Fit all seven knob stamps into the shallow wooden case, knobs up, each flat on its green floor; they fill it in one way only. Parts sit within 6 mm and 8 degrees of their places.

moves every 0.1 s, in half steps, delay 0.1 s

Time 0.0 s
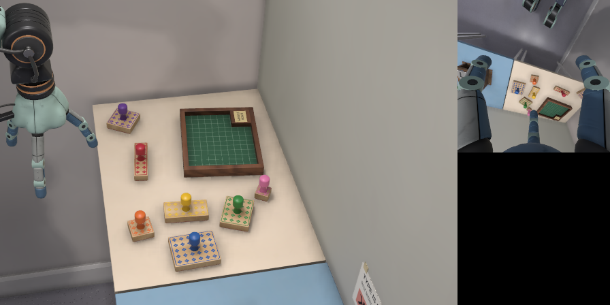C544 R428714467500600500498500600142t500418647i571541647m429541647e344636447

hold
B504502500
B513507500
B525515499
B536521499
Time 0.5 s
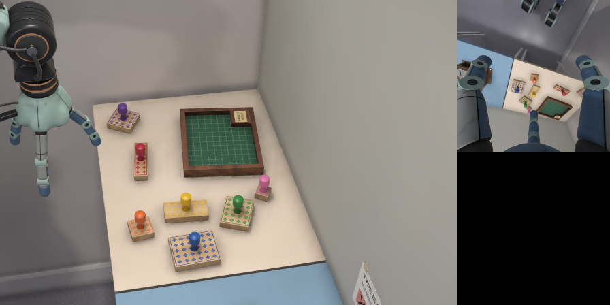C544 R431714469501600500498500600142t500418647i571541647m429541647e347636448

B545526499
B550529499
B552530499
B549529499
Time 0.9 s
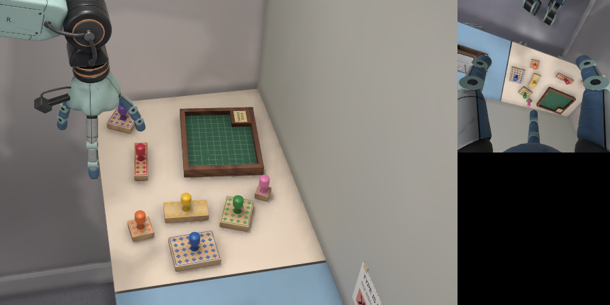C544 R455715483500600500499500600142t500418647i571541647m429541647e371636463

B543526500
B536521500
B525514499
B512507499
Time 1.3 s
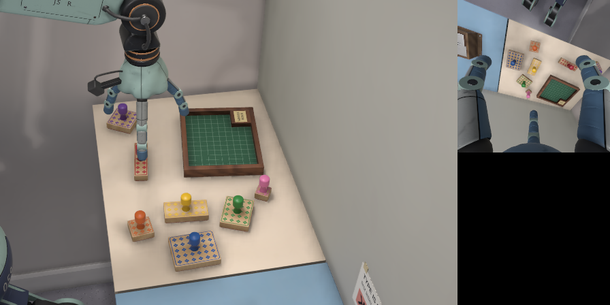C544 R470715492500600500499500600142t500418647i571541647m429541647e384636471

hold
hold
hold
hold
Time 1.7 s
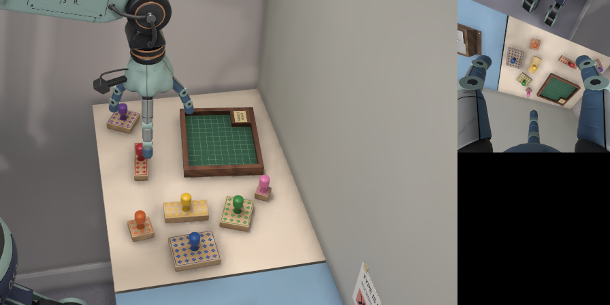C544 R471714492500600500499500600142t500418647i571541647m429541647e387636473

hold
hold
R502504499t500501500i499500500m501500500
R514526489500506500500t500512500i490494500m510494500
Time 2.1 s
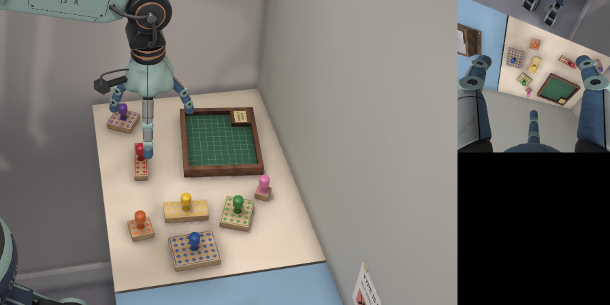C544 R471714492500600500499500600142t500418647i571541647m429541647e387636473

R527550479500512500500
R539570472500516500500t500511499i491495499m509495499
R543580469500516500500t500507499i491495499m509495499
R543586467500516500500t500506500i490495500m510495500
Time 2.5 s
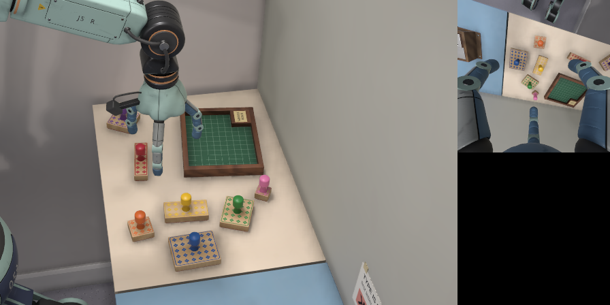C544 R478727487500600500508500600122t500431647i560534647m440534647e394637474

R543586467500516500500t500505500i490494500m510494500
R543590469500516500500t500506500i489494500m511494500
R539588472499514498500t500507500i490494500m510494500
R535592473499514498500t500508500i490494500m510494500
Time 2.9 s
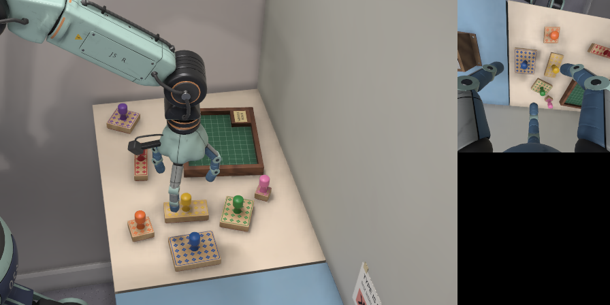C544 R487746480499600500520500598098t500439646i547528647m453528647e409641475

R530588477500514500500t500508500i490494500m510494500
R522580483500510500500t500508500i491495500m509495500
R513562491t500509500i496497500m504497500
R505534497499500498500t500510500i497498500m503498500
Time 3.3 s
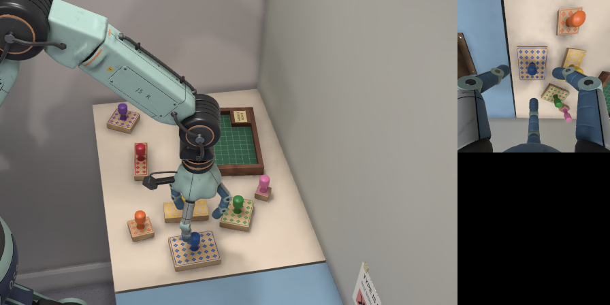C544 R493764476499600500528500596074t500449647i536521647m464521647e423648475

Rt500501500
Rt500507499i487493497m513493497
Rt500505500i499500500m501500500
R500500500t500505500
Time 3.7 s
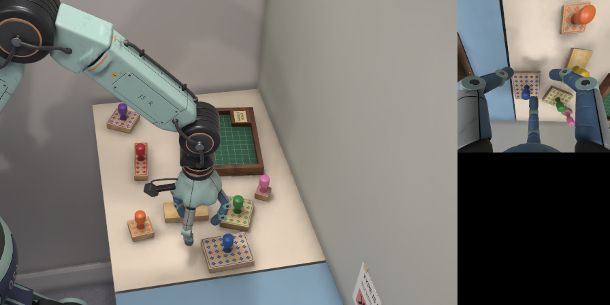C544 R493767476500600500528500596059t500456646i530517646m470517646e425649475

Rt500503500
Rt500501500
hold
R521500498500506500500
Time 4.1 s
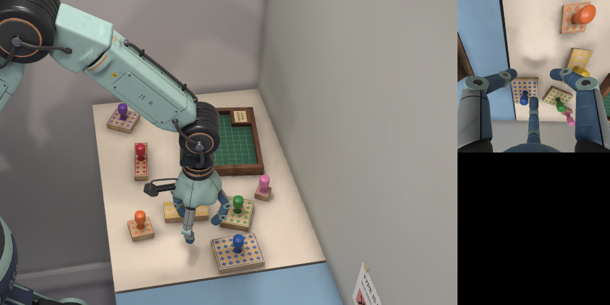C544 R493767476500600500528500596063t500460646i534520647m466520647e425649475

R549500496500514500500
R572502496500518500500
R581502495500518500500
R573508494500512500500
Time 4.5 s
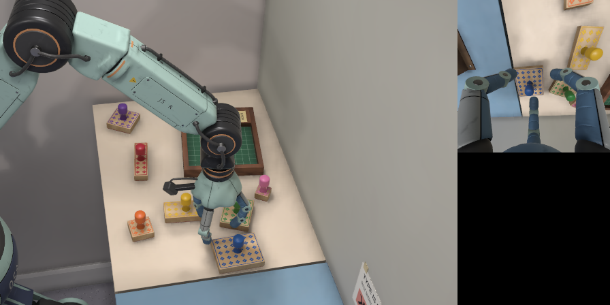C544 R505767475500600500538500593063t500460646i534520647m466520647e432653475

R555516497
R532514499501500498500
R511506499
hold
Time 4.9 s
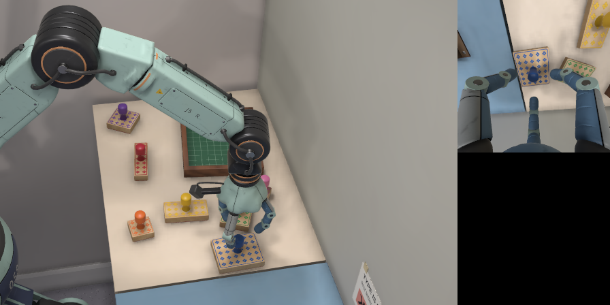C544 R515770474500600500541500591063t500460646i534520647m466520647e441661475

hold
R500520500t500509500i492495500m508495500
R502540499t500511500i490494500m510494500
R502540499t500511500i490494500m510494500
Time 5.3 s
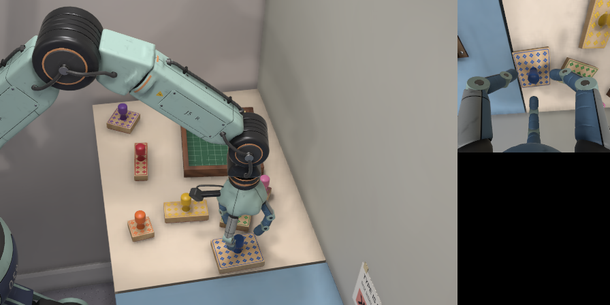C544 R515773474500600500541500591055t500465646i531518647m469518647e441662475

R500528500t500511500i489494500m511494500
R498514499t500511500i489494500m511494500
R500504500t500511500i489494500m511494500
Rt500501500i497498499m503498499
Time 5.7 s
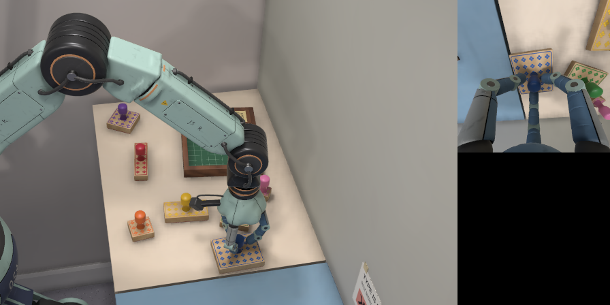C544 R515778474500600500541500591023t500480646i517510647m483510647e444664475

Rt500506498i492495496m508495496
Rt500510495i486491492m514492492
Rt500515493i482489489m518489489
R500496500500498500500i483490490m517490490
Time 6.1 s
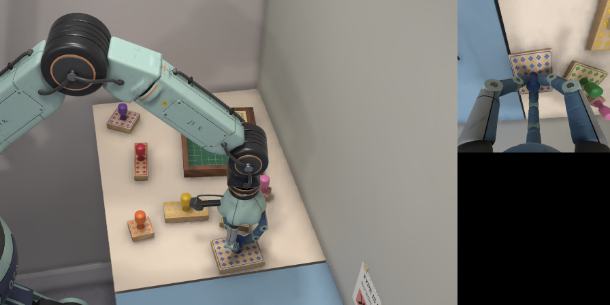C544 R515778474500600500541500591018t500482646i514508646m486508646e444664475

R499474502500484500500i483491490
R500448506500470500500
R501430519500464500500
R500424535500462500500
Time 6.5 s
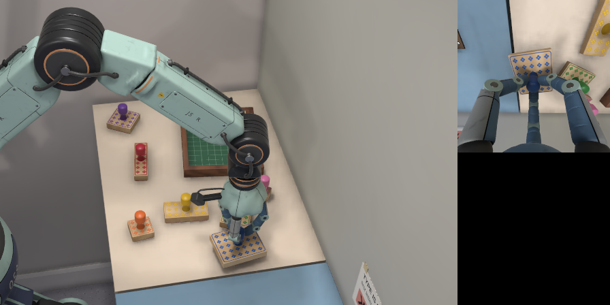C544 R515770475500600500527500596017t500482646i514508645m486508646e442662475

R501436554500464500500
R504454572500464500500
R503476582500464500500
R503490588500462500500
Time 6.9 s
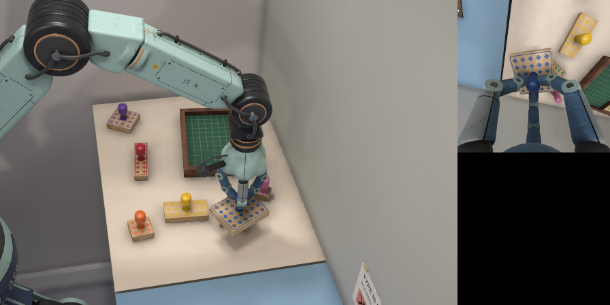C544 R516758491500600500495500600017t500482646i514508645m486508646e437658481

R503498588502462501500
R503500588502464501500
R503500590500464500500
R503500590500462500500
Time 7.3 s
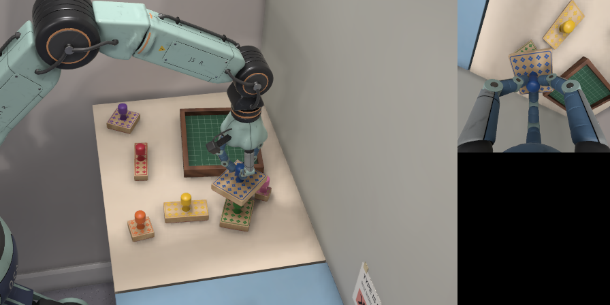C544 R516757508500600500471500596017t500482646i514508645m486508646e438660486

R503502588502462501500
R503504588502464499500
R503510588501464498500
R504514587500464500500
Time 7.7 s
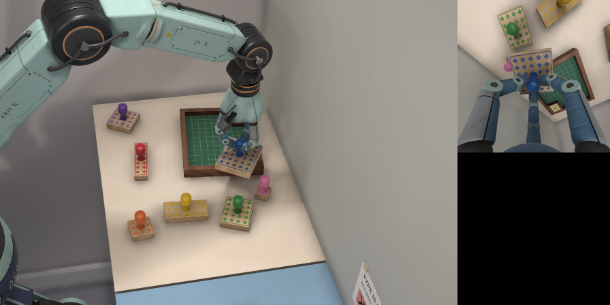C544 R517758528500600500445500583017t500482646i514508645m486508646e441664495

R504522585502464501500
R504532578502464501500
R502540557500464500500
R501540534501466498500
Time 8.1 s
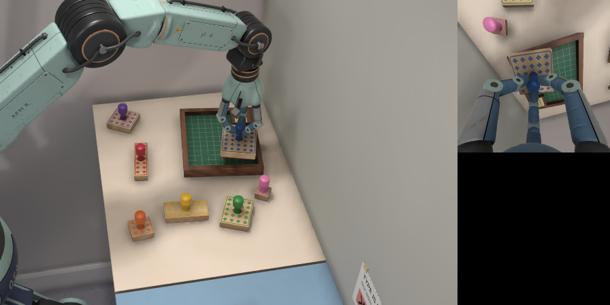C544 R517764546499600500424500565017t500482646i514508645m486508646e445672504

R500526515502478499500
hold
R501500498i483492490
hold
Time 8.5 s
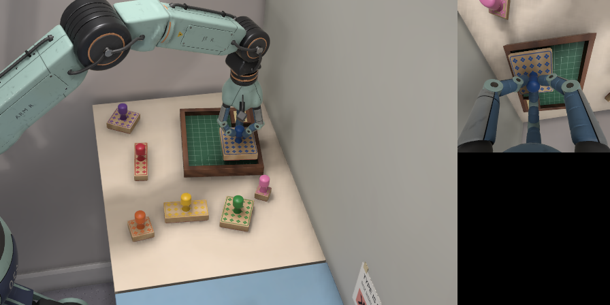C544 R517769549500600500416500554017t500482646i514508645m486508646e446676507

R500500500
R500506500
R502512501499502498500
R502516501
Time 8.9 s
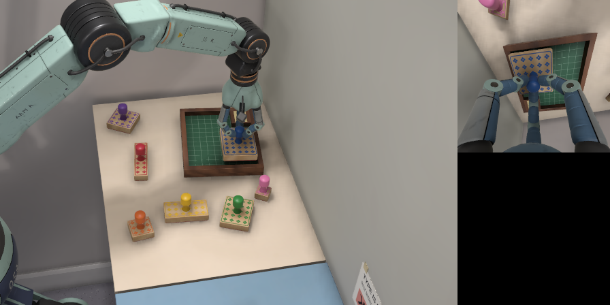C544 R517770549500600500416500555017t500483646i514508645m486508646e446676507

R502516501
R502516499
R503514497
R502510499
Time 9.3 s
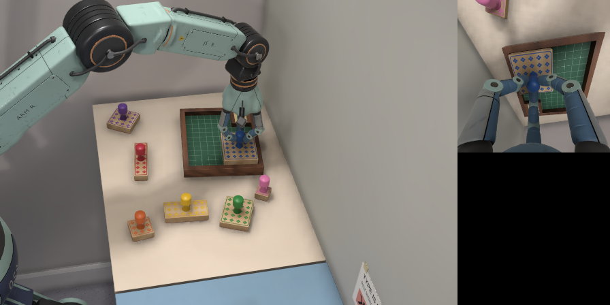C544 R518773549501600500417501555017t500483646i514508645m486508646e447677508

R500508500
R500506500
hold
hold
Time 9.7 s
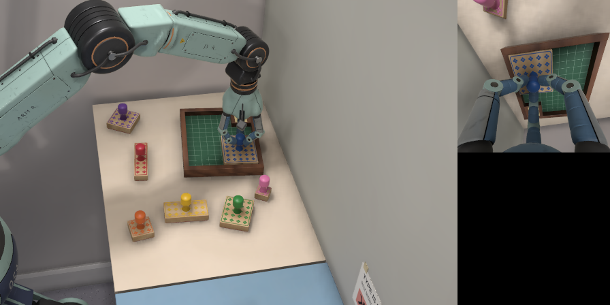C544 R518775548501600500417501555017t500483646i514508645m486508646e448678508

hold
R500500500t500507497i491496496m509495496
R500502500t500501500i499500500m501500500
Rt500498500i502501500m498501500
Rt500496500i503502500m497502500
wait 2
R499470498500502500500t500495500i506503500m494503500
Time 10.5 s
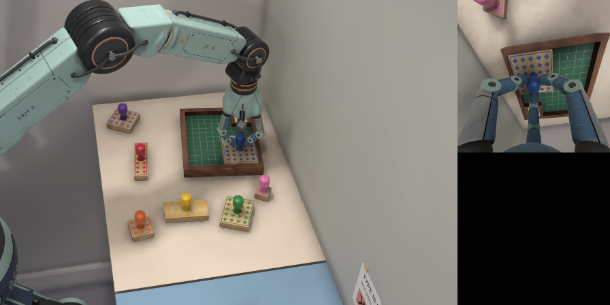C544 R518775548501600500417501555024t500479646i517510646m483510646e448678508

R499442489500504500500t500490500i511506500m490506500
R499446460500504500500t500490501i510506501m490506501
R497464430499504502500
R495484411499504502500
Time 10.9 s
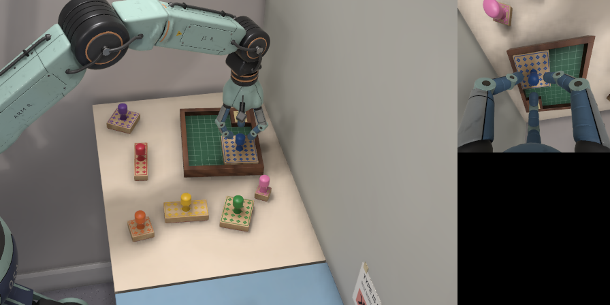C544 R518766545501600500418501557043t500470646i525515646m475515646e445673505

R495496405500504500500i502501500
R494500400500504500500t500499500
R496502401499504502500
R496508401499504502500
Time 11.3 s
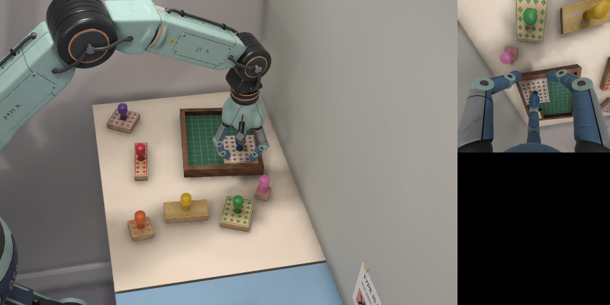C544 R517764524501600500420501559049t500468647i528517647m472516647e442666495

R496516407
R496526430
R498532451
R499522477
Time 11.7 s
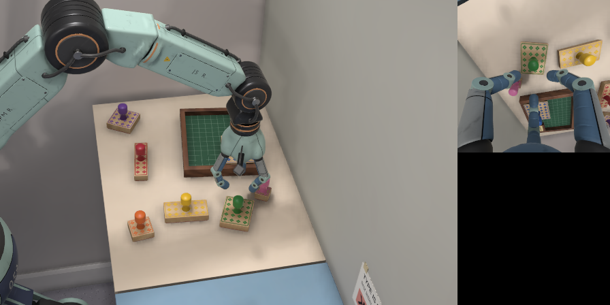C544 R516767505500600501421500561050t500467647i529517647m472516647e441663486

R500508494
hold
hold
R500520500t500506500i495497500m506496500
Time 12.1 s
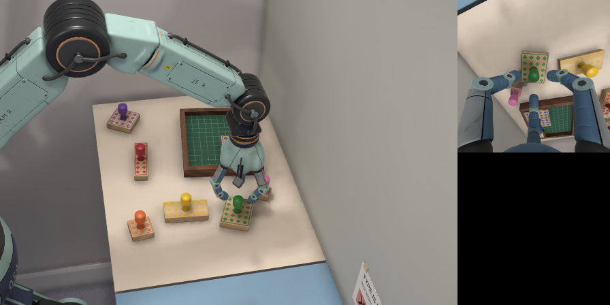C544 R516770502500600500421500561050t500467647i529517647m472516647e442663485

R500538500t500512500i490494500m511493500
R500538500t500512500i490494500m511493500
R500526500t500513500i489494500m512493500
R500512500t500505500i491495500m506497500
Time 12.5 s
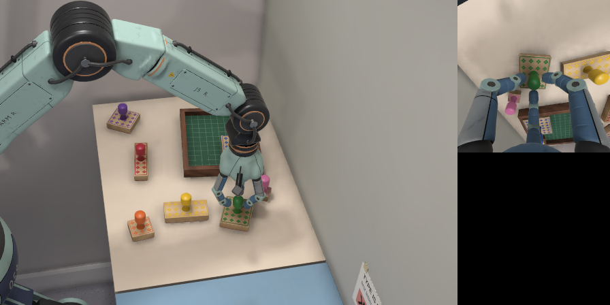C544 R516777502500600500421500561028t500478647i520512647m481510647e444666486

R500504500t500506500i495497500m505497499
Rt500503498i497498498m505497497
Rt500509496i490494494m512493493
Rt500514493i484490490m518490489
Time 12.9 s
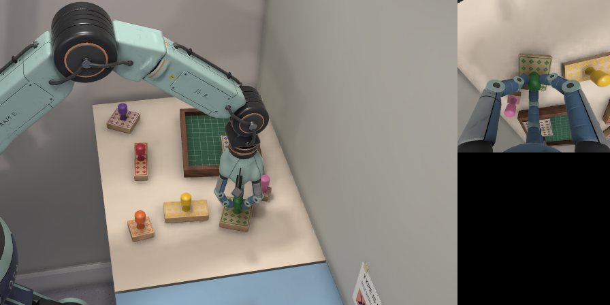C544 R516778502500600500421500561019t500483647i516509647m485508647e445666486

Rt500511495i487492493m515492492
R500498500500504500500
R499484504498518499500i487493493m514491493
R498468508498530499500m513491493
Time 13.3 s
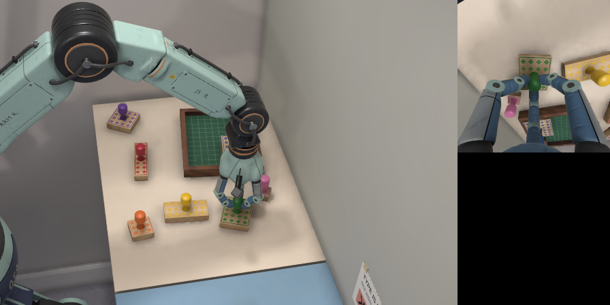C544 R516778502500600500422500563017t500484646i516509646m486508646e445666486

R492458519500536500500
R487458530500538500500
R484464539500538500500
R481472544500538500500t500512494i485492492m516491491
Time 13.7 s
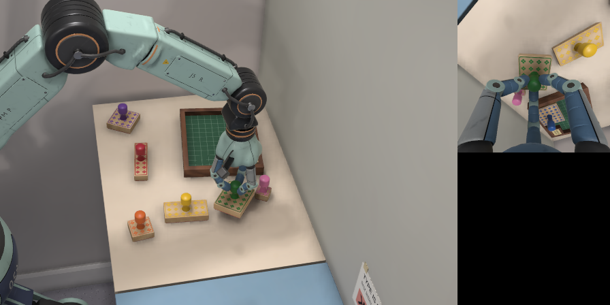C544 R514769507501600499443501582017t500484646i516509646m486508647e441663487

R480482548500536500500t500514493i483491490m517490489
R479488550500538500500i482490490m518489489
R478494552502538501500t500515492i481489489m519488488
R478498554502538501500
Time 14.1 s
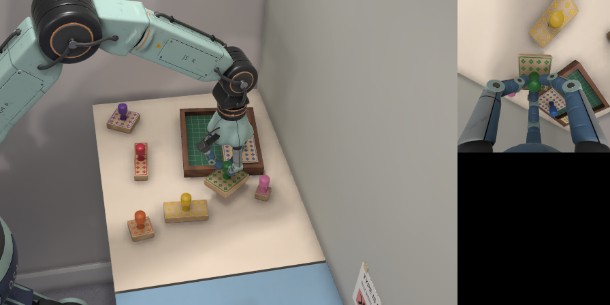C544 R509765517501600499468501595017t500484646i515509646m486508646e438660491

R478500552500538500500
R478500552500536500500
R478500552500536500500
R478502552500538500500
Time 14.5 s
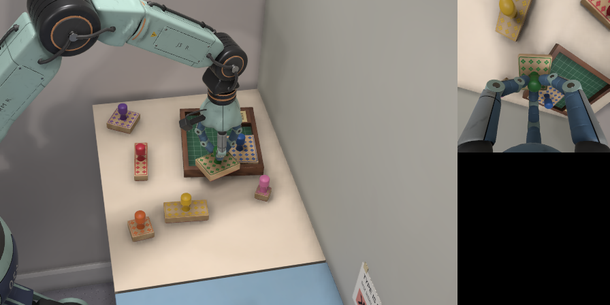C544 R504765529501600499495501600017t500484646i515509646m486508646e436660495

R478502552502538501500
R479504550502538501500
R484508541500538500500
R487510530500534500500
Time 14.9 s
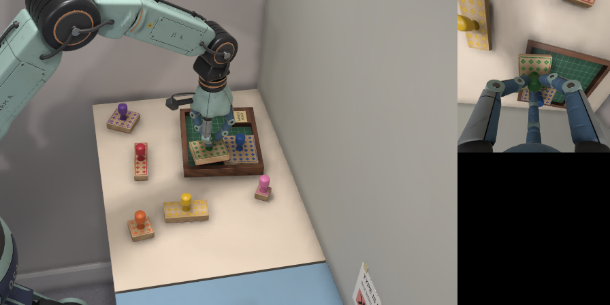C544 R500766540500600499525501597017t500484646i515509646m486508646e435661500

R493506517500520500500
R498502506500506500500
R500500500
hold
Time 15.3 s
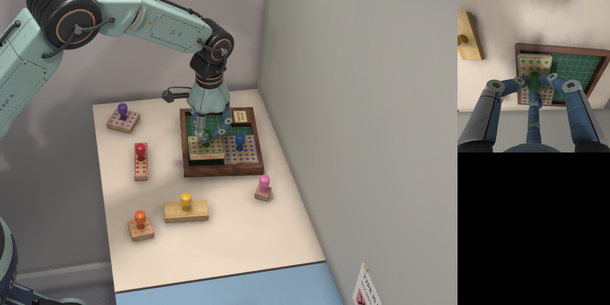C544 R498767543500600499537501593017t500484646i515509646m486508646e435661502

hold
hold
R500506500502504501500
R500512500502506499500
R500518500
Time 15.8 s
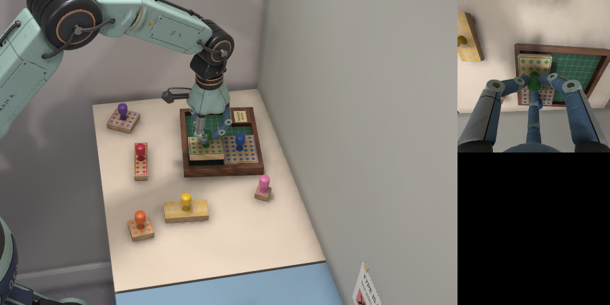C544 R498768543500600500538500592017t500484646i515509646m486508646e435661502

R500520500
R501520498
R501518498
R501516498
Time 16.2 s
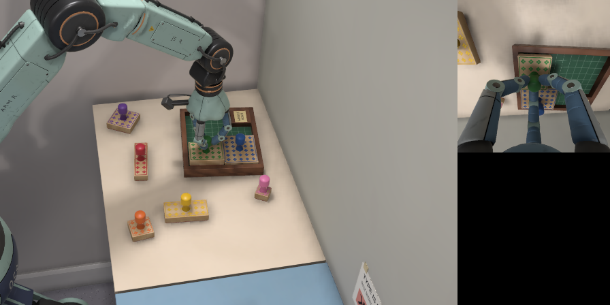C544 R499772543501600500539500592017t500484646i515509646m486508646e436663502

R500512500
hold
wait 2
R500502500t500507497i490495495m509494495
Rt500500501i499500500m501500500
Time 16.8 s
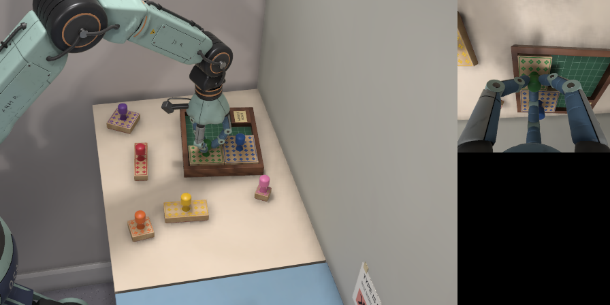C544 R499775543501600500539499592017t500484646i516509646m486508647e437664503

Rt500498500i502501500m498501500
Rt500496500i503502500m497502500
Rt500494499i505503499m494503499
Rt500494500i505503500m494503500
Ri502501500m496502500
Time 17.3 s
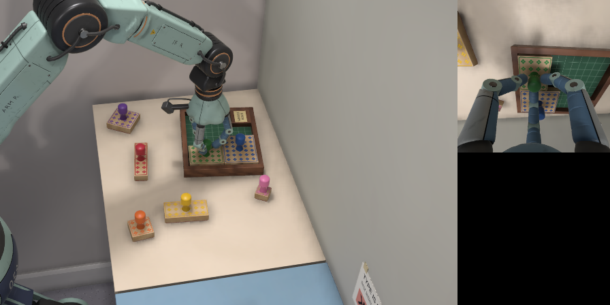C544 R499775543501600500539500592027t500479646i519511646m482510646e437664503

R494478492500504500500t500490500i508505500m490506500
R487452482500508500500t500491500i507504500m492505500
R471454458502510501500
R455474433502510501500
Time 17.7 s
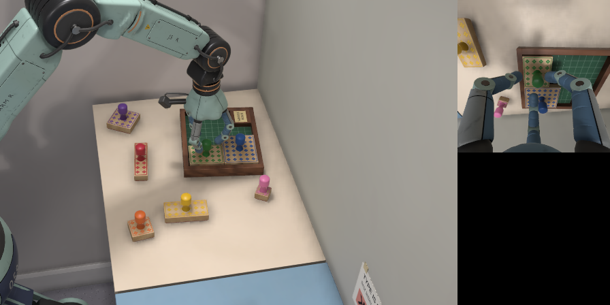C544 R497768540501600500543499590046t500469646i527516646m473516647e435661500

R449490418501510498500
R445496417500510500500
R444500415500510500500
R445500417500510500500
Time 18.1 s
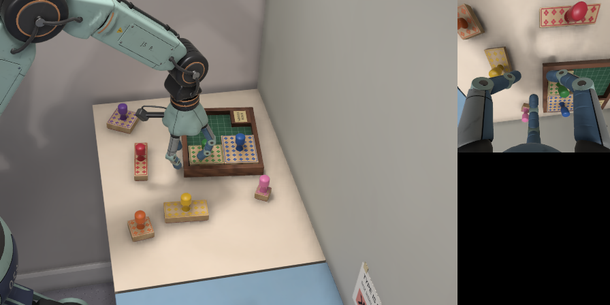C544 R485766522502600502549498587049t500467646i528516646m472516647e424650490

R445500417502510501500
R443502417502510501500
R443506417500510500500
R446508420500508500500
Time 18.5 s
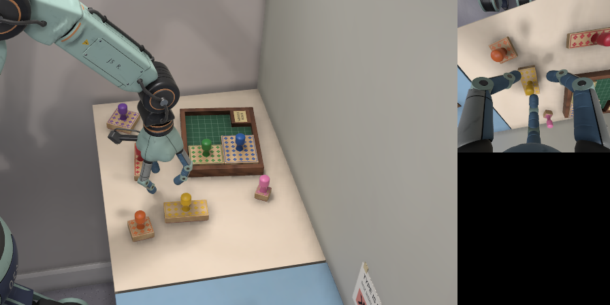C544 R473766504503600503556496583049t500467646i528516646m472516647e413644481

R456514431499506502500
R465520448
R481516472
R493508490
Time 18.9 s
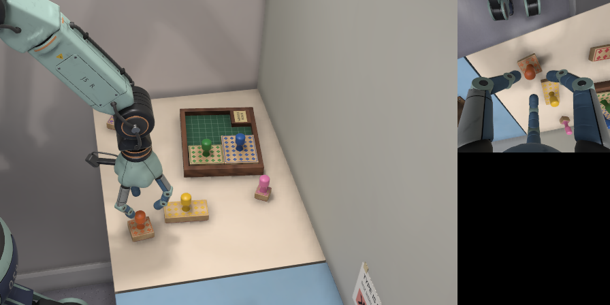C544 R464770490502600503559496581049t500467646i528516646m472516647e407641477

hold
hold
R500518500t500503500i498498500m503498500
R500538500t500512500i490494500m510494500
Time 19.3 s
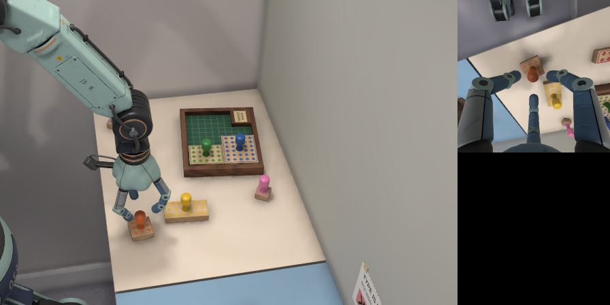C544 R464771490502600503559496581049t500467646i528516646m472516647e407641477

R500538500m510494500
R500526500498500499500t500512500i490494500m511494500
R498512499t500505500i493496500m507496500
Rt500504499i495497498m506497498
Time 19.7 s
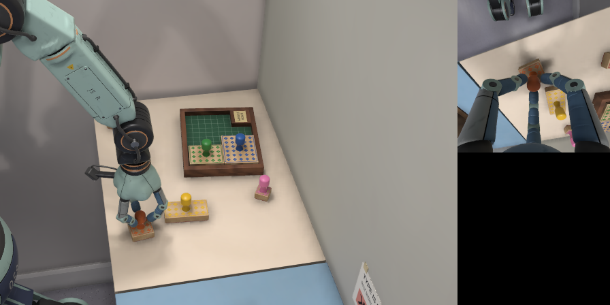C544 R463778490502600502559497581024t500481647i518510646m482510647e413643478

Rt500504500i497498500m504497500
Rt500503499i497498499m504497498
Rt500508496i490495495m511494494
Rt500513493i482490490m518490489
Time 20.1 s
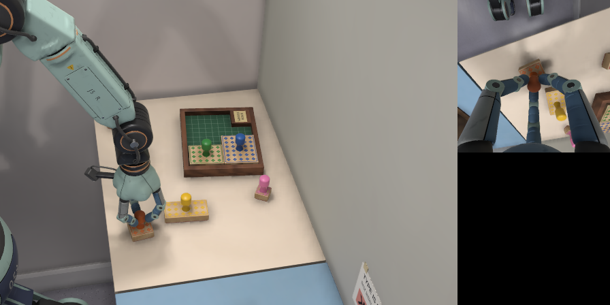C544 R463778490502600502559497581020t500482647i516509647m485509647e413643478

R502496501t500514493i481490489m519489489
R505472506500502500500m518489489
R509444513500506500500
R521430529500508500500
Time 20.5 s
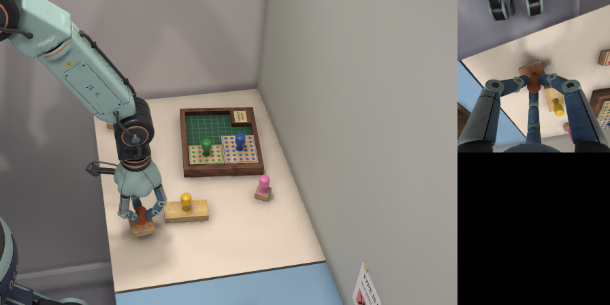C544 R464773490503600502560497580017t500483646i515508646m486508646e411642478

R536432548500506500500
R548444564500506500500
R556458573500506500500
R557472575502506501500
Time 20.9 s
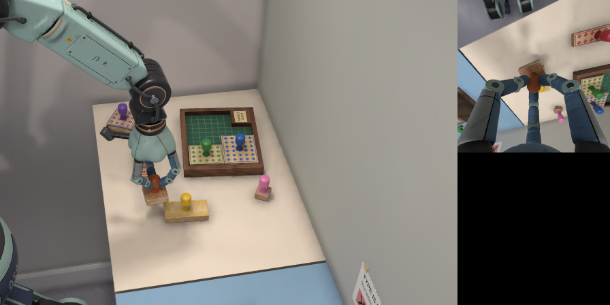C544 R473760502503600502564497577017t500483646i515508646m486508646e407641478

R558480580502506501500
R559486582500506500500
R560492580501506498500
R562496581502508499500
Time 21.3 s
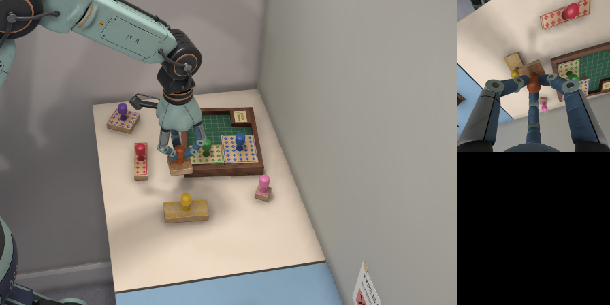C544 R485756519502600501567497574017t500483646i515508646m486508646e416645485

R560498580502508499500
R560500580500506500500
R560500580500506500500
R559500582501506498500
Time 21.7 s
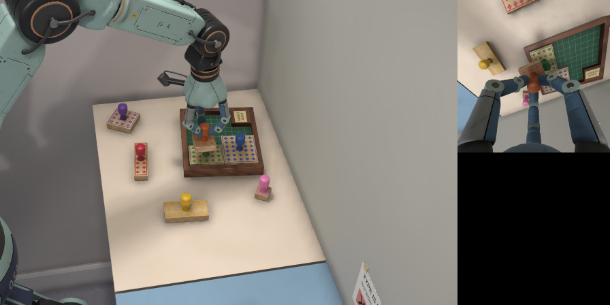C544 R499756537502600501571498570017t500483646i515508646m486508646e428654494

R558500580501506498500
R562500581502506499500
R560502578502506499500
R555518575501506498500
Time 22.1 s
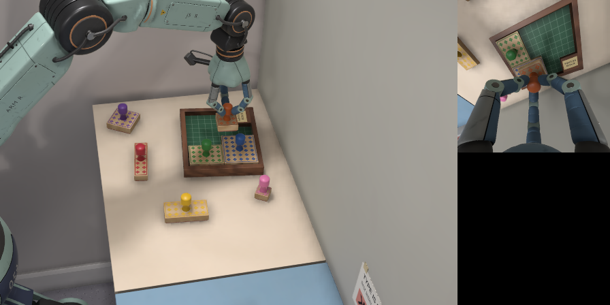C544 R512756555502600501575497566017t500483646i515508646m486508646e439667506

R548536564501506498500
R532548541
R515550519
R505532506
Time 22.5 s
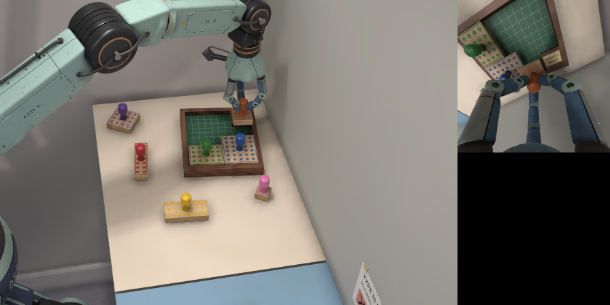C544 R520764567502600501577498564017t500483646i515508646m486508646e447685517

Rm518491490
hold
hold
R500508500
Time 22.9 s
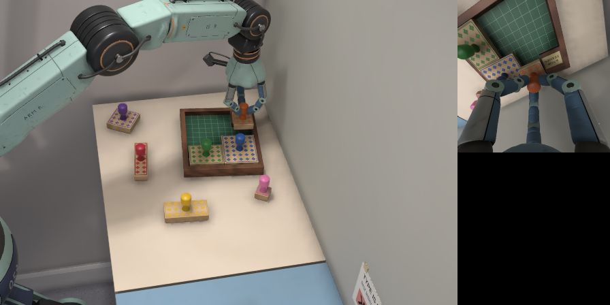C544 R520767567503600502577497564017t500484646i515508646m486508646e448687517

R502518499
R502522499
R500520500
R500520500
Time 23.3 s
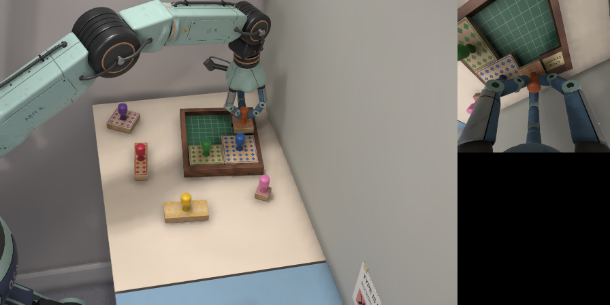C544 R521770567503600502577497564017t500484646i515508646m486508646e449688518

R502518501
R502516501
R500512500
hold
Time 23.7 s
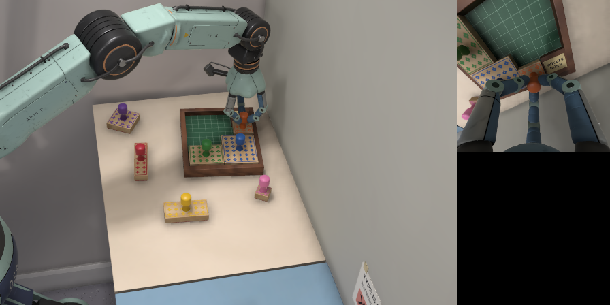C544 R521774567503600502577497564017t500484646i515508646m486508646e449689518

hold
R500500500
hold
Rt500510495i486493493m513492493
R500502500t500504499i495497498m505497498
Rt500499500i501500500m499501500
Rt500497500i503501500m498502500
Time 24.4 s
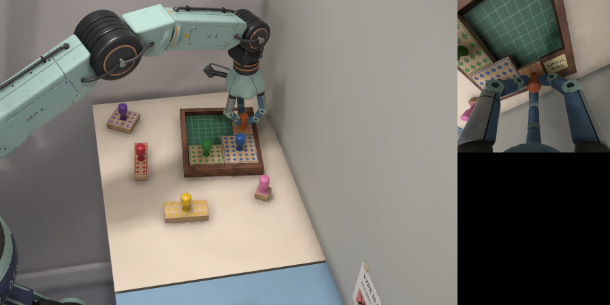C544 R521775567503600502577497564018t500483646i515508646m486508646e449690518

Rt500495500i504502500m496502500
hold
Rm497502500
R500496500t500495500i504503500m495503500
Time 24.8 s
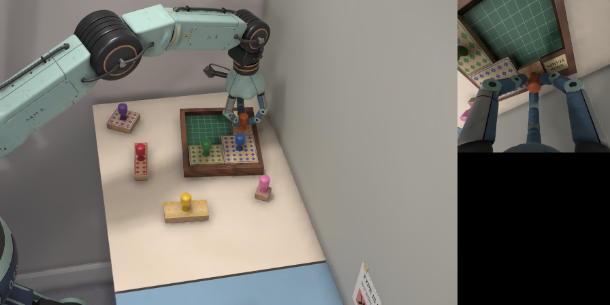C544 R521775567503600502577497564026t500479646i519510646m482510646e449690518

R501468496499500502500t500489500i509506500m490506500
R503442488m491505500
R509448457499502502500
R516466425
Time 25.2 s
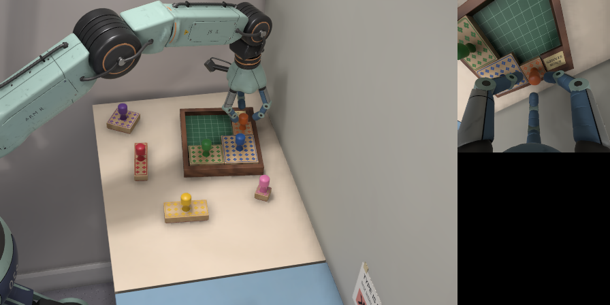C544 R521769566502600501577497564044t500469646i526515646m474515647e449688517

R519486406499502502500
R521496400
R522502398499502502500
R522502398
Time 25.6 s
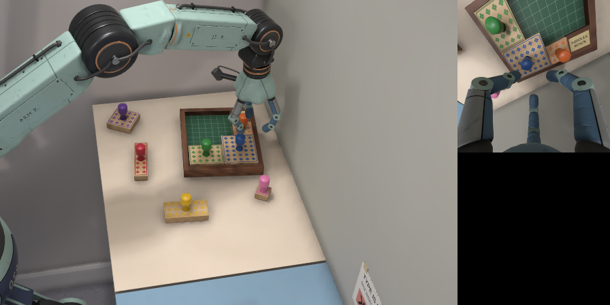C544 R525764547501600501578498563049t500467646i528516646m472517647e449680507

R522508396498502501500
R520514402
R516526423
R511532449
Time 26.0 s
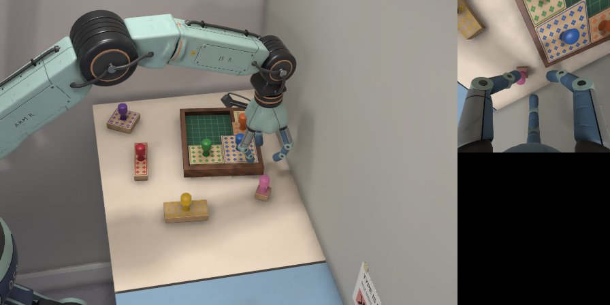C544 R530766525500600501579499562050t500467646i528516646m472517647e451677497

R505522476
hold
hold
R500500500500502500500
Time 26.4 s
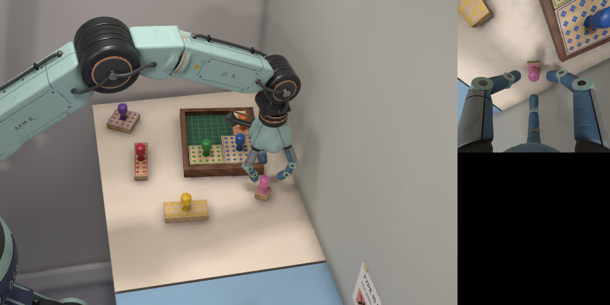C544 R531770518500600501579499562050t500467646i528516646m472517647e452678494

hold
R500504500t500505500i495497500m505497500
R499520502t500511500i490494500m510494500
R499538502t500511500i490494500m510494500
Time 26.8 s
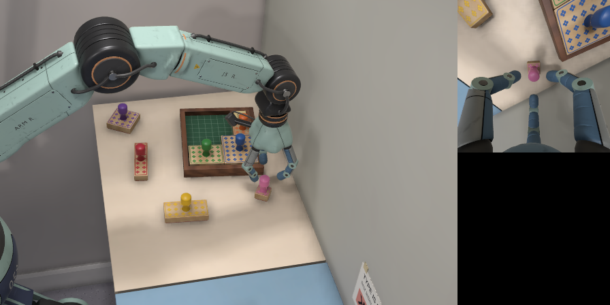C544 R531771518500600501579499561048t500468646i527516646m472516647e453678494

R500538500t500512500i490494500m510494500
R500526500t500504500i498499500m503498500
R500512500t500505498i494496497m507496497
Rt500504500i496498500m504497500
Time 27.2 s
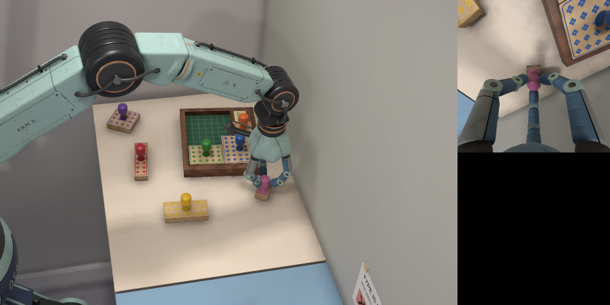C544 R531778518500600500579499561023t500481646i517510647m483510647e454681494

hold
Rt500502499i496498498m504498498
Rt500508495i489494493m512494493
Rt500513492i482490488m518490488
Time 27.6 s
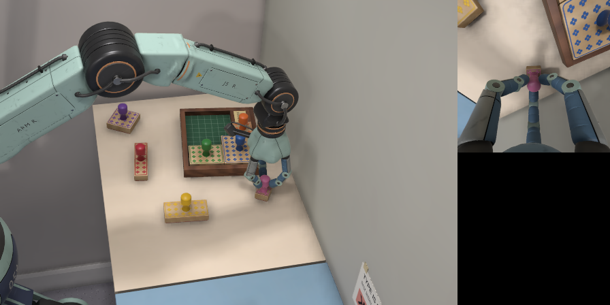C544 R531778518500600501579499561019t500483647i516509647m485509647e454681494

R500496500500498500500i483491490
R497472503500492500500t500512494m516491490
R494444507500486500500
R486426519500482500500
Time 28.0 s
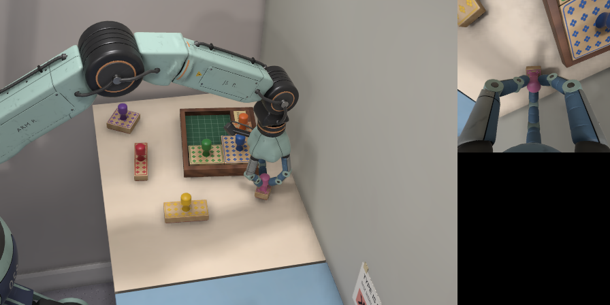C544 R531776518500600500577499563017t500484645i515508645m486508645e453680494

R476422533500482500500
R464434550500482500500
R455452562499482502500
R448472572499482502500
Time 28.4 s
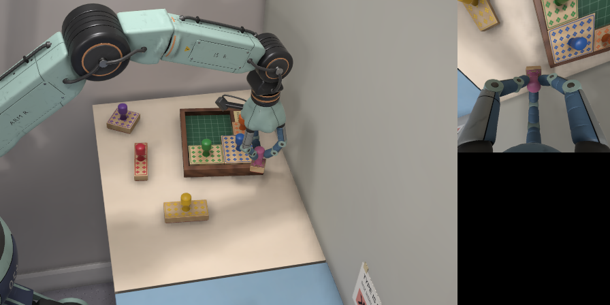C544 R526760525501600501568499573017t500484645i515508645m486508645e447672496

R445488575500482500500
R445498575500482500500
R445504575500482500500
R447520574500482500500
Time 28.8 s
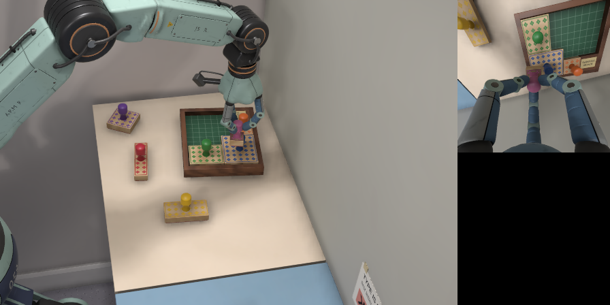C544 R514756541501600500557500582017t500484645i515508645m486508645e441667501

R454536566502482501500
R469550543501488502500
R483550522
R493532508
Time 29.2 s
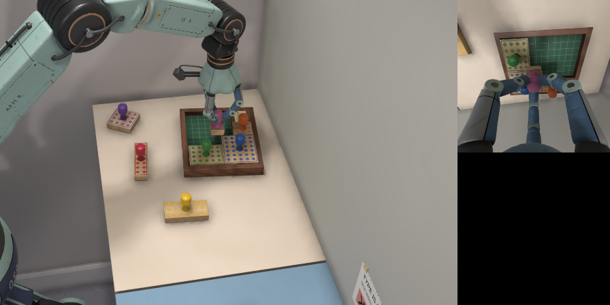C544 R504763555500600500547500588017t500484645i515508645m486508645e438667508

hold
hold
hold
R502506501
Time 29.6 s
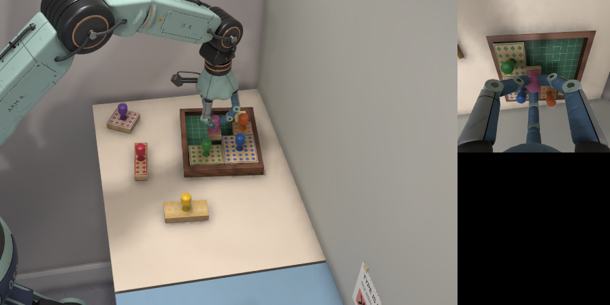C544 R503767556500600500547500588017t500484645i515508645m486508645e439668509

R502512501
R502516501
R500518500
R501520498
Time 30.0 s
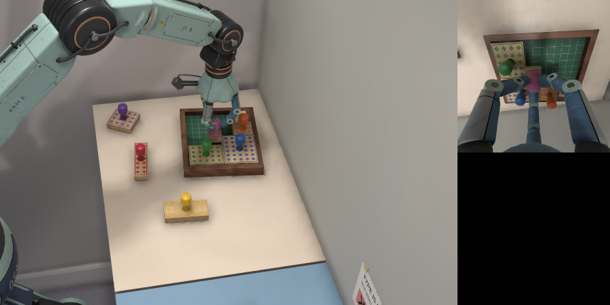C544 R503770556500600501547500588017t500484645i515508645m486508645e440669509

R501520498500502500500
R501516498
R500512500
R500506500
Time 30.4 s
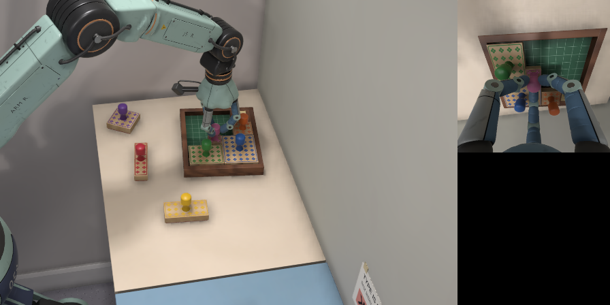C544 R504774555500600501548500588017t500484645i515508645m486508645e441671510

R500502500
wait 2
R500502500t500506498i492495496m508496496
Rt500499500i499500500m501500500
Rt500498500i502501500m498501500
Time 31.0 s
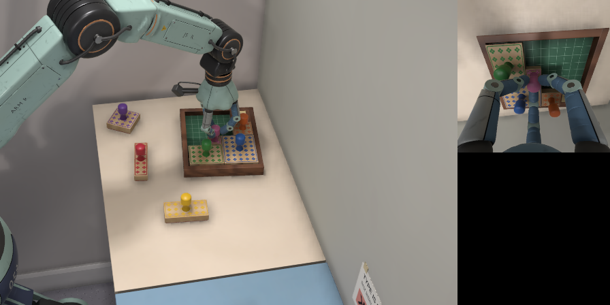C544 R504775555500600501548500588018t500483646i515508645m485508646e441671510

Rt500497500i503502500m497502500
hold
Rt500498500
R500496500500498500500t500494500i505503500m494503500
R498468501500496500500t500488501i510506501m490506501
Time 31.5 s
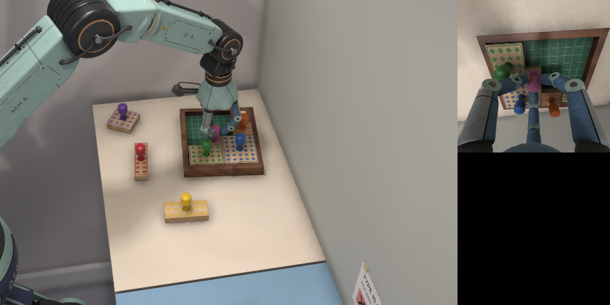C544 R504775555500600501548500588025t500480646i518510646m483510646e441671510

R488442505500492500500m490506501
R458446515500490500500
R428468527500490500500t500497500i503502500
R410486536500492500500
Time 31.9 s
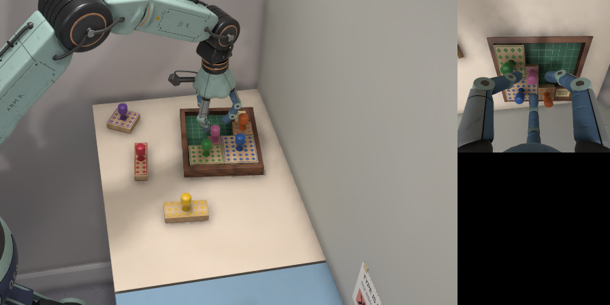C544 R500766557500600501543499590046t500469647i527515646m473516647e437666508

R407498539500492500500
R406500537499490502500
R404500536499490502500
R403502538500490500500
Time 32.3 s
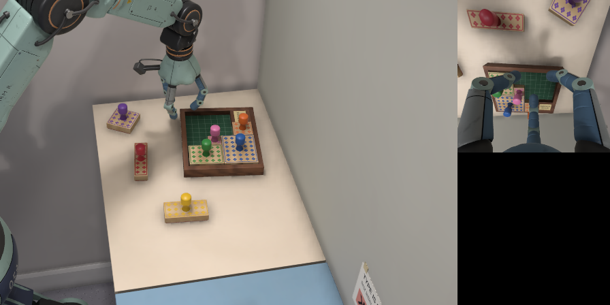C544 R479764565500600500537499593049t500467646i528516646m472516647e427659509

R405504539500490500500
R407508539499492502500
R410516536499492502500
R427526529
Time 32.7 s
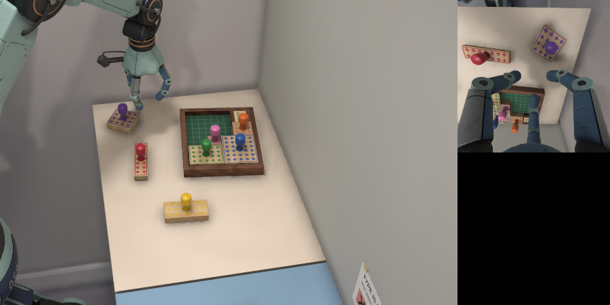C544 R458765573501600500530500595049t500467646i528516646m472516647e419655511

R451530519
R476520512
R493508504
hold
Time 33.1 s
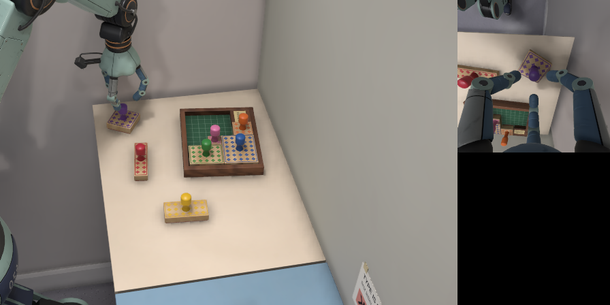C544 R447770578500600500528500596049t500467646i528516646m472516647e416655515

hold
R500520500t500506500i495497500m505497500
R500538500t500512500i490494500m510494500
R501538498500498500500t500512500i490494500m511494500
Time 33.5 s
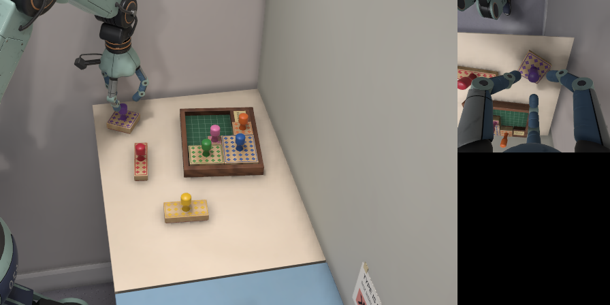C544 R446772578500600500528500596048t500468646i528516646m472516647e417656516

R502526499t500512500i490494500m511494500
R500512500t500501499i498499499m502498499
R499504502t500506497i492495496m508495496
Rt500500501i496498500m504497500
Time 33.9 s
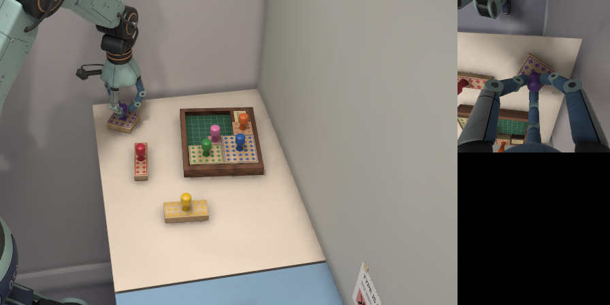C544 R447778578500600500527500596022t500482646i517510647m484510647e418658518

Rt500498501i500500501m501500501
Rt500503499i496498498m505498498
Rt500510495i488494493m512494493
Rt500514493i483491490m517490489
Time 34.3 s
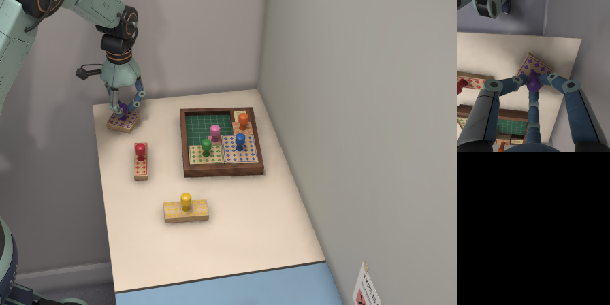C544 R447778578500600500527500596021t500481646i516509646m485508647e418658518

Rt500512494m516491490
R507486498500496500500
R520464495500490500500
R542454493500484500500
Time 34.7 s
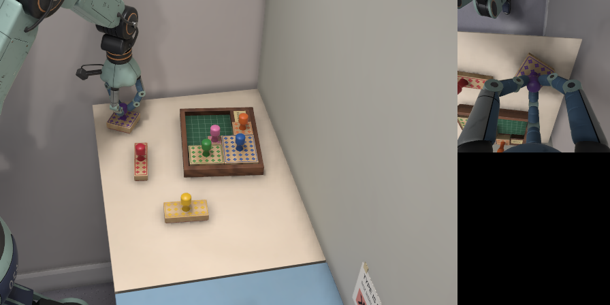C544 R447777578500600500526500597017t500483645i515508645m486507645e418658518

R566460488500482500500
R584472485500482500500
R592482485500482500500
R592490485500484500500
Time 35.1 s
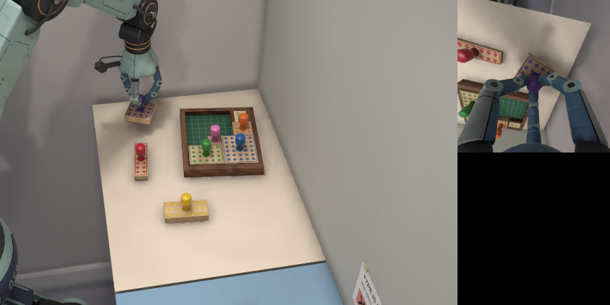C544 R460769576500600500513500599017t500483645i515508645m486507645e421657514

R592494485501484498500
R594498484501482498500
R594500484500482500500
R592500485498482499500
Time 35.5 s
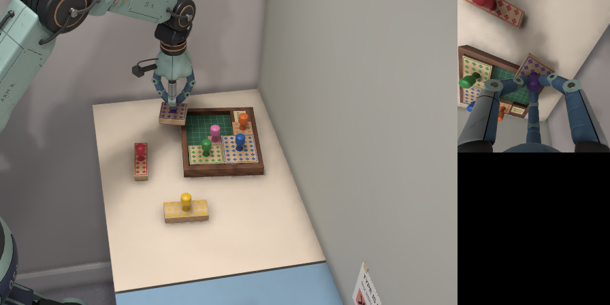C544 R481767572500600501500499600017t500483645i515508645m486507645e429663514

R590500485499482498500
R584500485501486498500
R570500489
R546500493
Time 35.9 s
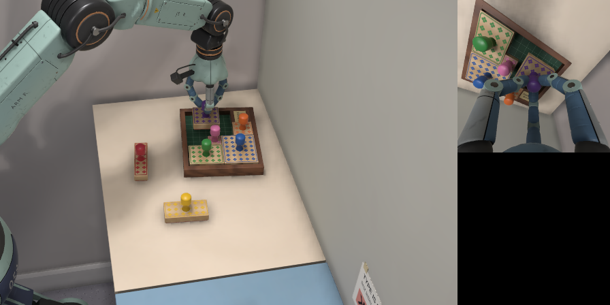C544 R502767569500600500487500599017t500483645i515508645m486507645e441675516

R518500497
hold
Rm516493491
R500500500
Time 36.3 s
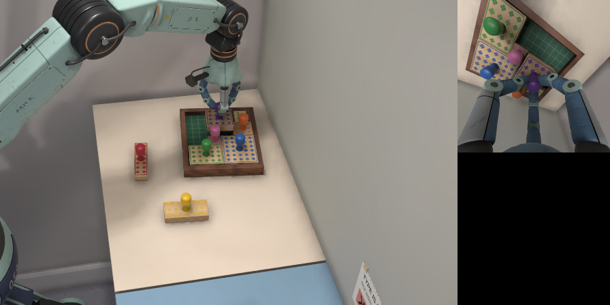C544 R506767568500600500487500599017t500483645i515508645m486507645e442677516

R500504500
R500510500
R499516502
R499518502
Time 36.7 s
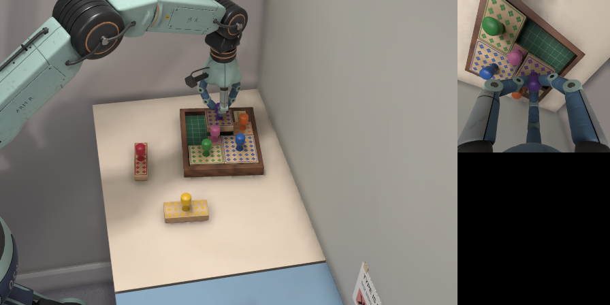C544 R506768568500600500487500599017t500483645i515508645m487508645e442677516

R500520500
R502520499
R502518499
R502514501
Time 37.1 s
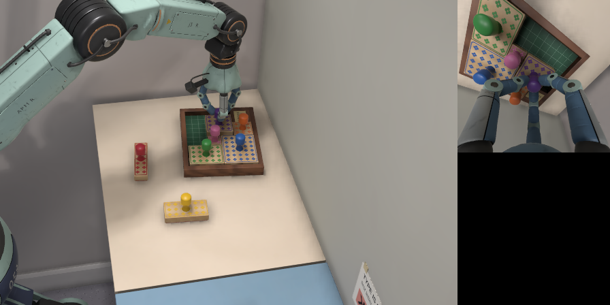C544 R506773568500600500487500599017t500483645i515508645m487508645e443679517

R500510500
hold
hold
R500500500t500508496i487493493m512494493
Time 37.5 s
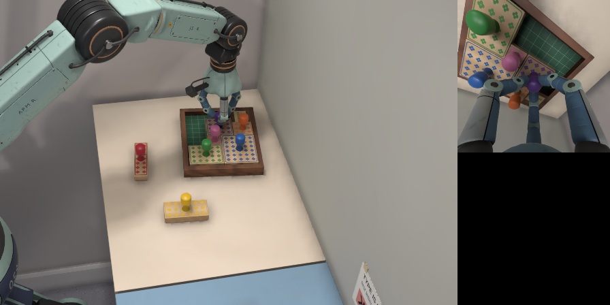C544 R507775568500600500487500599018t500483645i515509645m486508645e443680517

R500502500t500503499i496498498m504498498
Rt500499500i501501500m499501500
R500502500498500499500t500497500i503502500m497502500
Rt500497500
hold
R500494500t500494500i505503500m494504500
R499470496t500489501i510506501m489506501
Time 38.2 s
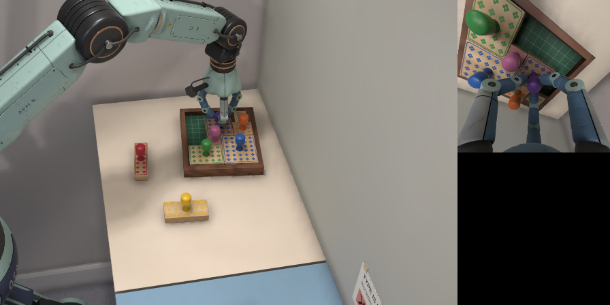C544 R507775568500600500487501599024t500480645i518510645m484510645e443680518

R496450486t500489501m489506501
R486458456502498501500
R478480427
R475494414500500500500
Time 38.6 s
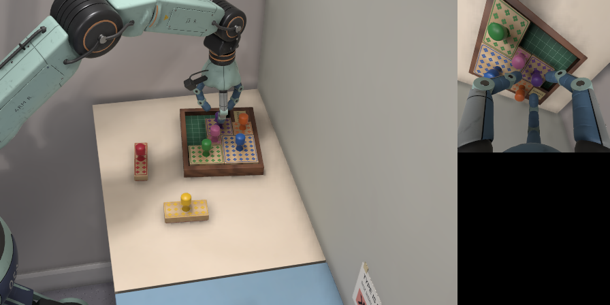C544 R505768564500600500487500599046t500469646i527516646m473516646e441673513

R475498409t500499500i501501500
R473500409
R472500411
R472500411
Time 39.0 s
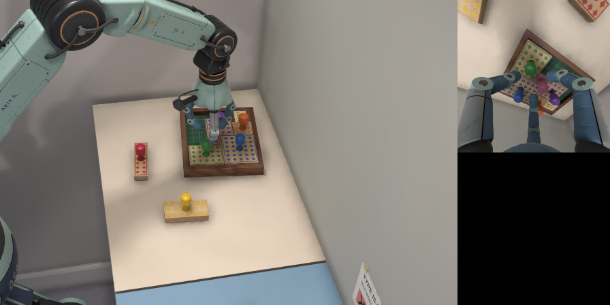C544 R500767544501600501487500599049t500467646i528516646m472516646e435662502

R475500409
R475502409
R474504411
R472506411500498500500
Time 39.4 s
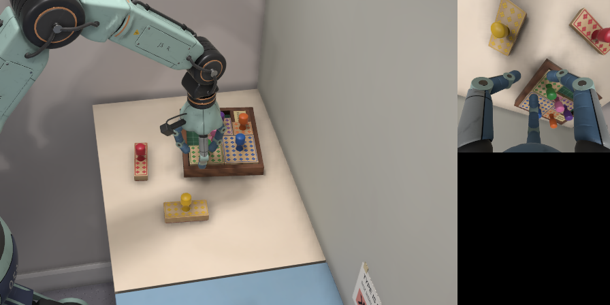C544 R494767524501600501487500599050t500467646i528517646m472516646e430654492

R475508415
R479514429
R484520447
R491514472
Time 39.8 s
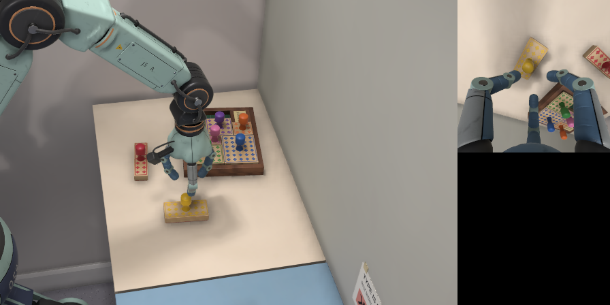C544 R489769506501600501486499599050t500467646i528517646m472516646e425650484

hold
hold
hold
R502520501t500512500i491494500m510494500
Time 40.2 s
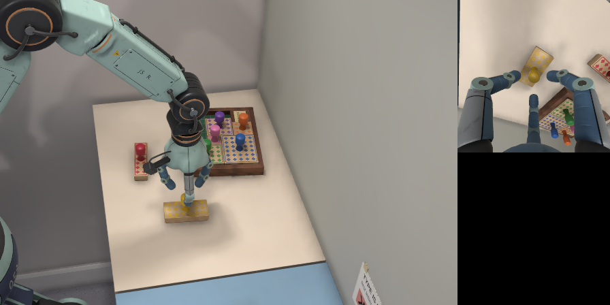C544 R487771503501600501486499599050t500467646i528517646m472516646e425650483

R502536501i490494500
R500534500t500512500i490494500m510494500
R500524500498500501500t500511500i490494500m510494500
R500512500t500503499i497498499m504498499
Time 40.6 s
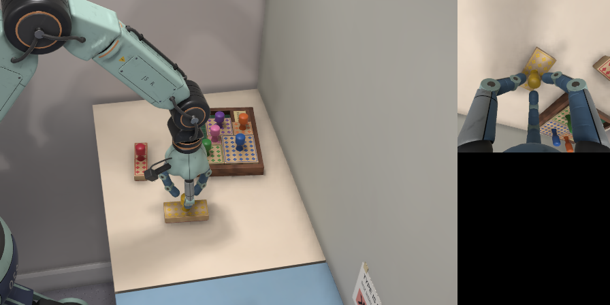C544 R488777503500600500486500599027t500480647i519511646m481511647e429652485

R502504501500500500500t500508497i491495496m510494496
Rt500512494i484491491m516491491
Rt500515493i482490490m518490489
hold
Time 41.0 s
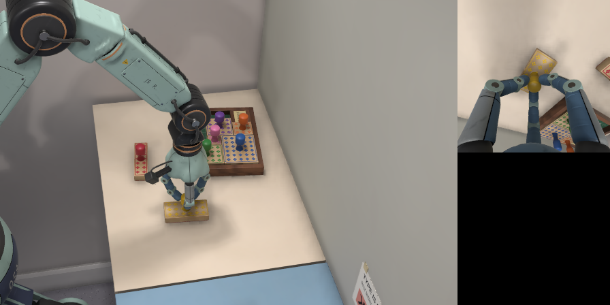C544 R488778503500600500486500599017t500484646i515509646m486508646e429653485

hold
R499478502500486500500
R500456506500470500500
R499440516500462500500
R500438527500462500500
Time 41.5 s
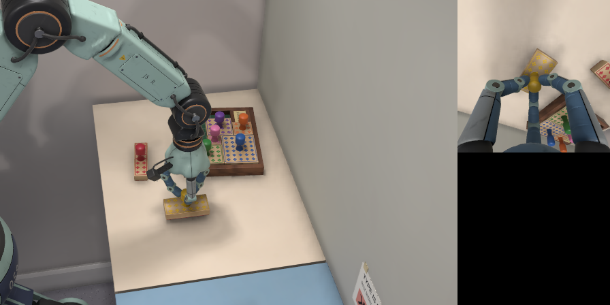C544 R488773503500600500475500597017t500484646i515509646m486508646e427651484

R503444540500464500500
R506450552500464500500
R505462560500464500500
R506472566500464500500
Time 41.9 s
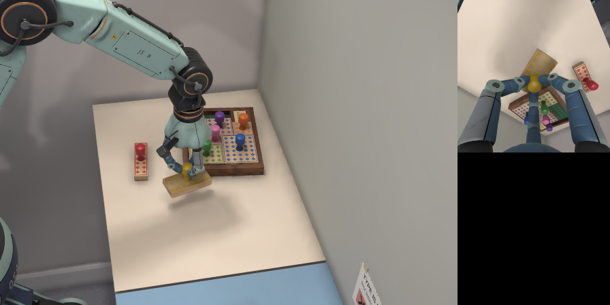C544 R488761512501600500449501586017t500484646i515509646m486508646e422648485

R507482569500462500500
R506488571502464501500
R506494573502464501500
R506498571500464500500
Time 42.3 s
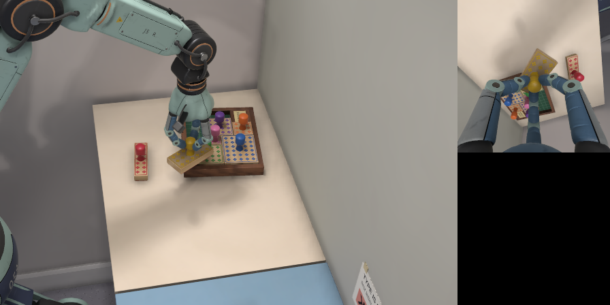C544 R490756527501600500427501569017t500484646i515509646m486508646e423650490

R506500571500464500500
R506500571500464500500
R506500573502464501500
R506500573502464501500
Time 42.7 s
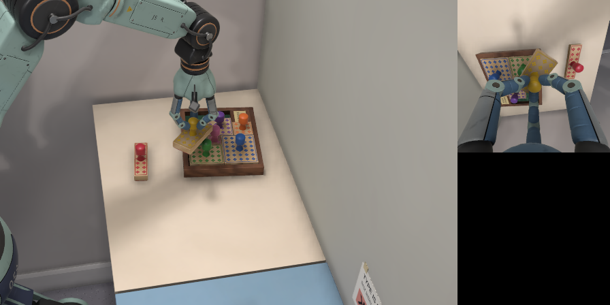C544 R491756544501600499410501543017t500484646i515509646m486508646e428655500

R508500573501462498500
R507504569501464498500
R505524554500464500500
R504546535500464500500
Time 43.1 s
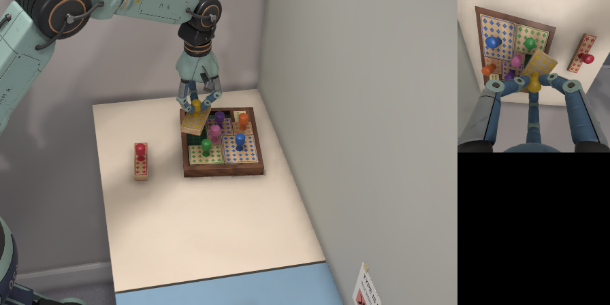C544 R492757558501600500402501519017t500484646i515509646m486508646e430660506

R503550518502464499500
R500542506502466501500
R498524499500480500500
hold
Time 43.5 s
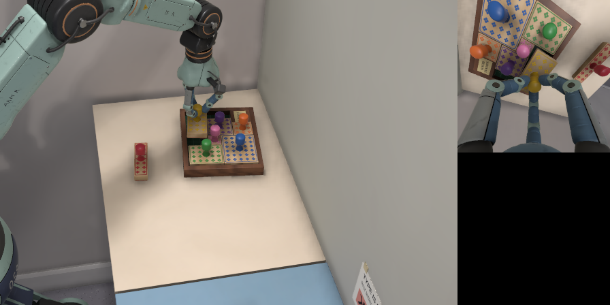C544 R493766563501600500400501492017t500484646i515509646m486508646e434665511

R500500500
hold
hold
R500506500501498498500
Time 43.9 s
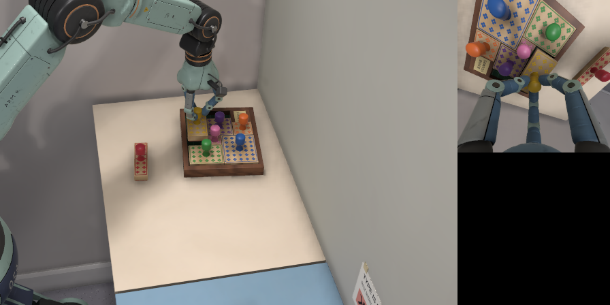C544 R493767563501600500401501490017t500484646i515509646m486508646e434665511

R498514499
R498518499
R500520500
R500520500
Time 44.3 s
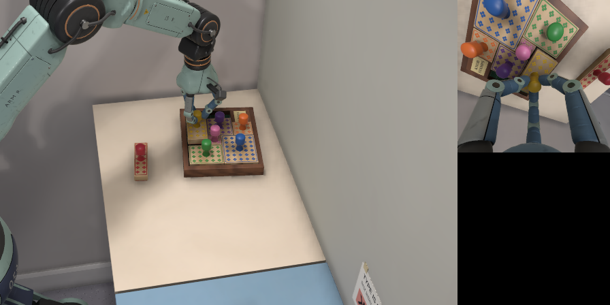C544 R493771563502600500401502489017t500484646i515509646m486508646e434666512

R501520498
R501516498
R500512500
Ri483489490m517491490
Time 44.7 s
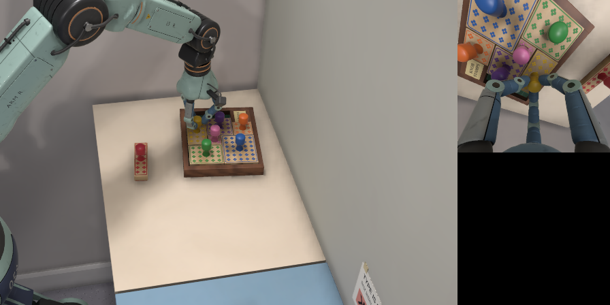C544 R493774563502600500401502489017t500484646i515509646m486508646e436667512

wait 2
R500502500t500507497i491495496m509495496
R500504500t500501500i499500500m501500500
Rt500498500i502501500m498501500
Rt500496500i503502500m497502500
Rt500496500i503502500m497502500
hold
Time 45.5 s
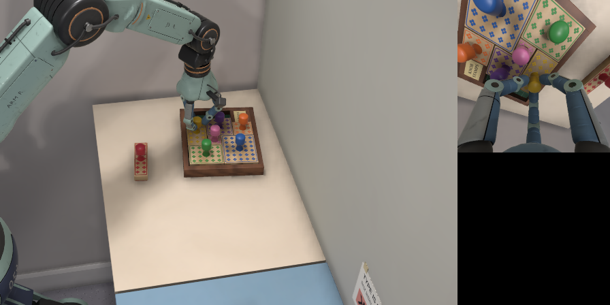C544 R493775563502600500401502489022t500482646i517510646m484509646e436668513

R500494500t500494500i504503500m495503500
R497470497t500488500i509505500m490506500
R486446492
R458456473
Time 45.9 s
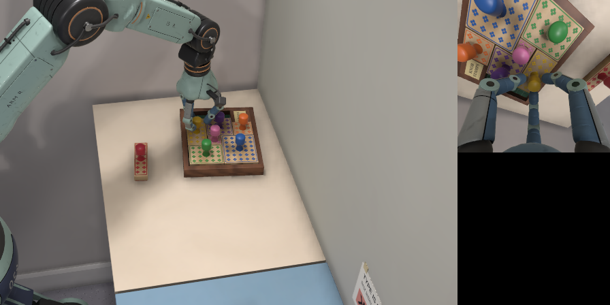C544 R492773563502600500401502489034t500475646i522513646m479512646e435666512

R432480455499500502500m496502500
R420494447
R418498447i501501501
R416504446
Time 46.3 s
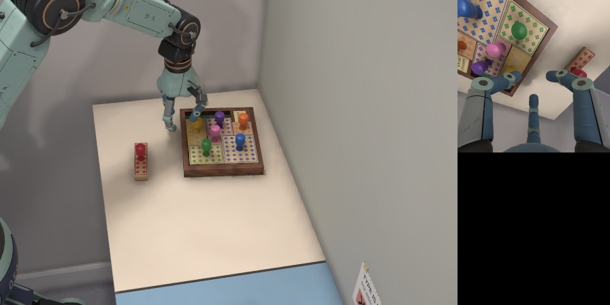C544 R480767555502600500401502489049t500468646i528516646m472516646e426656504

R420510447
R435518458
R454522472
R477516485
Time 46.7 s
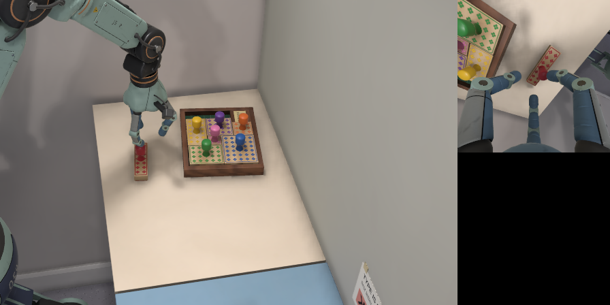C544 R463769544502600500401502489050t500468646i529517647m471517646e417648496

R493506494499500502500
R500500500
hold
R500502500t500505501i494496500m504498501
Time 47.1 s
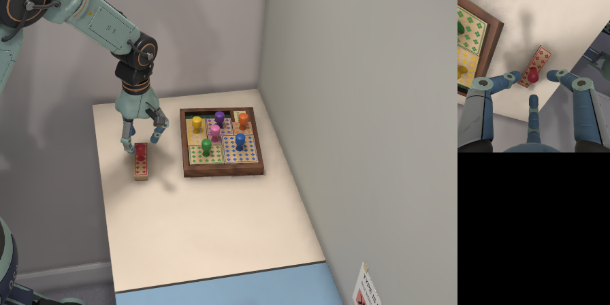C544 R460771541501600500401501489050t500468646i529517647m471517646e416647495

R502520501t500511501i489493500m510495501
R501536502t500511500i489493499m510494500
R501536502499500502500t500513500i488493500m511493500
R500526500t500506500i495497500
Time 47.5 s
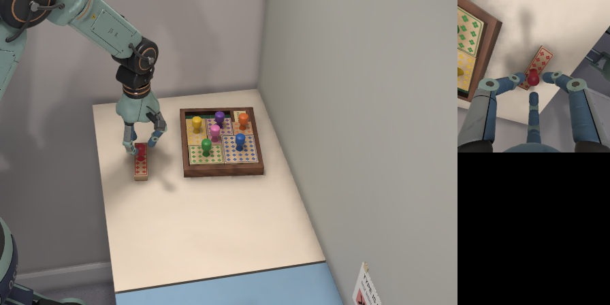C544 R460775542501600500401501489032t500477647i520511647m478513647e419649497

R501514498t500505500i495498500m505497500
Rt500502499i497499499m502499499
Rt500507496i491495495m509495495
Rt500513494i484491491m516491491
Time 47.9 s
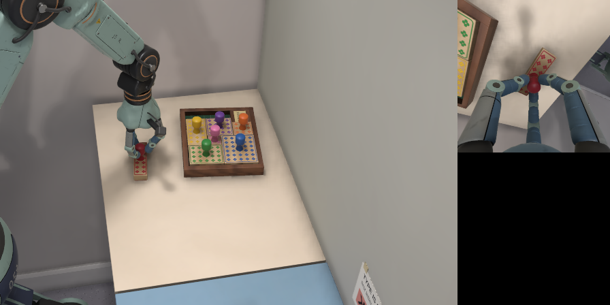C544 R460778542500600500401500489020t500483647i515509647m483509647e420650499

Rt500516492i480488488m520489488
Rt500510496i487492493m514492493
R500496500500502500500
R501480502500516500500
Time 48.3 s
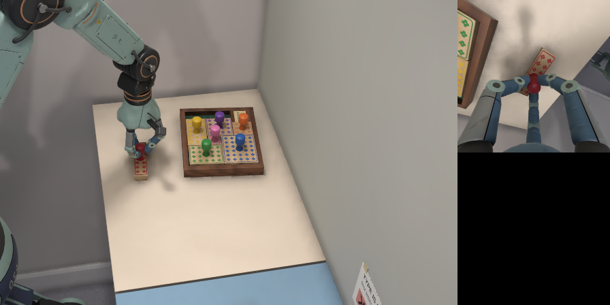C544 R460778542500600500401500489017t500484646i514508646m484509646e421650499

R503462503500530500500t500510495
R507450506500536500500
R513442514500538500500
R521444521500538500500
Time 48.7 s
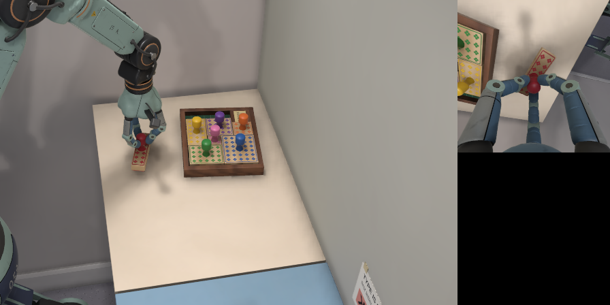C544 R461770543500600500401500511017t500484646i514508646m484509646e418648496

R528452527500538500500t500512494i485492491m515491491
R536460533500538500500t500513493i483491490m517490490
R539470538500536500500t500515493i481490489m519489489
R542478541500536500500
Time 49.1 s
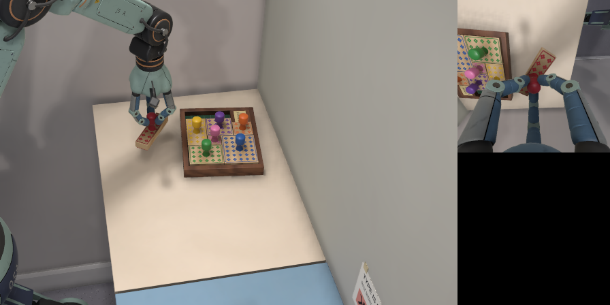C544 R468759549500600500408500539017t500484646i514508646m484509646e417648496

R544484542500536500500t500514493
R546490543500536500500
R545496545500538500500
R547500545500538500500
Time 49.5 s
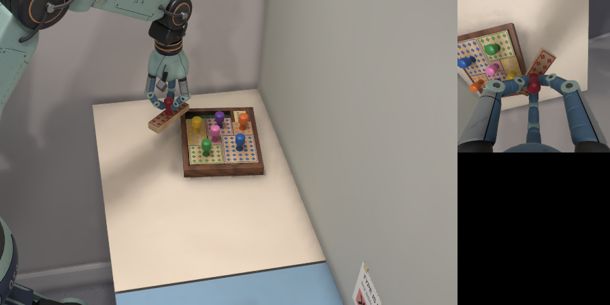C544 R477756559500600500422500563017t500484646i514508646m484509646e422653503

R547502545501536498500t500510496i487493493m514492493
R547504545501538498500
R545506545501538498500
R544512542500536500500t500510495
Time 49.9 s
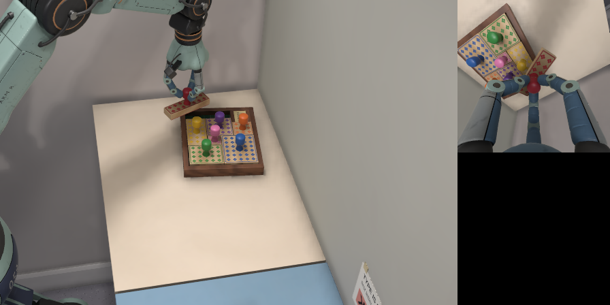C544 R488757569500600499444500583017t500484647i514508646m484509647e429661511

R542516541500536500500
R541526539501536498500t500511495i486492493m515491492
R536536533501536498500t500510495i487493493m514492492
R524538524501538498500t500512494i485492491m516491491
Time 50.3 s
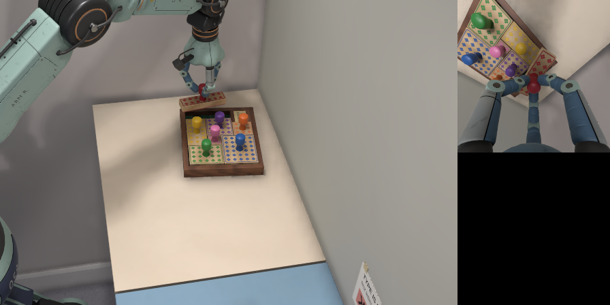C544 R497762578500600499469501595017t500484646i514508646m484509646e436672519

R511534512501536498500t500510495i487493492m514492492
R503520503501522498500i487493493
hold
hold
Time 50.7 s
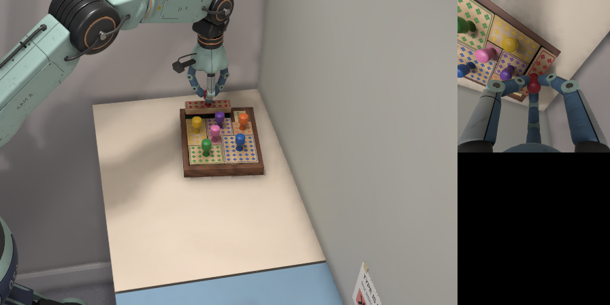C544 R499768580500600499489501599017t500484646i514508646m484509646e439679523

hold
R502506499501502504500
R504514499502506509500
R504522499
R502524499
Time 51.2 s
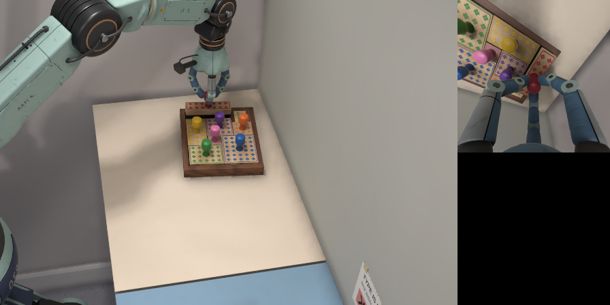C544 R499769580497600500491500600017t500484646i514508646m484509646e440681523

R500518500499500502500
R502510501500500500500
R500508500499500496500
R496508499500500494500
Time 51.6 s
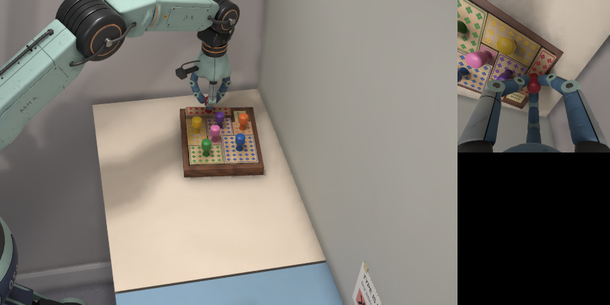C544 R500773580496600500492500600017t500484646i514508646m484509646e442683523

R496508501502500494500
R496508501501500496500
R498504499
hold
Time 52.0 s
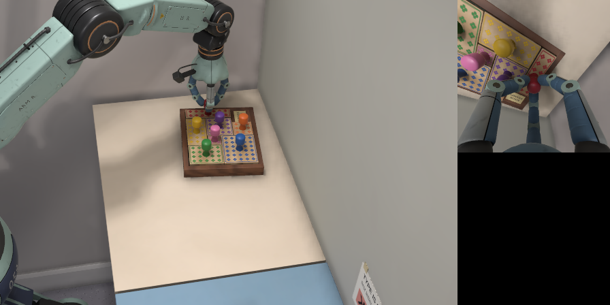C544 R499775580500600500492500600017t500484646i514508646m484509646e440681523

hold
R500502500t500505498i493497497m507496497
Rt500501500i499500500m501500500
R500502500t500498500i502501500m498501500
Rt500496500i504502500m497502500
Rt500493500i505503500m495503500
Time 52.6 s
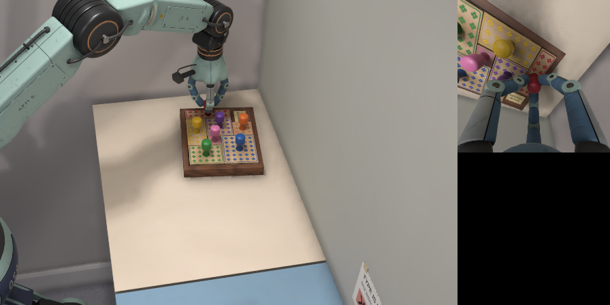C544 R499775580500600500492500600021t500483647i516509647m483510647e440681523

Rt500494500i505503500
R500498500i503502500m498501500
R500476500t500490500i509506500m492504500
R500446500
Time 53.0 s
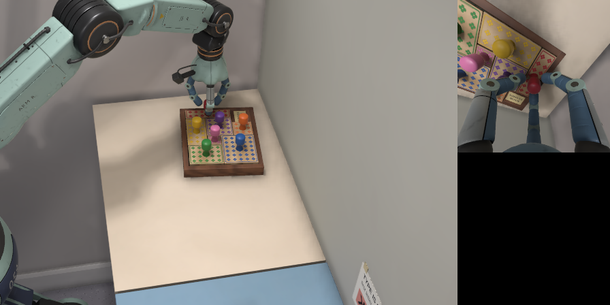C544 R499775579500600500492500600032t500476647i521512647m479512647e440681523

R492424491i507504500
R480416482t500497500m497502500
R470420475
R467430470
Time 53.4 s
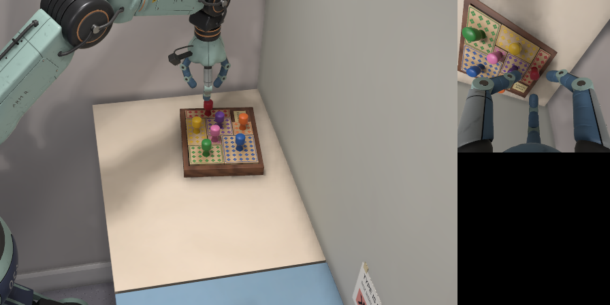C544 R497758577500600501492500600049t500467647i528516647m472516647e437673519

R477458479
R490486491
R498500499498500499500
hold
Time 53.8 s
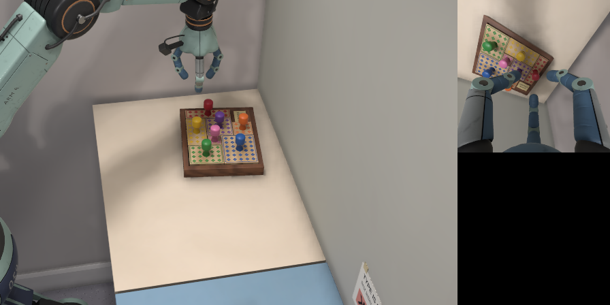C544 R492751573500600500492500600050t500467647i528516647m471516647e432665514

hold
hold
hold
hold
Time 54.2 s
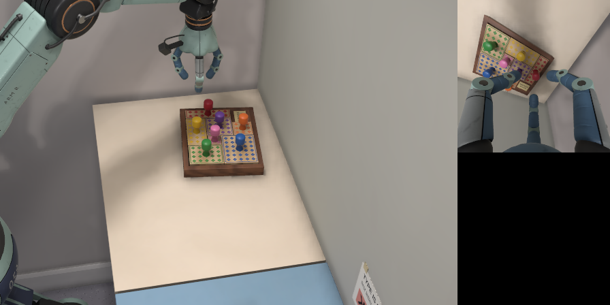C544 R492751573501600500492500600050t500467647i528516647m471516647e432665514

hold
hold
hold
hold
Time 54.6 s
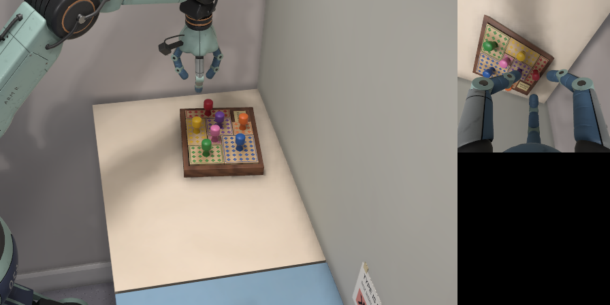C544 R492751573501600500492500600050t500467647i528516647m471516647e432665514

done
